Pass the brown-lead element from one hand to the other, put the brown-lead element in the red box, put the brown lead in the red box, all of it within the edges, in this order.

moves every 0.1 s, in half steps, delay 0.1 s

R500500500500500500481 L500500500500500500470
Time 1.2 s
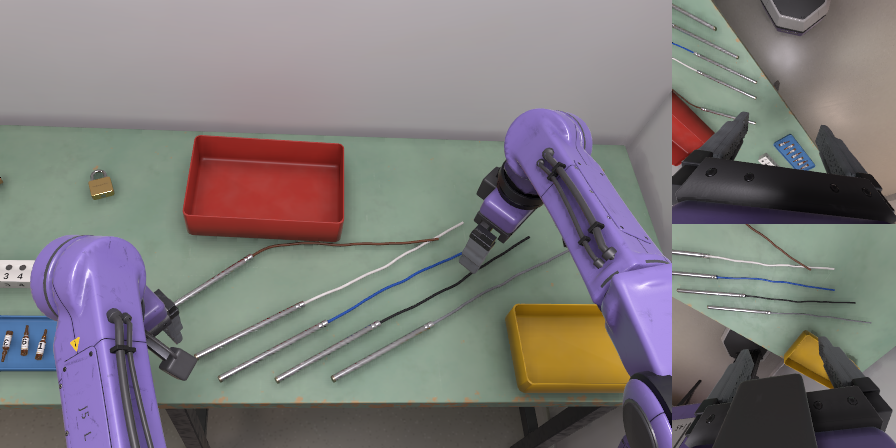C558 R570686360500600500568500574094e578612279 L456682310500600500432500426094e485639232

R473508499499492504500 L500512508505484495500
R429522496498478508471 L499530520513460489460
R388536494497466514500 L496548532521438483470
R364546492498460516481 L494558540526426478500
R354548492498456518500 L493562544527420474500
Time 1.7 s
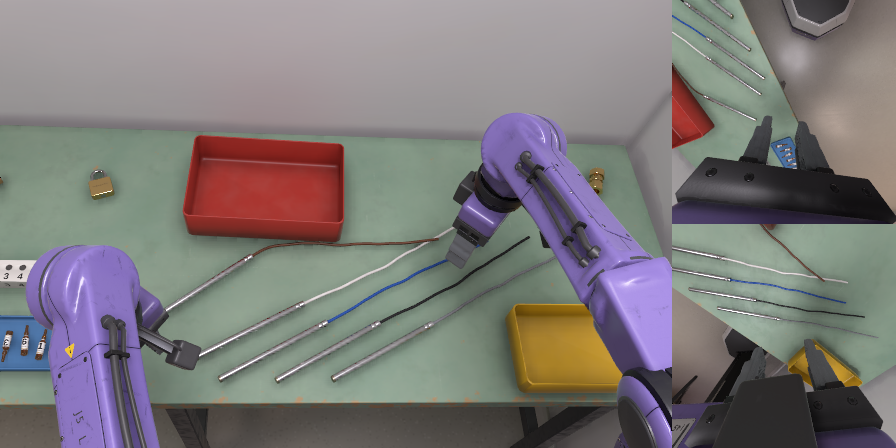C558 R557690360495600498557504582037e577613282 L456688314506599509453511412034e484639231

R352548491497456520493e475516541 L493562544524418469500
R352548491497456520500 L495560544523418467500
R352548491499456520500 L493560544521420464500
R350550491501456521500 L493560546521420460500
R350548491502456523500 L493560544518422455500
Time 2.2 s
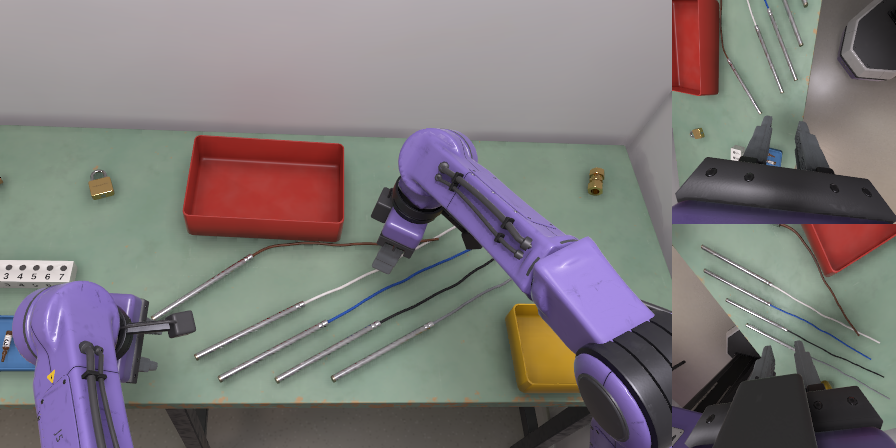C558 R528699359484599494530511595030e571617290 L455699322517594530508529405034e480640230

R350548491502456523500 L495560544516424453500
R352548491504456524500e454542552 L495560544517424451500
R352548491504456524500e450550551 L493560544513426448500
R352548491504456524500e446556550 L491560543512430443500
R350546491506458524500 L492558541509432438500
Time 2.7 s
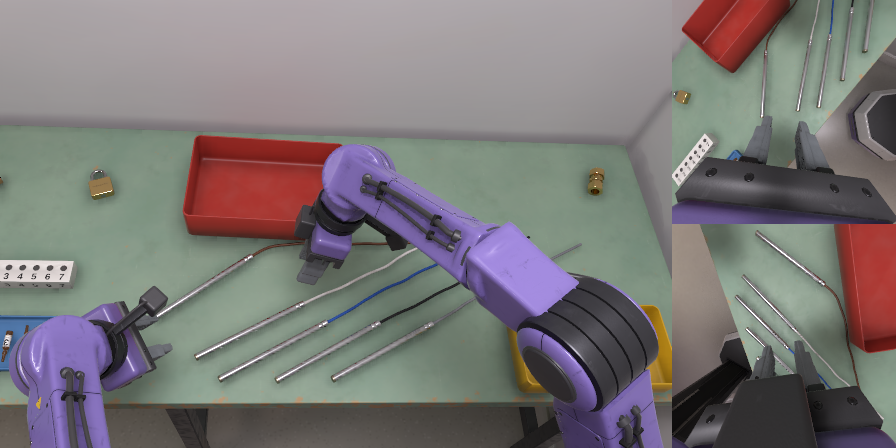C558 R500709357473596489499511599030e562625301 L454711331527583549562525425034e475645230

R350546491508458525500 L494558542509434438500
R349548493510458525500 L494546533507446448500
R352548491510458525500 L497530522
R355548492510460525500
R363552494510460527500 L499504504501494494500
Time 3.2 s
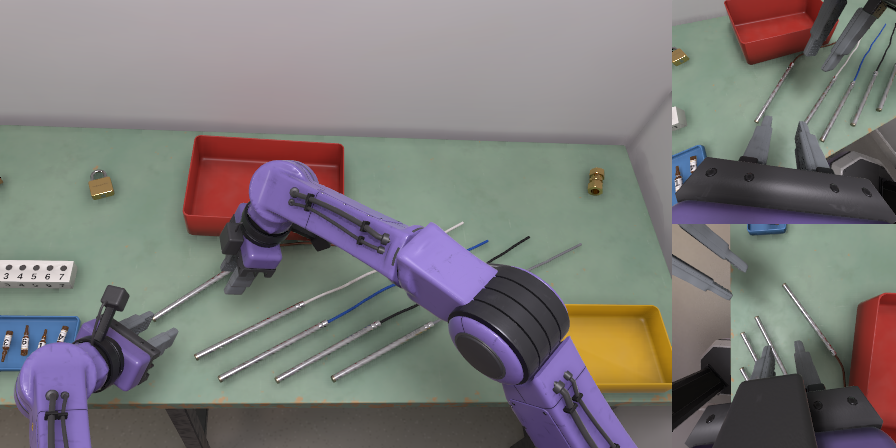C558 R471718356463591485470504595030e551641310 L453719336532572562586504450034e470652231

R383560497509466523500
R407572501506476516500
R436584507
R461594509502494507500
R479582509
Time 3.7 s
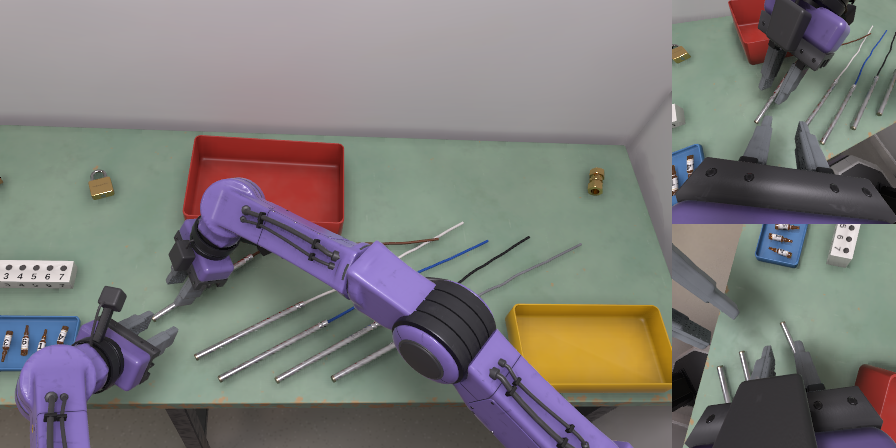C558 R454732356457588481455497589030e542663316 L453719337532571563587504451034e470652231

R490554506
hold
hold
hold
hold
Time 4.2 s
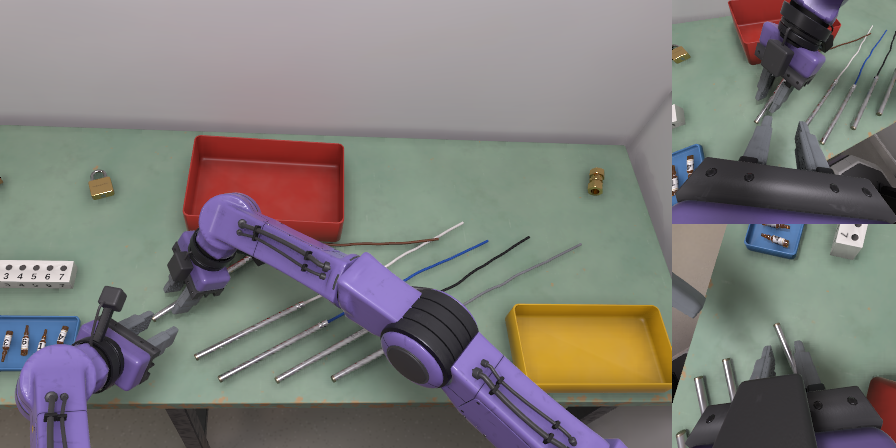C558 R453738356455588482455496589030e541668317 L453719337532571563587504451034e470652231

hold
R498502501500502500500
R495506503
R495510503500504500500
R495514505500506500500
R495516505
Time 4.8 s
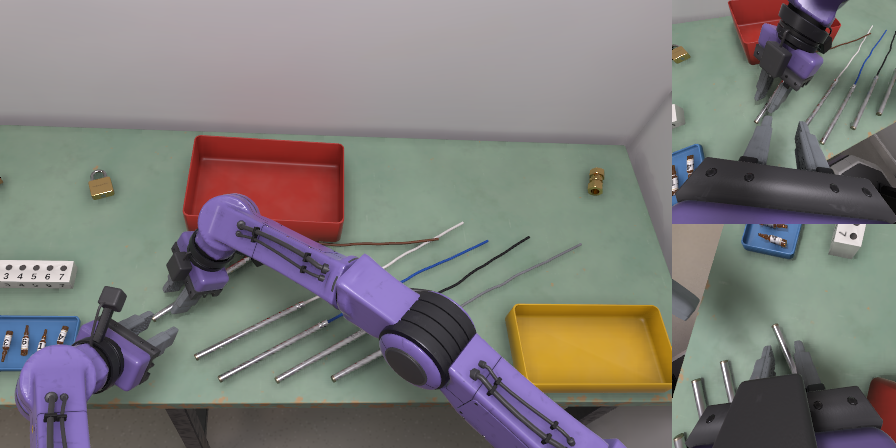C558 R452740357455588482457496590030e541670316 L453719337532571562587504451034e470652231

R497516503
R498514501
R500514500
R500516500
R500516500
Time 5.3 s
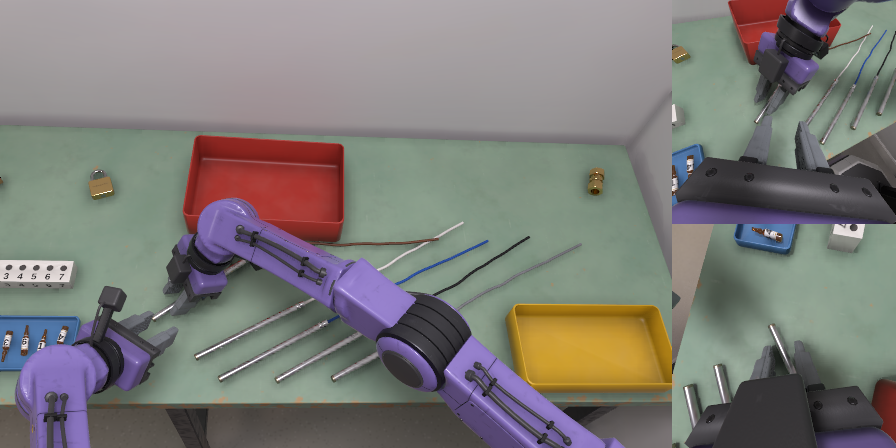C558 R452743357455588483458496591030e540672317 L453719337532571562587504451034e470652231

R500516500
R500514500
R500516500
R500500500
hold
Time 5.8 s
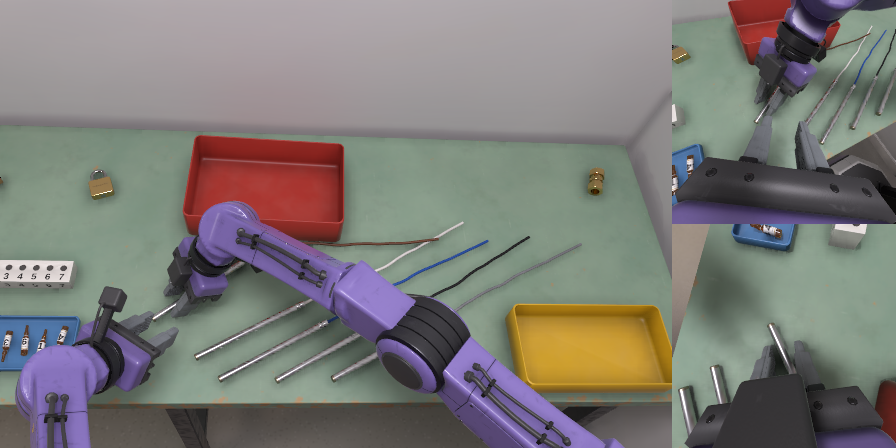C558 R452744357454587483458496591030e540674317 L453719336532571563587504451034e470652231

hold
hold
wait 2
R500498498
R503496497
R507496487500494500500
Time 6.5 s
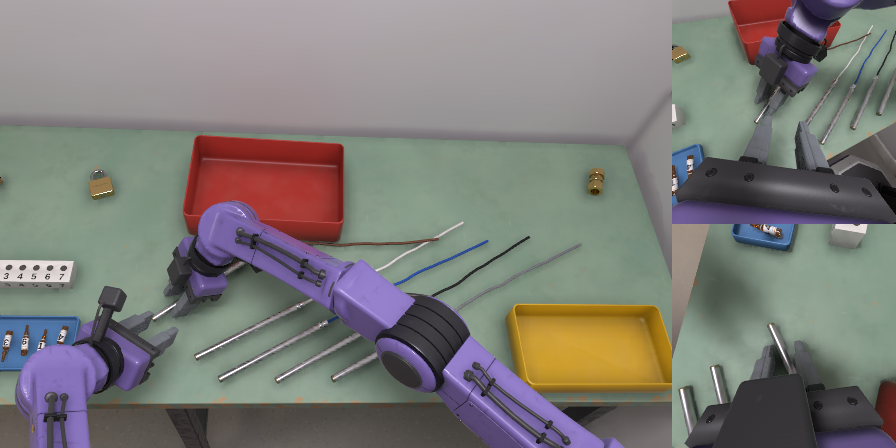C558 R452744357455588483458496591030e540672317 L453719337532571562587504451034e470652231

R516496479500486500500
R522498469500480500500
R528500462500476500500
R530500456500474500500
R530498456500474500500
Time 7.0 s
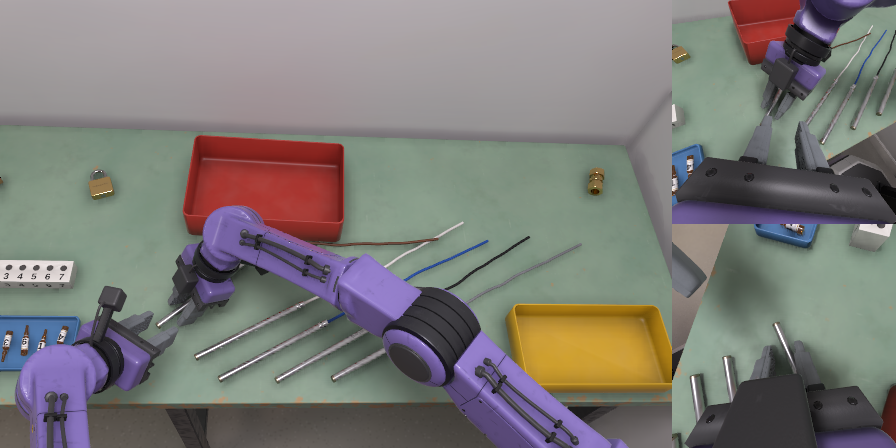C558 R456744352457587478448495585030e542665317 L453719337532571562587504450034e470652231

R526498461500476500500
R520498470500480498500
R513500481
hold
hold
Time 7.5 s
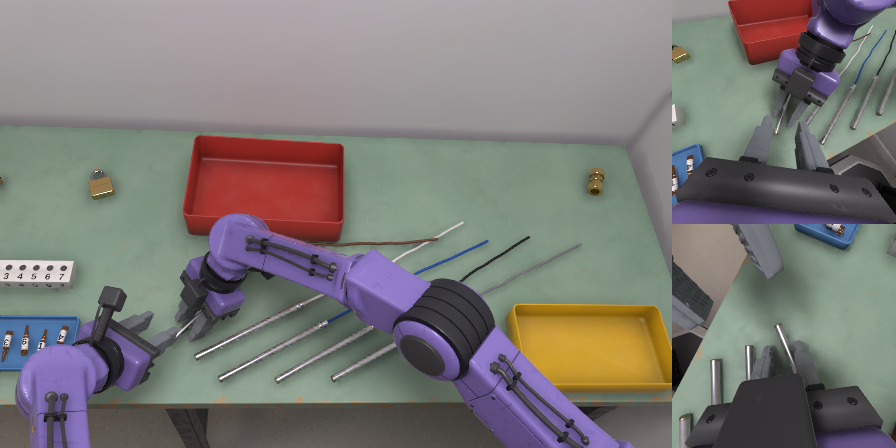C558 R459743346460588473438496578030e544661316 L453719337532571562587504451034e470652231

hold
hold
R507456506
R513414514
R525376523504500501500
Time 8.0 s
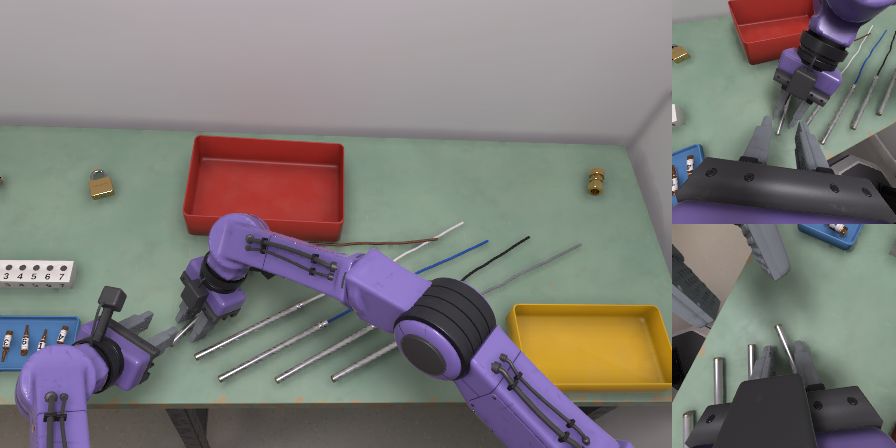C558 R460739347460588473438496578030e545658316 L453719337532571562587504451034e470652231

R539366526510498502503 L502502500
R558366533516496504500e553400478 L506524516498500501500
R571370539522494503503 L513552532496498501497
R580372543524494504500 L516572541493498502500
R585374546526494504500 L518578544493498502500
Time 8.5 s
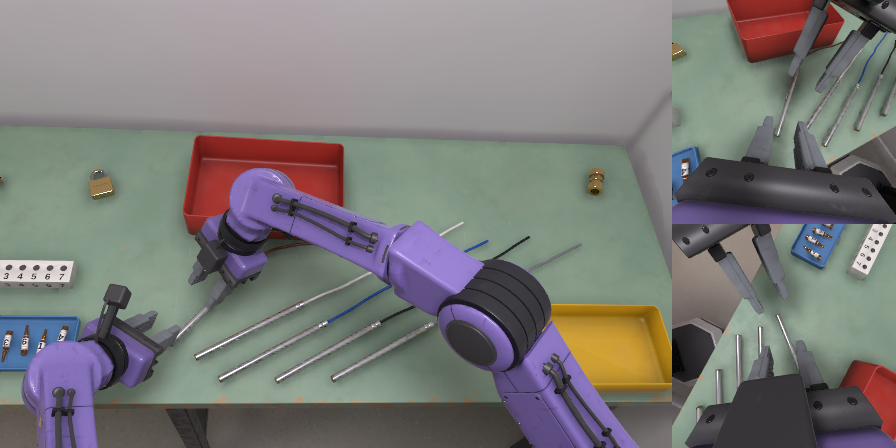C558 R470714353459589482436486576035e555639312 L454725340532572561587503451031e471658235

R589374547528494505500 L515574537
R590374545528492505503 L513566528
R590374545528494503500 L508546517
R588374545528492503500e571440462
R588374545528494503500e569448462 L501510504
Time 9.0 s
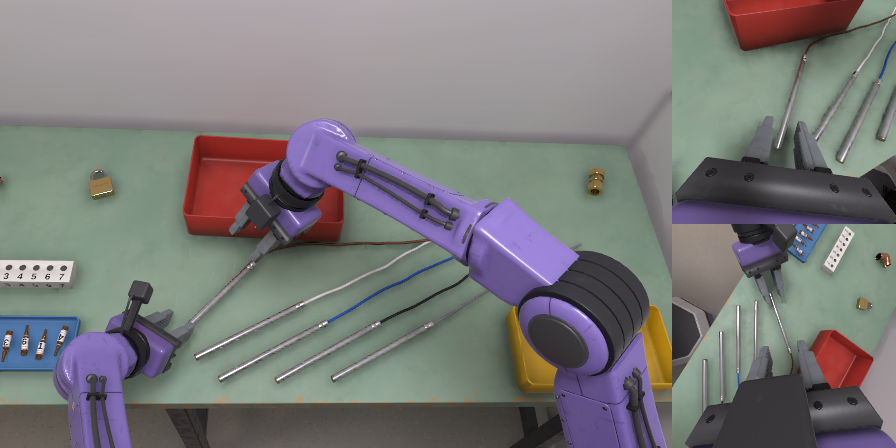C558 R487690362456590496434470569038e570624306 L457737345531574560587503451031e473670240

R584380542526494504500e565456465
R564412531520496503500
R539448518510498501503
hold
hold
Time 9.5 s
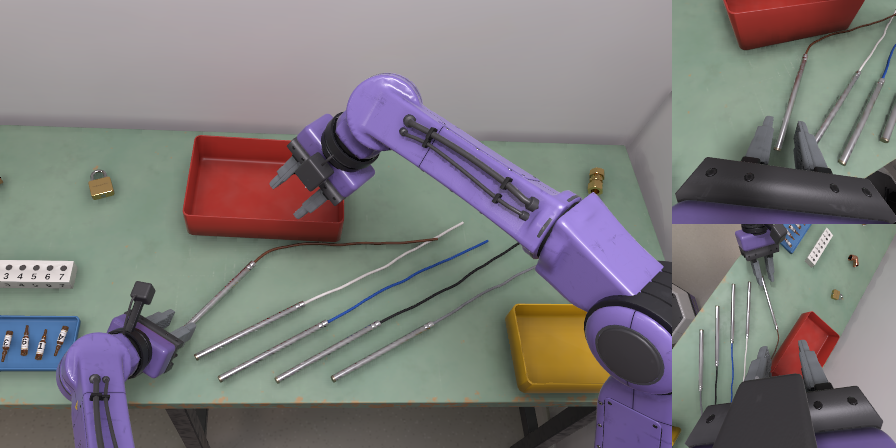C558 R498674368454589506433461563041e579619302 L457737346531574560587503451031e473670240

R500498502
hold
hold
hold
hold
hold
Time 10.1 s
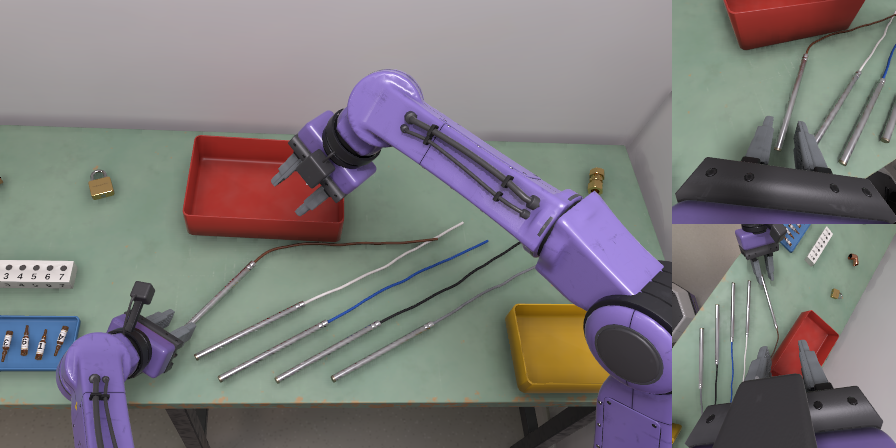C558 R498673368455589506433462563041e579619302 L457737346531574560587503451031e473670240

L500504498
L500508498
L500512498
L500516498
L500516498
L500516500
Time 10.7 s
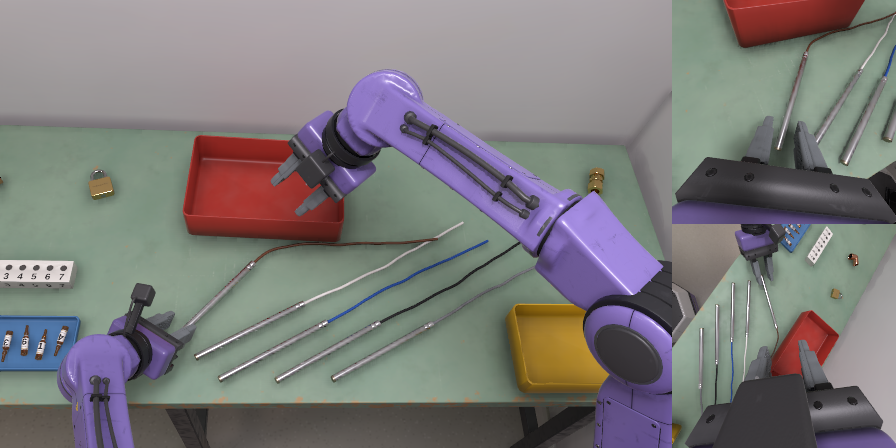C558 R498673368455589506433462563041e578619302 L457739345531574560587503451031e473671240

L500516500
L500516500
L500514500
L500514500
L500514500
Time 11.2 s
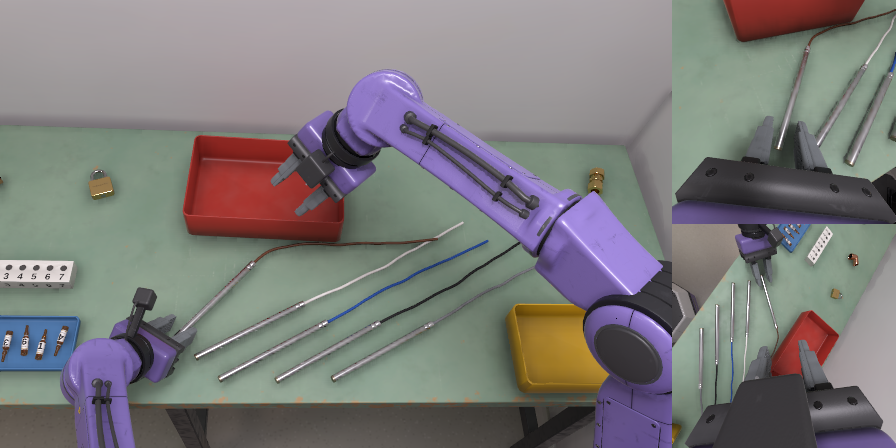C558 R498673368455589506433462563041e578619302 L457742345531574560587503451031e473673241

L500516500
L500516500
L500516500
L500500500
hold
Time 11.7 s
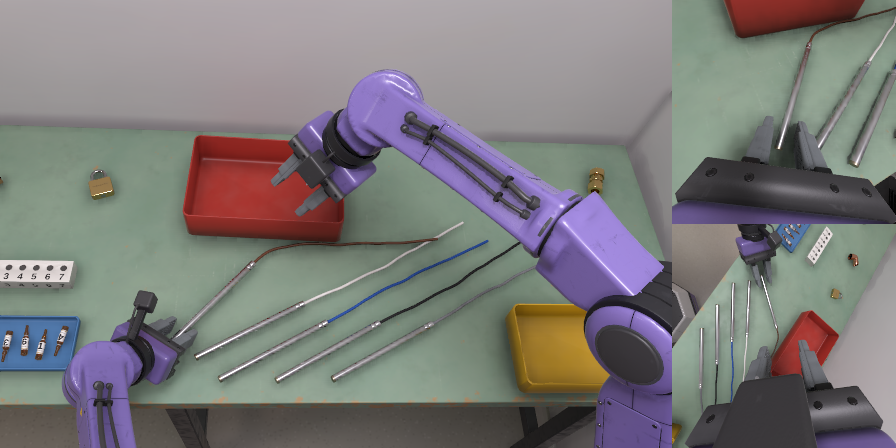C558 R499673368454589506433461563041e579619302 L457743345531574560587503451031e473675241

L500500500
hold
hold
hold
L500498500500500500469
hold
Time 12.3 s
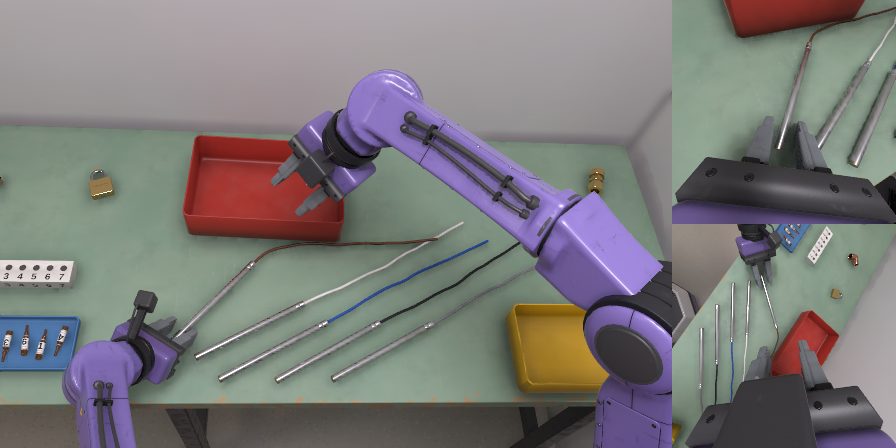C558 R498673368455589506433462563041e578619302 L457743345531574560587503451028e473674241

hold
hold
hold
L505472495501504502500
L513442491504508507500
L522404487509516513500
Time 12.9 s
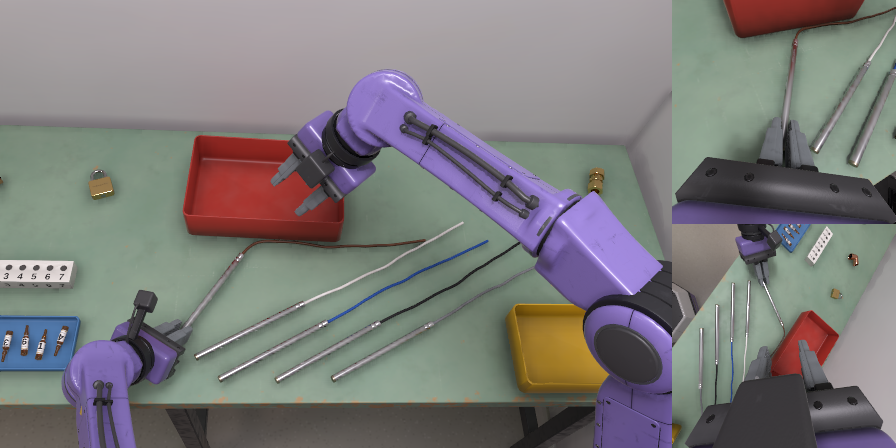C558 R498674368455589506433462563041e578619302 L457742345531574560587504450011e473671240

L529380483513522516500
L533362484514524518500
L535352484512524518500
L534348488511522515500
L531348491510518511500
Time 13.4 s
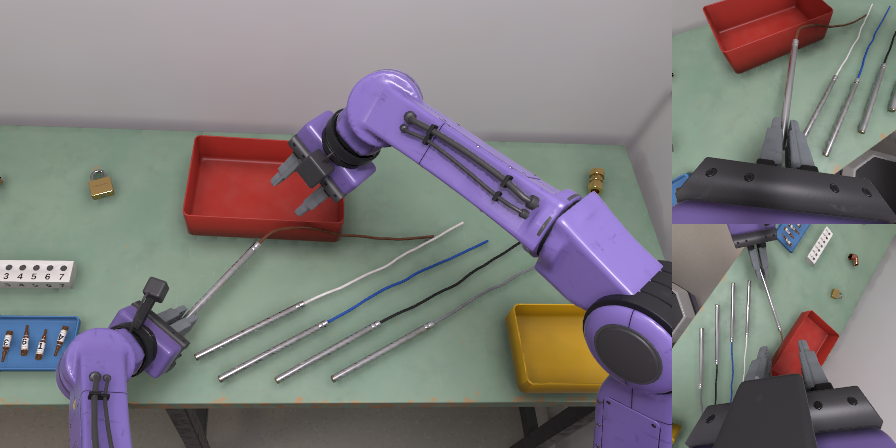C558 R498673368455589506433462563041e578619302 L462719342531573561578517440011e475651234

L526356496508514508500
L521364499505510503500
L516372500503508503500
L514382502502508500500
L510412501
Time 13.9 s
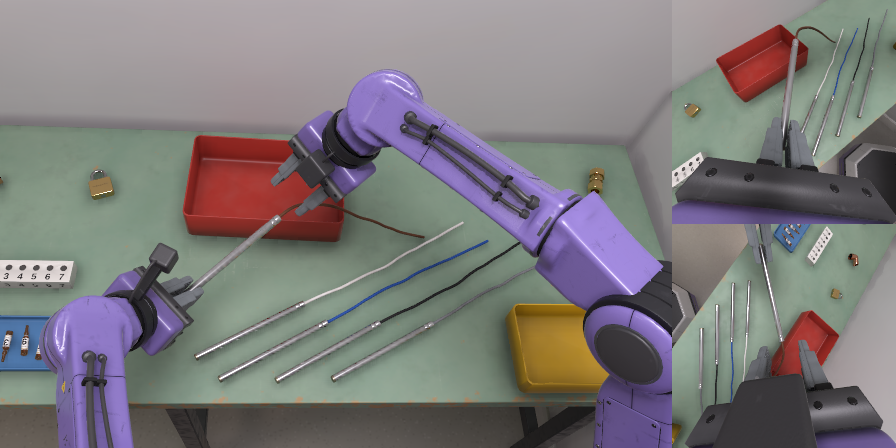C558 R498673368455589506433462563041e578619302 L467692342532572561572523435011e479641230

hold
hold
hold
hold
hold
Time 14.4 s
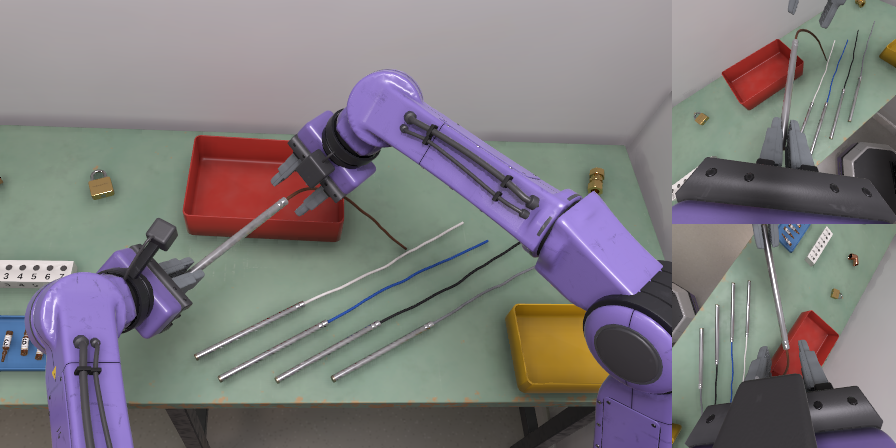C558 R498673368455589506433462563041e578619302 L468684342534572561571523433011e480641230

hold
hold
hold
hold
hold
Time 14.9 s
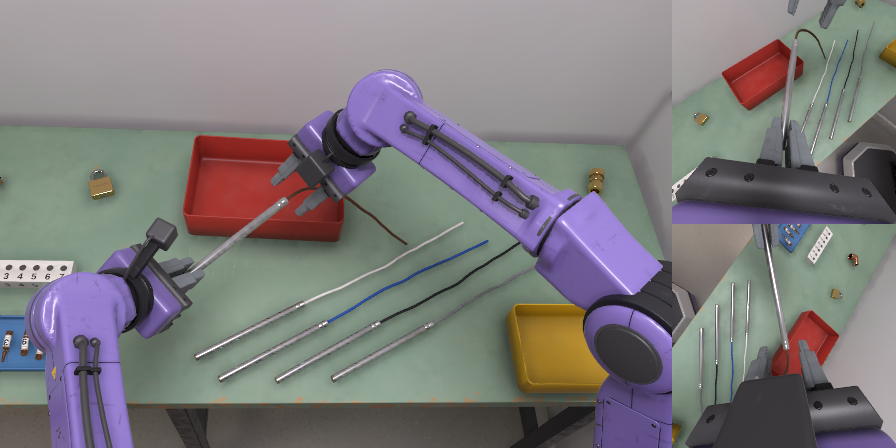C558 R498673368455589506433462563041e578619302 L468684342534572561571523433011e480641230

hold
hold
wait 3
R490522499500500500494
R479544501500500500489
R468564502
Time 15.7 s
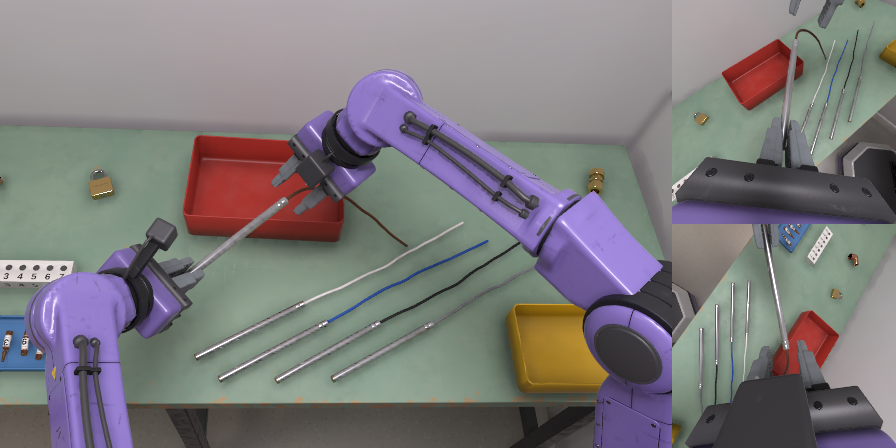C558 R498675368455589506433462563030e578619302 L468684342534572561571523433011e480641230

R466568504
R473556501 L500500500502500499500
R481538501
R490520499
hold
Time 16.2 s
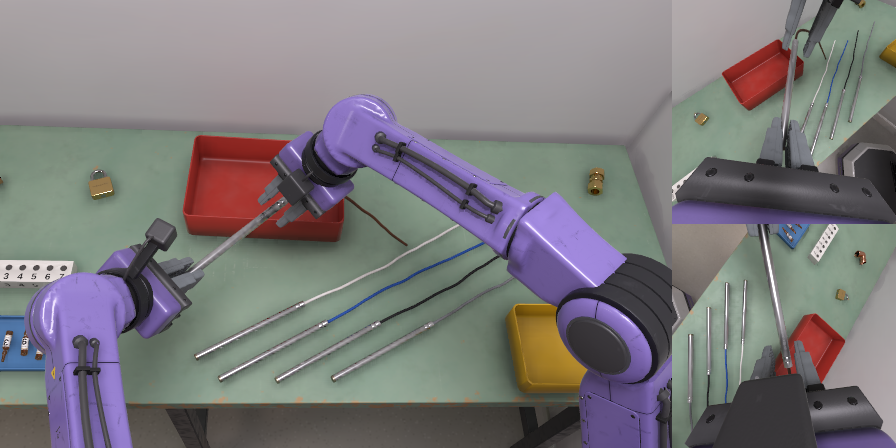C558 R492685369455589506433462563030e574622305 L468684342534572561571523433011e480641230

hold
R500502500500500500470 L500498500
R500500500
hold
hold
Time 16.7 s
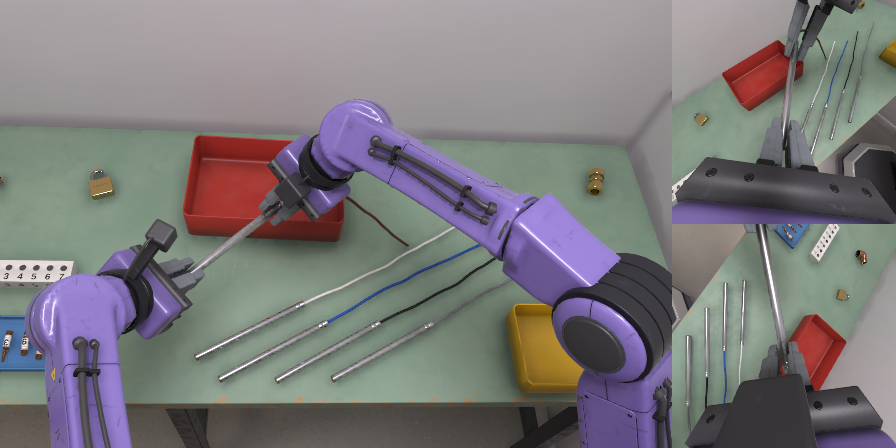C558 R492686369455589506433462564011e573622305 L468684342534572561571523433011e480641230

hold
hold
hold
hold
hold
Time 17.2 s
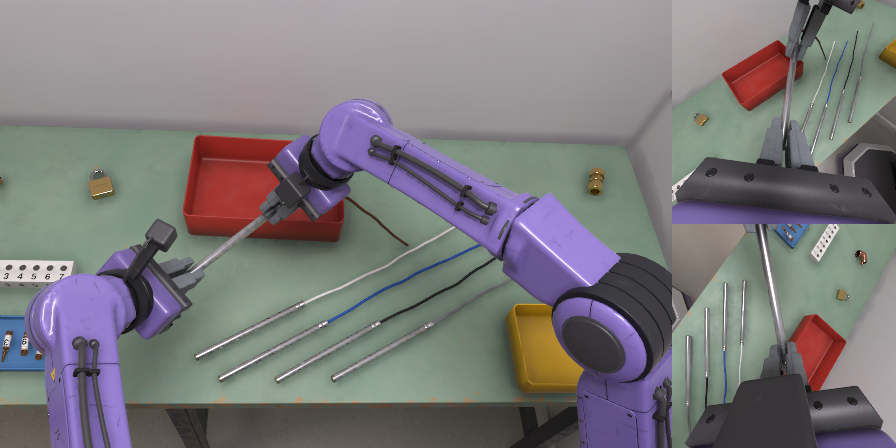C558 R492686369455589506433462564011e573622305 L468684342534571561571523433011e480641230

L500498500500500500529
hold
hold
hold
hold
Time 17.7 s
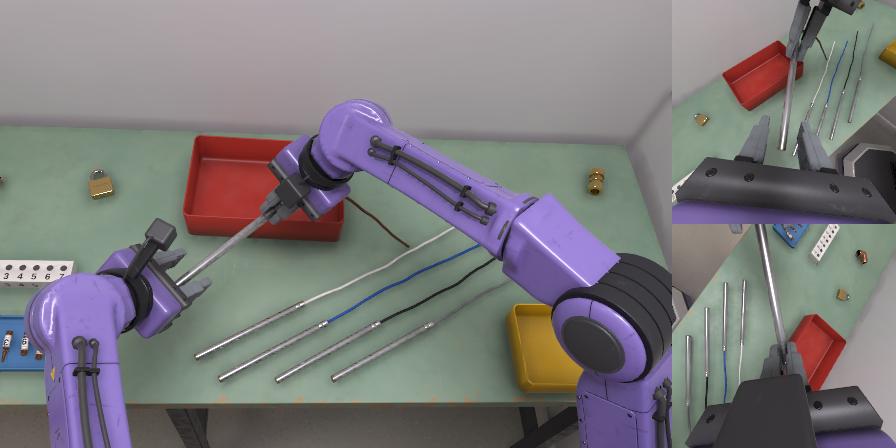C558 R492686369455589506433462563011e573622305 L468683342534572561571523433040e480641230

hold
L492484483
L479454453
R500498498 L466428421500500500519
L462418391
R504484517502508500500 L464422375500500500517
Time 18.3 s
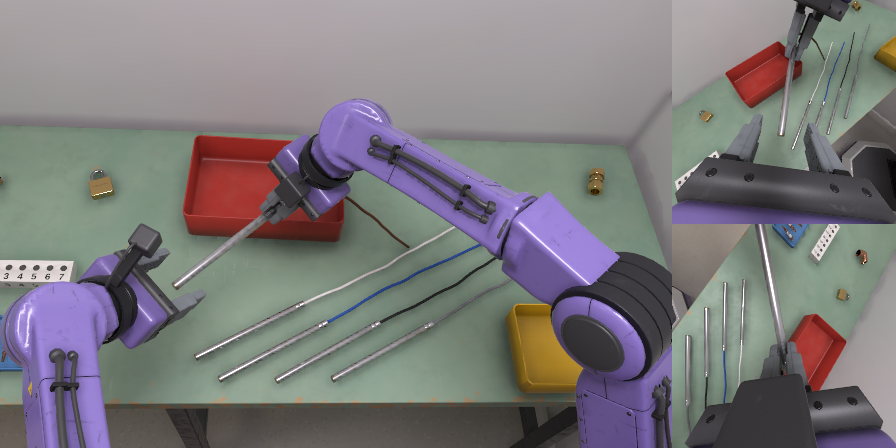C558 R492686369455589506433462563011e573622305 L464675333534571561571524434059e478633222

R509462556501524502500 L466426366
R513448596503540503500 L468432364500500500518
R516448626505552505500 L469432362
R517470638507556504500 L474444384
R517500645507558504500 L482464423
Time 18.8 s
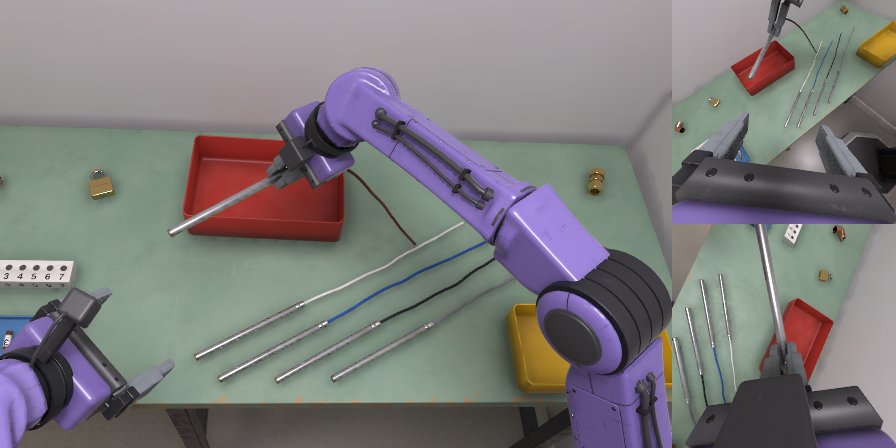C558 R494679385456588518450460577011e569626309 L457662308533571562571524434094e478621199

R516534640507558504500 L491484461
R515564636507556504500
R516586626508552502500
R515600611508546502500
R513606588508538502500
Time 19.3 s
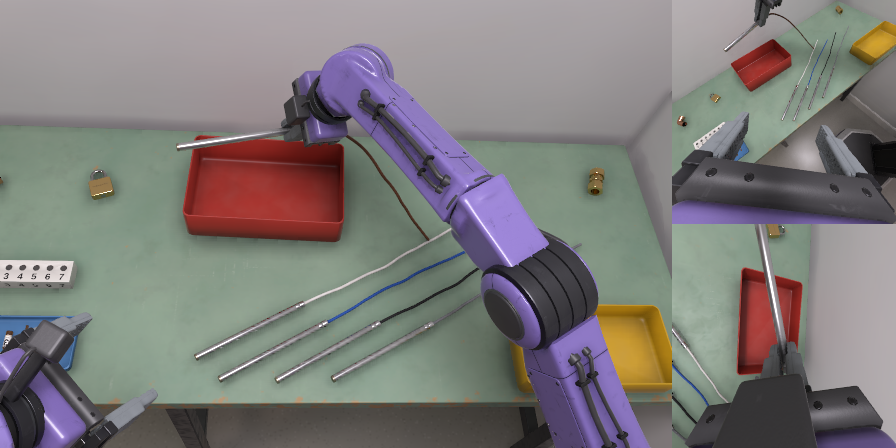C558 R497690411465587536480456588011e561641319 L456660303534571562571524434094e478620195

R509608562506526501500
R505606538504516501500
R503604519e479540511
R502600509
R502600500
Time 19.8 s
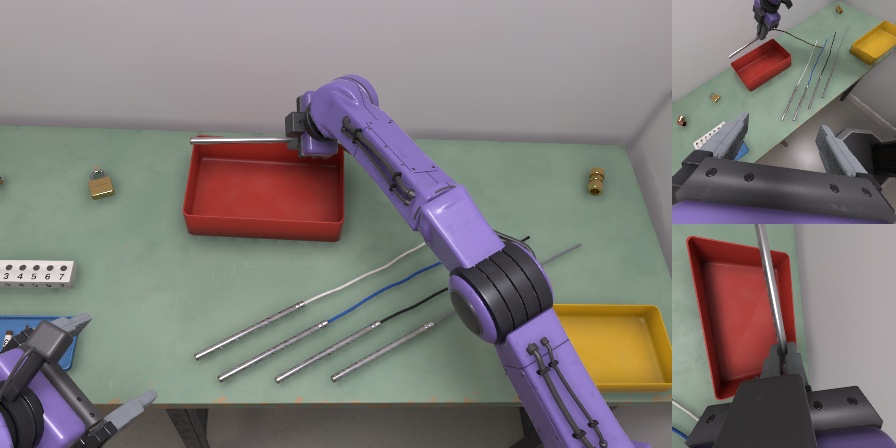C558 R498710419469586541491454588011e557652324 L456660303534571562571524434094e478620195

R500582500
R500554498
R500526500
hold
hold
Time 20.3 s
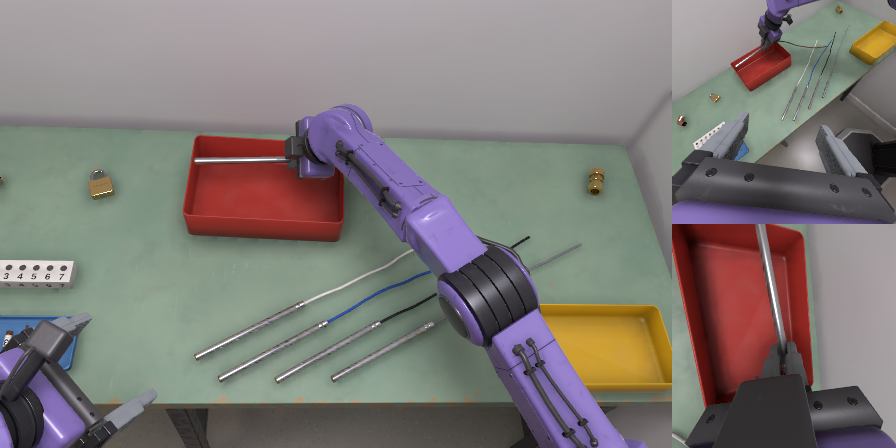C558 R498721419469586542491454588011e555655324 L456660303534571562571524434094e478620195

hold
hold
R506524501495500495500
R509548504492500490500
R509570504
R505580503
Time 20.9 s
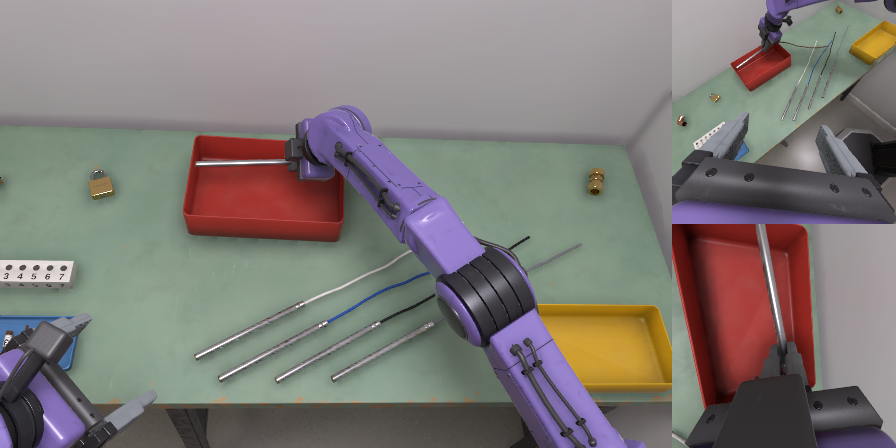C558 R499725419472587540490456589011e555660326 L456660303534571562571524434094e478620195

R502582500
R500578498
R500564498
R500548500
R500530500
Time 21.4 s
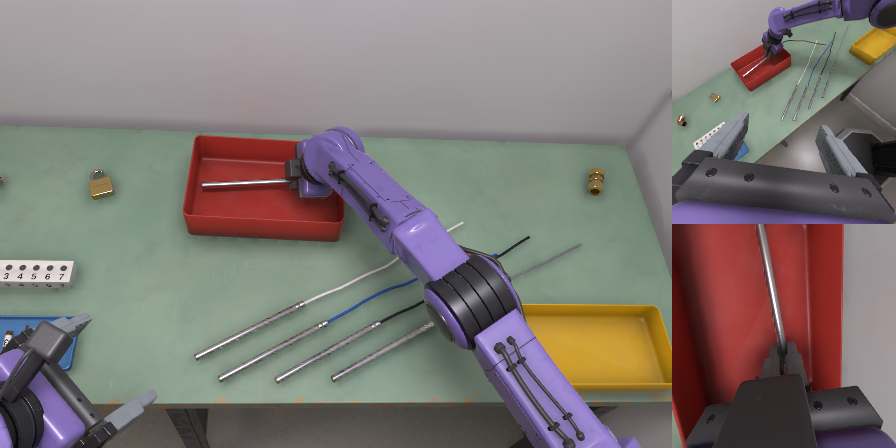C558 R500739419474588539489457590011e554667328 L456660303534571562571524434094e478620195

hold
R500504500
hold
hold
hold
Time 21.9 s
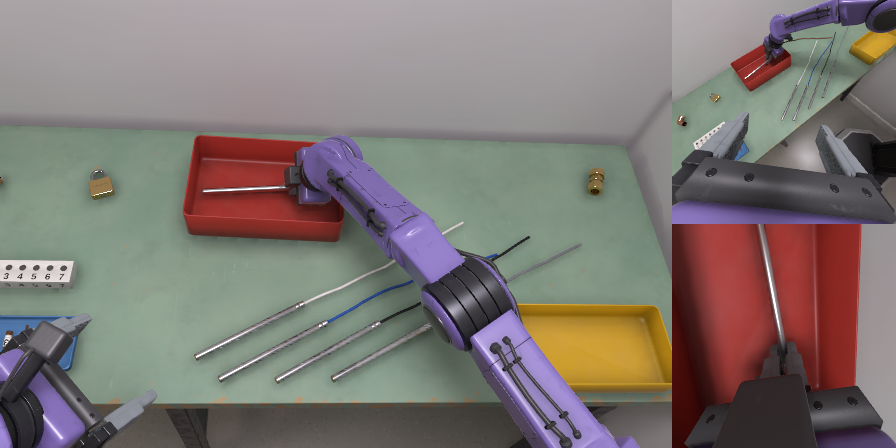C558 R500742419474588539489457590011e554669328 L456660303534571562571524434094e478620195

hold
R500500500500500500513
hold
hold
hold
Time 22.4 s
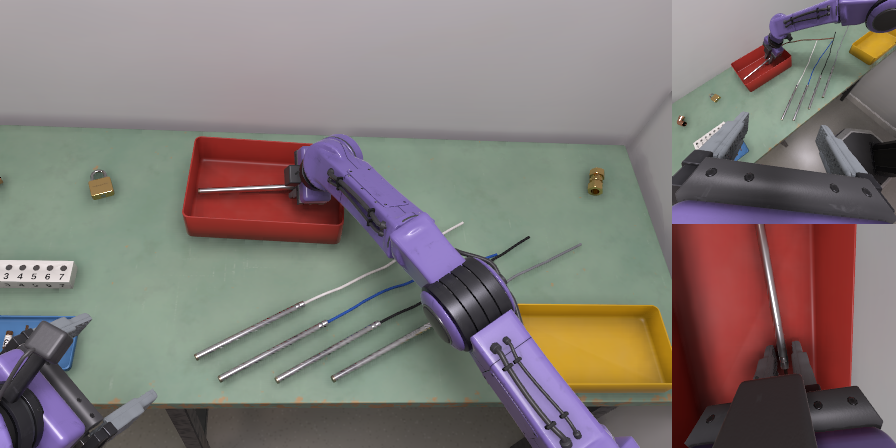C558 R499742419474588539489457590024e554669328 L456660303534571562571524434094e478620195

hold
hold
R500500500
R503466497
R503424495
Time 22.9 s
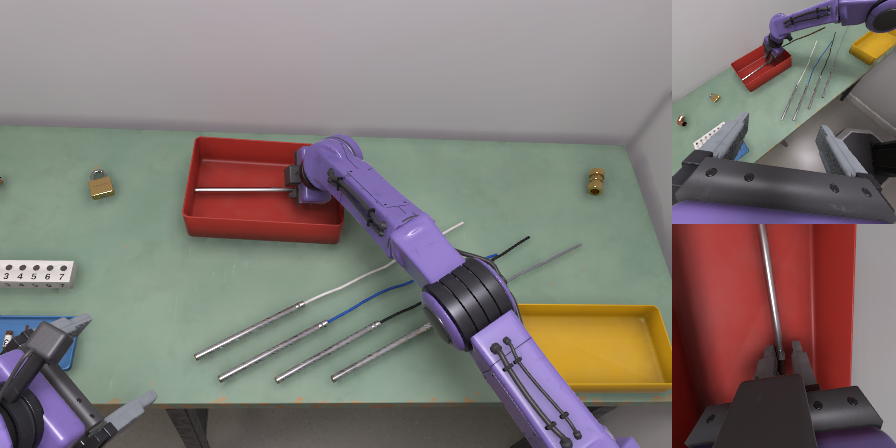C558 R500742419474588539489457590024e554668328 L456660303534571562571524434094e478620195

R503384495
R503364495
R503358495
R505360495498502500504
R521374483491508496500
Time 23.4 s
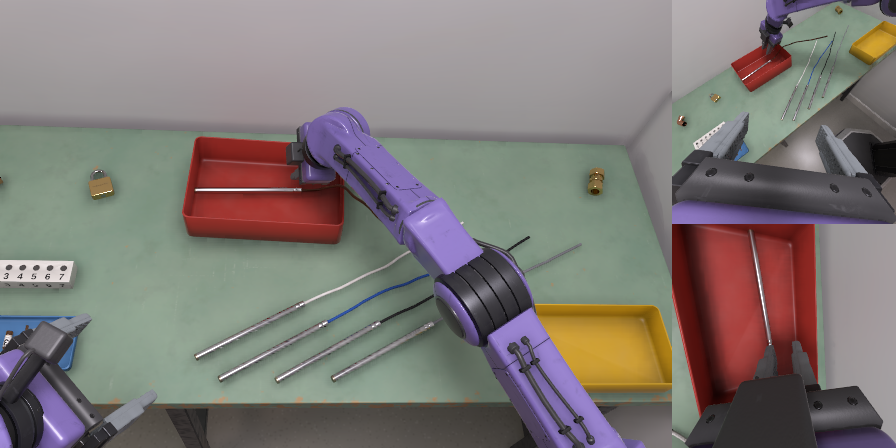C558 R500720419473588539489457590026e556655325 L456660303534571562571524434094e478620195

R544390464484518490506
R572410438473532483500e508432461
R591428416467542477505
R605440405461548474500
R608446399460550471506
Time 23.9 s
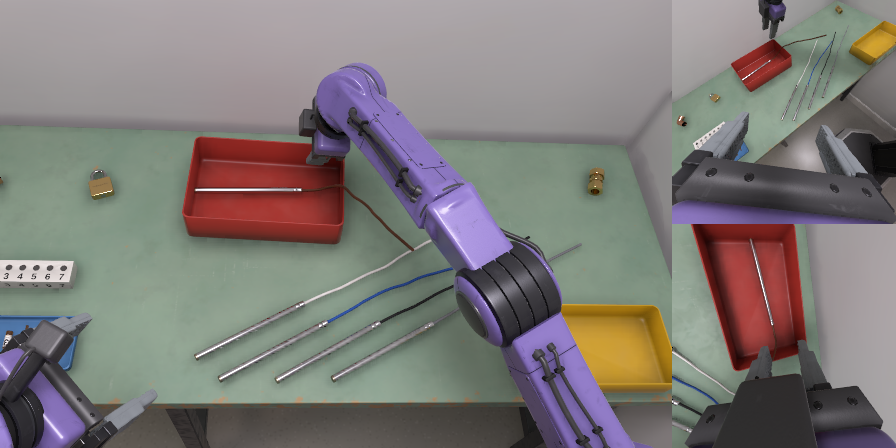C558 R510701409486594530501470595039e558642318 L456660303534571562571524434094e478620195

R609454404459556467500
R604462407460560461507
R599468412462564453500
R594472414463566449500
R591474418469566445500
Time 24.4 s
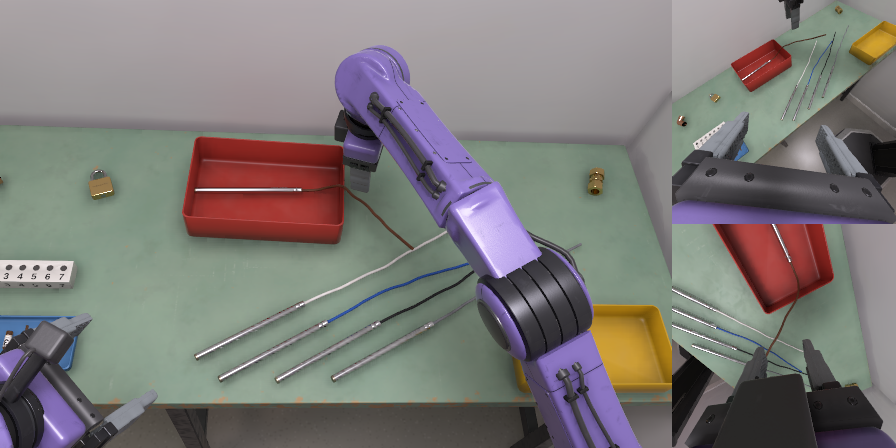C558 R530692391515599505534490594052e560636314 L456660303534571562571524434094e478620195

R590474420474564440500
R589472419477562436500
R584472422481558437500
R564478442486544451500
hold
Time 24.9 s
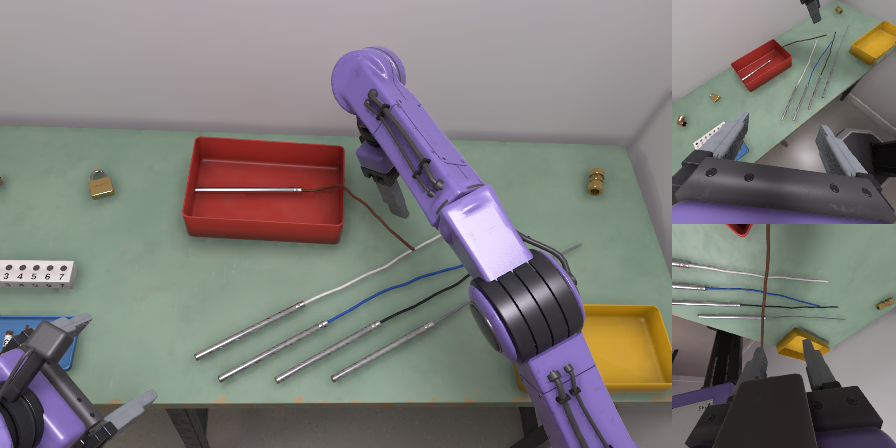C558 R547687376547585477565485574052e558638314 L456660303534571562571524434094e478620195

hold
hold
hold
hold
R485514492501500494497
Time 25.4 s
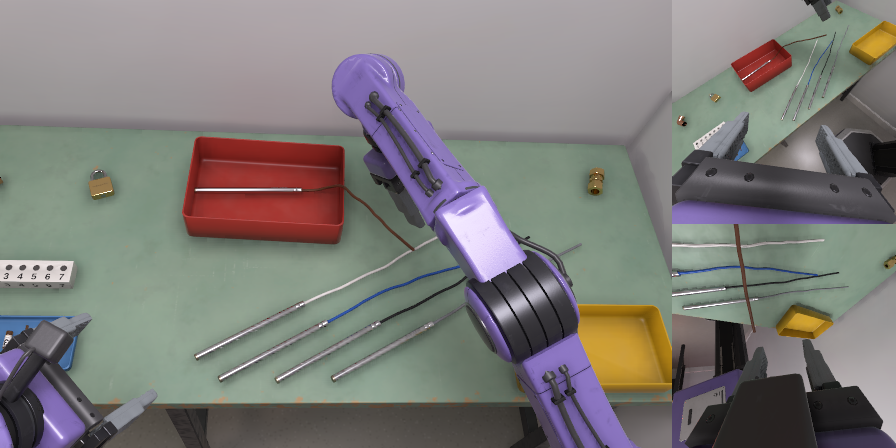C558 R550686373553580471569480570052e558638314 L456660303534571562571524434094e478620195

R472528487502498490495
R459538483503496486500
R453542482506496485497 L498500500
R451544481506496485500
R455542482506496485500
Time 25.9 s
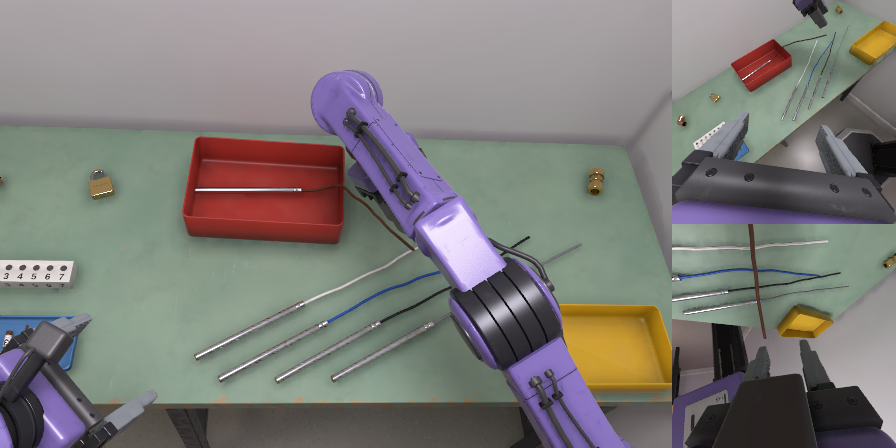C558 R544691371558577473566474570044e552642312 L456660303534571562571524434094e478620195

R466530487
R481518493
hold
hold
hold
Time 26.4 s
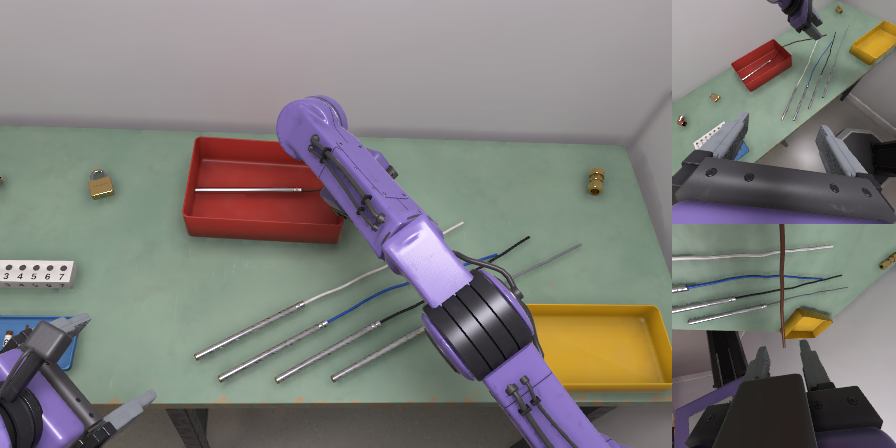C558 R539696369563574476564469571044e548646312 L456660303534571562571524434094e478620195

hold
R512514493500500500493
R526530488500498500486e492484475
R539542485
R541544484
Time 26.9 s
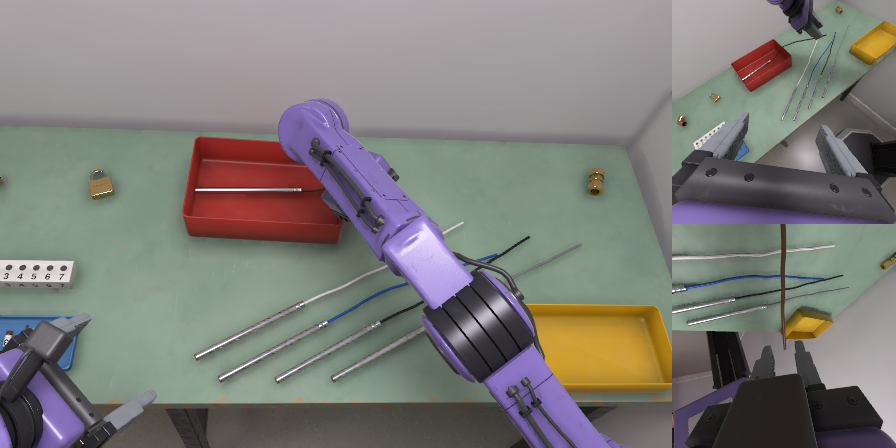C558 R541699368563574476563469571030e548644309 L456660303534571562571524434094e478620195

R534536488
R525526492
R514516495
hold
hold
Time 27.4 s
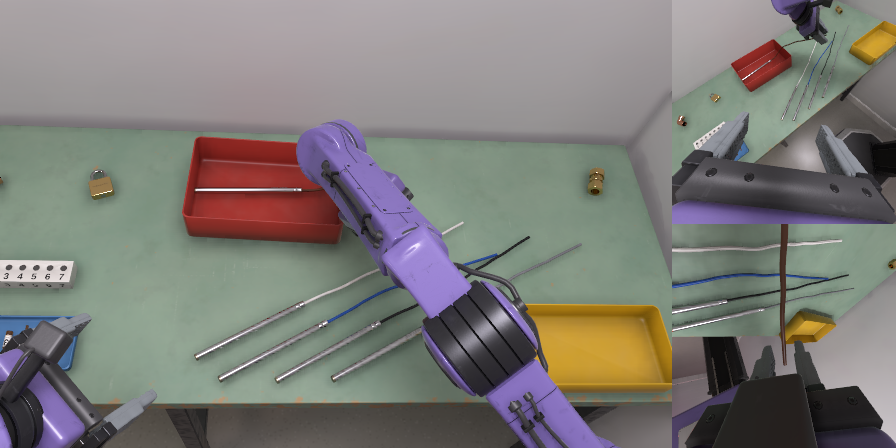C558 R546705366563574476563469571030e547642307 L456660303534571562571524434094e478620195

hold
hold
R500500500500500500470
hold
hold
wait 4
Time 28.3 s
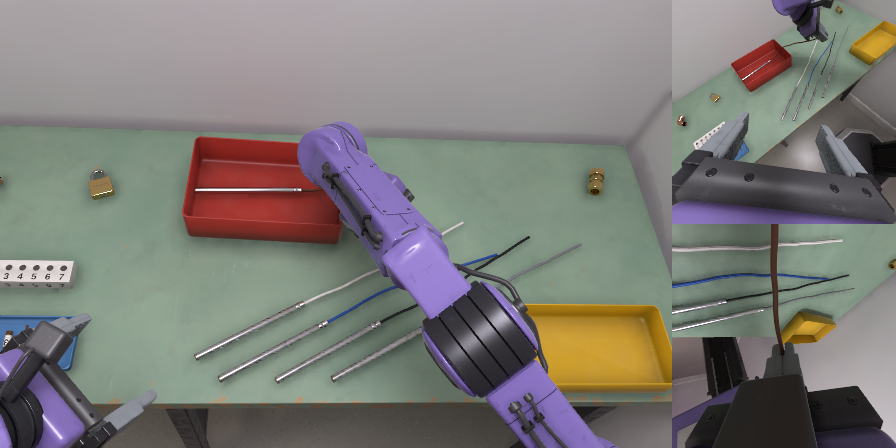C558 R546705366563574476563469571004e547642307 L456660303534571562571524434094e478620195

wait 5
R472506489519518507500
R443512479538536514500
R416516473552552522500e491476461
R404518473558560525500e501470463
R398520480557564529500e507470471
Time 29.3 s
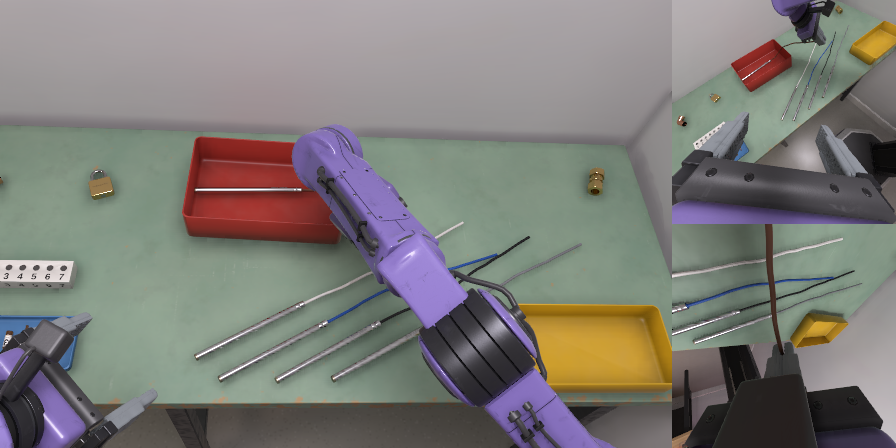C558 R538707363554582480576462552004e546639302 L456660303534571562571524434094e478620195

R396520488554566532500e510474478
R396520496549568533500e511480488
R394518504545570536500e510486494
R392518512540572537500
R392518520538574538500e496504499
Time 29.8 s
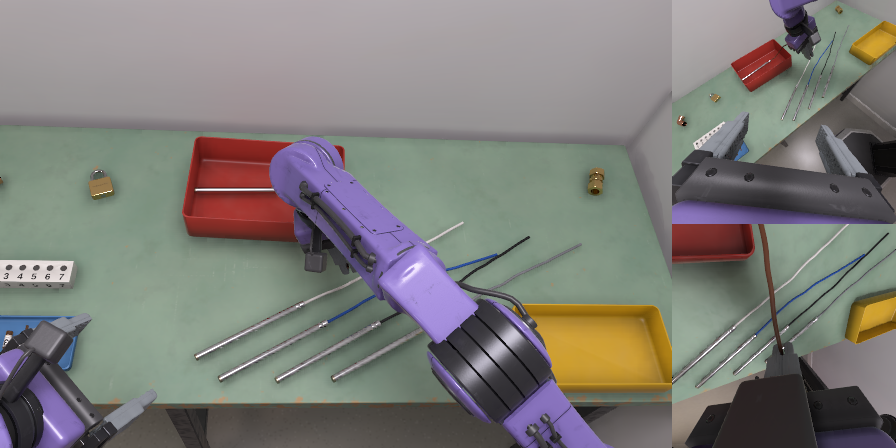C558 R518711362530595492595470501004e547636299 L456660303534571562571524434094e478620195

R393518531535576542500e495508505
R396518537530576543500
R397518546526576546500
R402518554521576547500
R406518563518576550500
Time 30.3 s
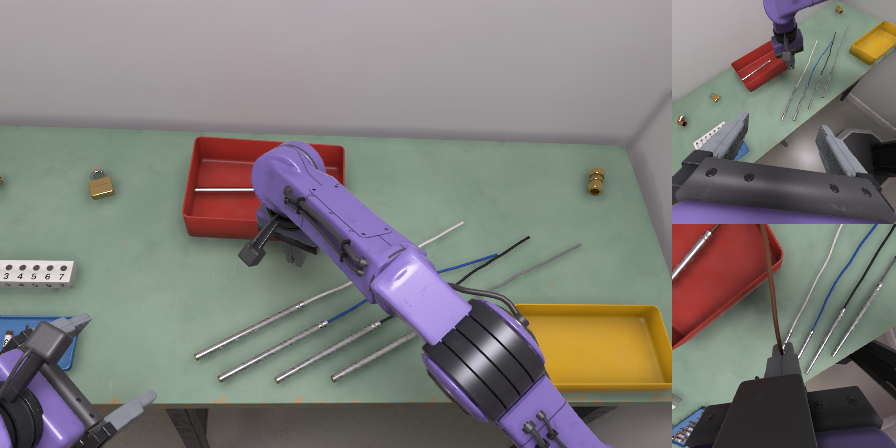C558 R498714368503600505586500450004e545639301 L456660303534571562571524434094e478620195

R411518568514574551500
R417518576510574552500
R422516581505572555500
R428516587502572556500
R434516590497570559500
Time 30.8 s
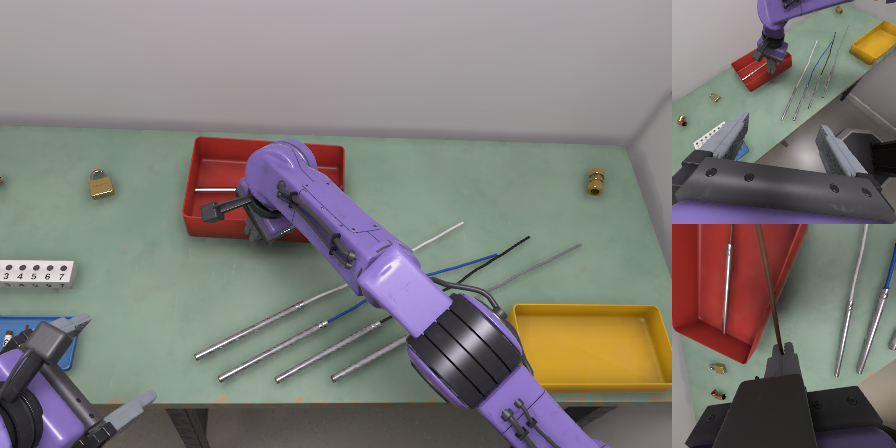C558 R481718381475595517547527416004e544647307 L456660303534571562571524434094e478620195

R443516595495570561500
R450516599491568562500
R460516599487562561500
R467516597485558560500
R477520591481552557500
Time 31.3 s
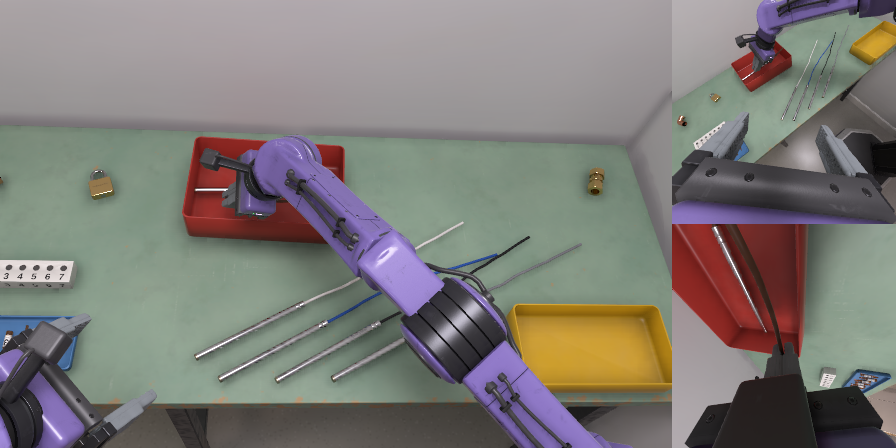C558 R471721399451582529494530405004e546658317 L456660303534571562571524434094e478620195

R486526579478550552500
R501542554474544539500
R514556526469538525500
R521570505465532516500
R524574494465528510500
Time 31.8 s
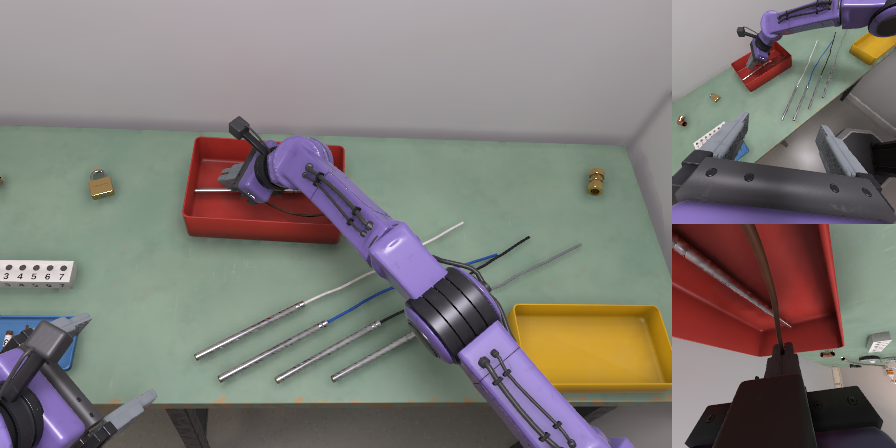C558 R470728410439572534459508409004e549669324 L456660303534571562571524434094e478620195

R523564491467522506500
R518550492474516504500
R512530495485510502500
R507516496
hold
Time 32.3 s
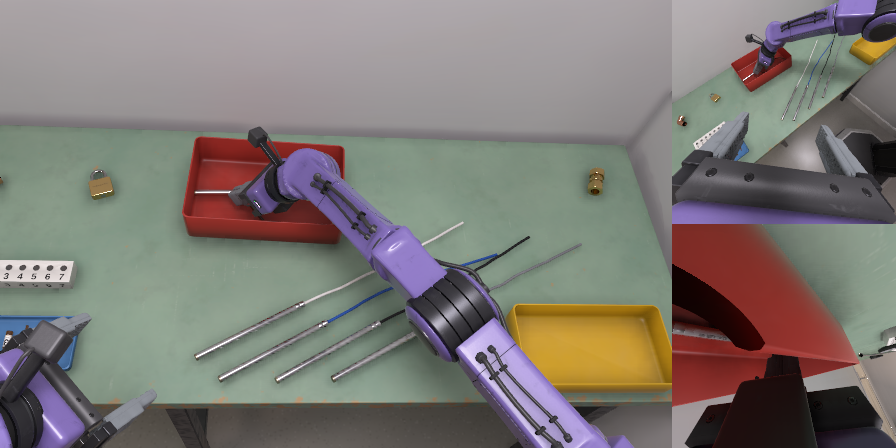C558 R473738409440575528448490415004e550672326 L456660303534571562571524434094e478620195

hold
hold
hold
R500500500500500500512
hold
hold
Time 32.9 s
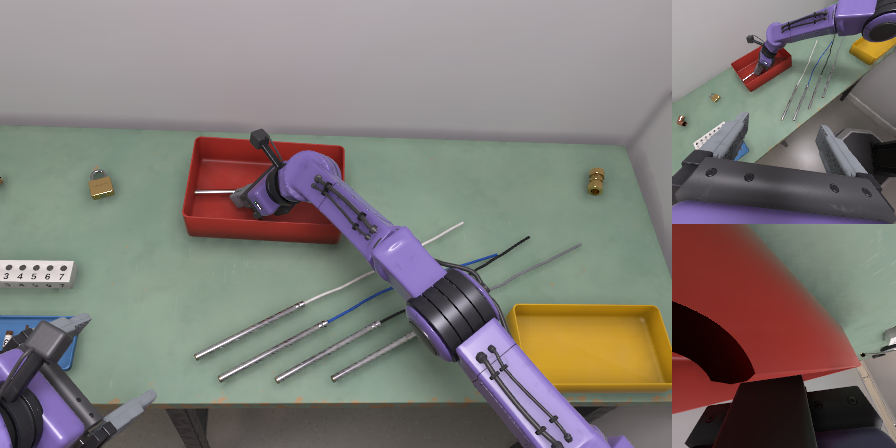C558 R473739409440575528447490416016e550672326 L456660303534571562571524434094e478620195

hold
R500498502498506501512
R497494505497516503500
R493490513494530509516
R489488518492544515500
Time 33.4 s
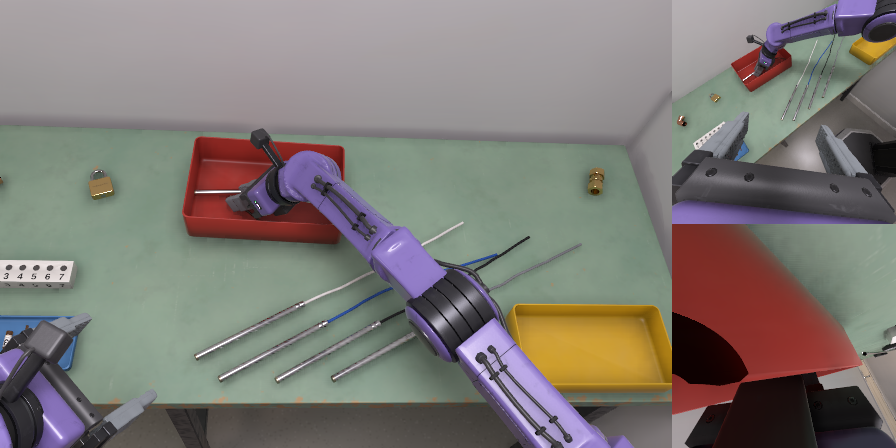C558 R473739409441575530444488418042e549672325 L456660303534571562571524434094e478620195

R488486522491554520516
R490484524490558524500
R488484522492552525510
R494488517495540521500
R495492511497526514500
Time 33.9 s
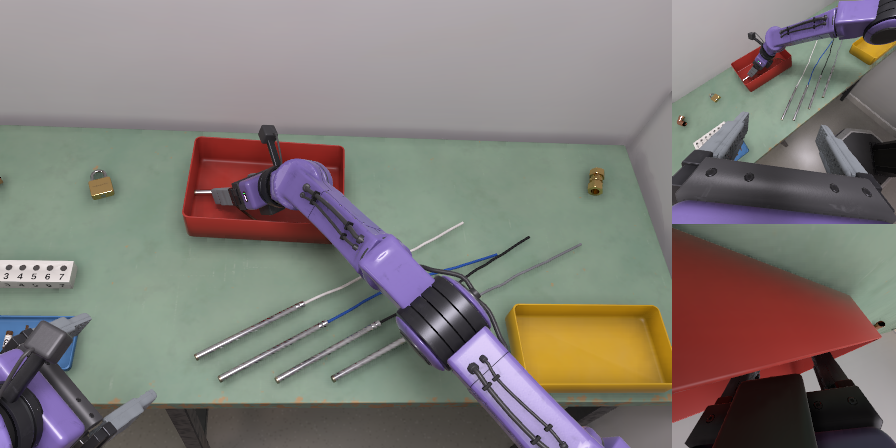C558 R471736413443569545423474442070e545671322 L456660303534571562571524434094e478620195

hold
hold
hold
hold
hold
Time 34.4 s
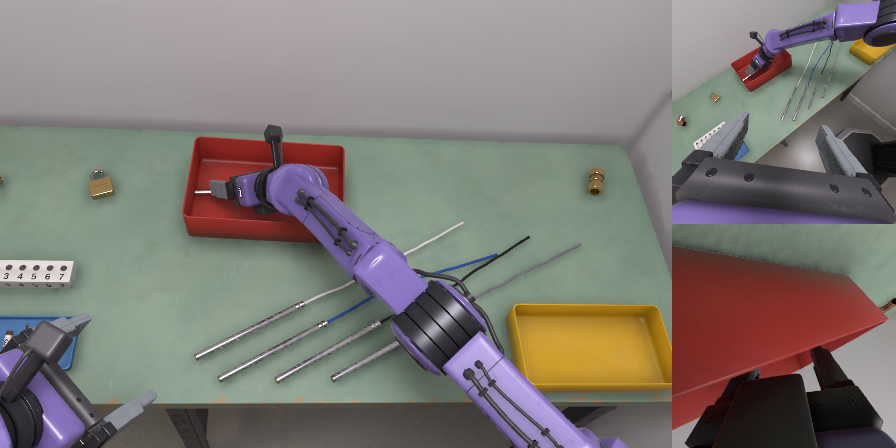C558 R471735415444567549419470449070e545671321 L456660303534571562571524434094e478620195

R503460497
R505420495e495446478
R508386492
R515376489500498498506
R526388488502488490500
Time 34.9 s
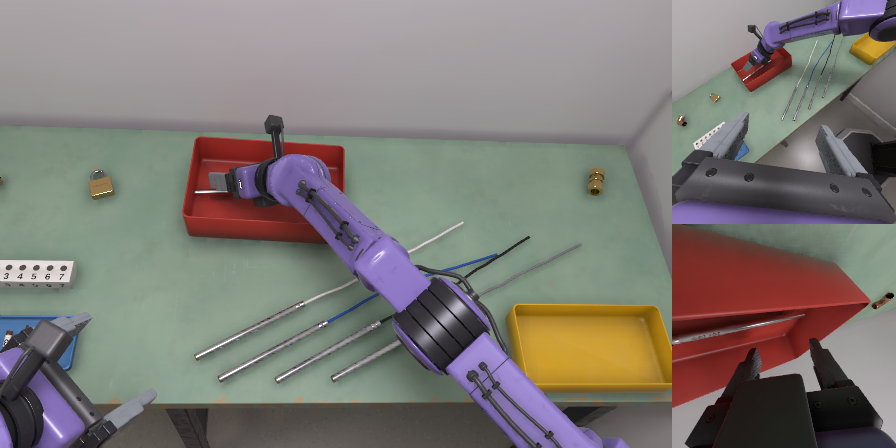C558 R471724414444567549419470449074e544662318 L456660303534571562571524434094e478620195

R543404486502476482509
R558426484503462472500
R573440481505452464508
R580448479506446460500
R584450478506444458500
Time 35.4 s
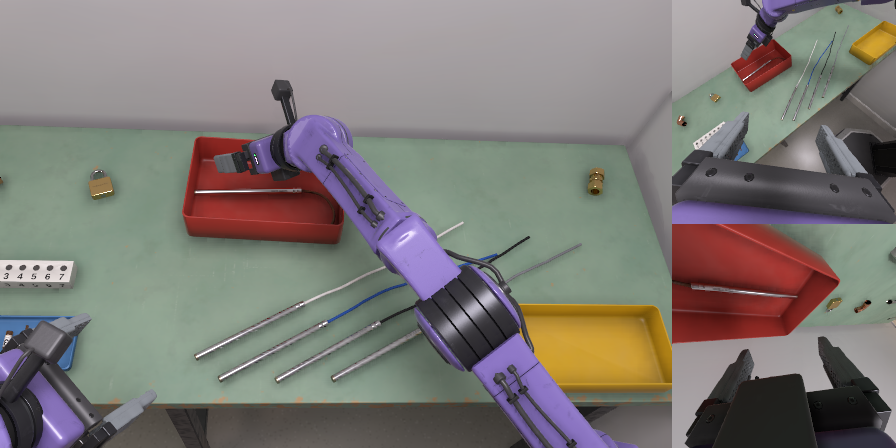C558 R480707411446574540427483433093e550649317 L456660303534571562571524434094e478620195

R584452478505442462500
R584452478503438464500
R586454478502436468500
R586452478502436469500
R588452479501434471500
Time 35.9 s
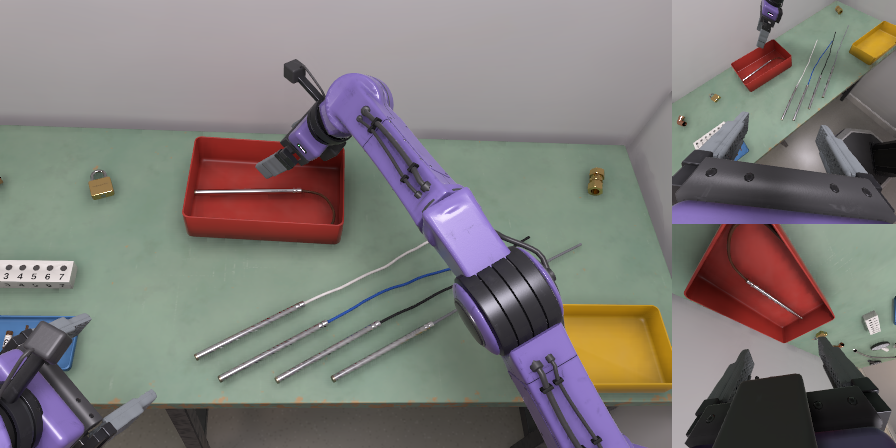C558 R496698407453585523457500410093e559642319 L456660303534571562571524434094e478620195

R582454479501438473500
R562468485499454479500
R537480491499472487500
R517492496
hold
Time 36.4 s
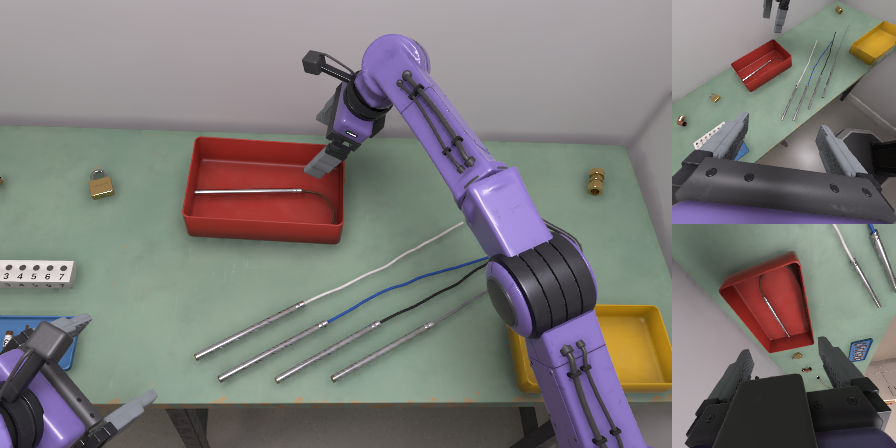C558 R509691404460591509488505401093e565641322 L456660303534571562571524434094e478620195

hold
hold
hold
hold
hold
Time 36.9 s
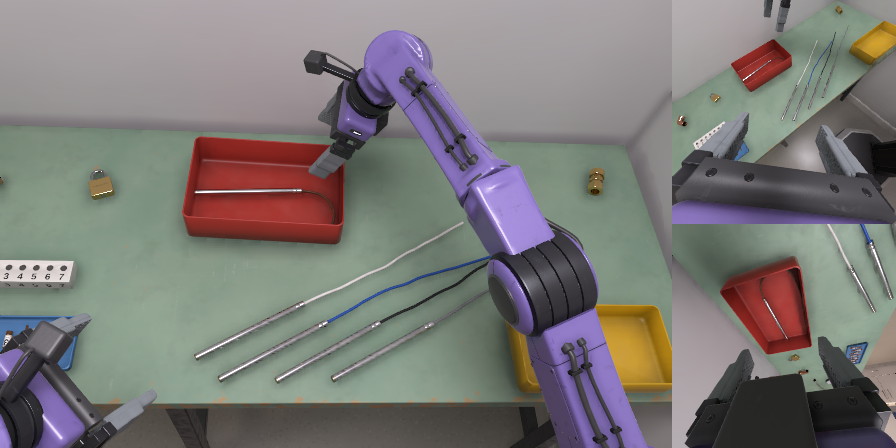C558 R509691404460591508489504401093e565641322 L456660303534571562571524434094e478620195

hold
R500500500
hold
hold
hold
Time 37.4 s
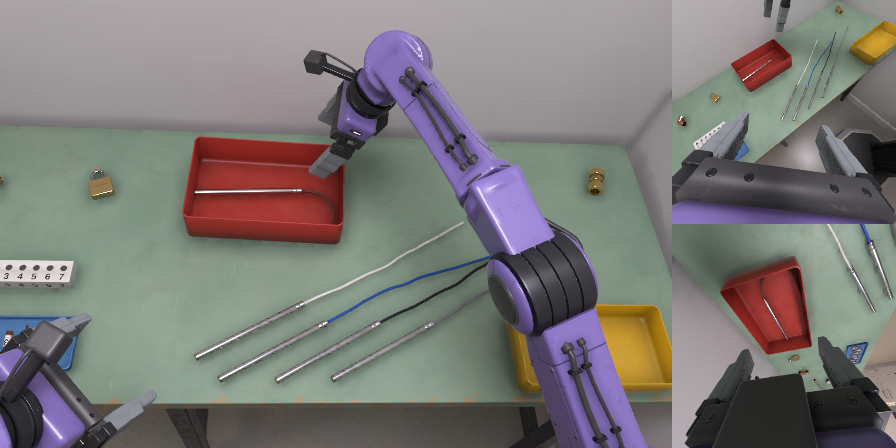C558 R509691404460591508489504401093e565641322 L456660303534571562571524434094e478620195

done
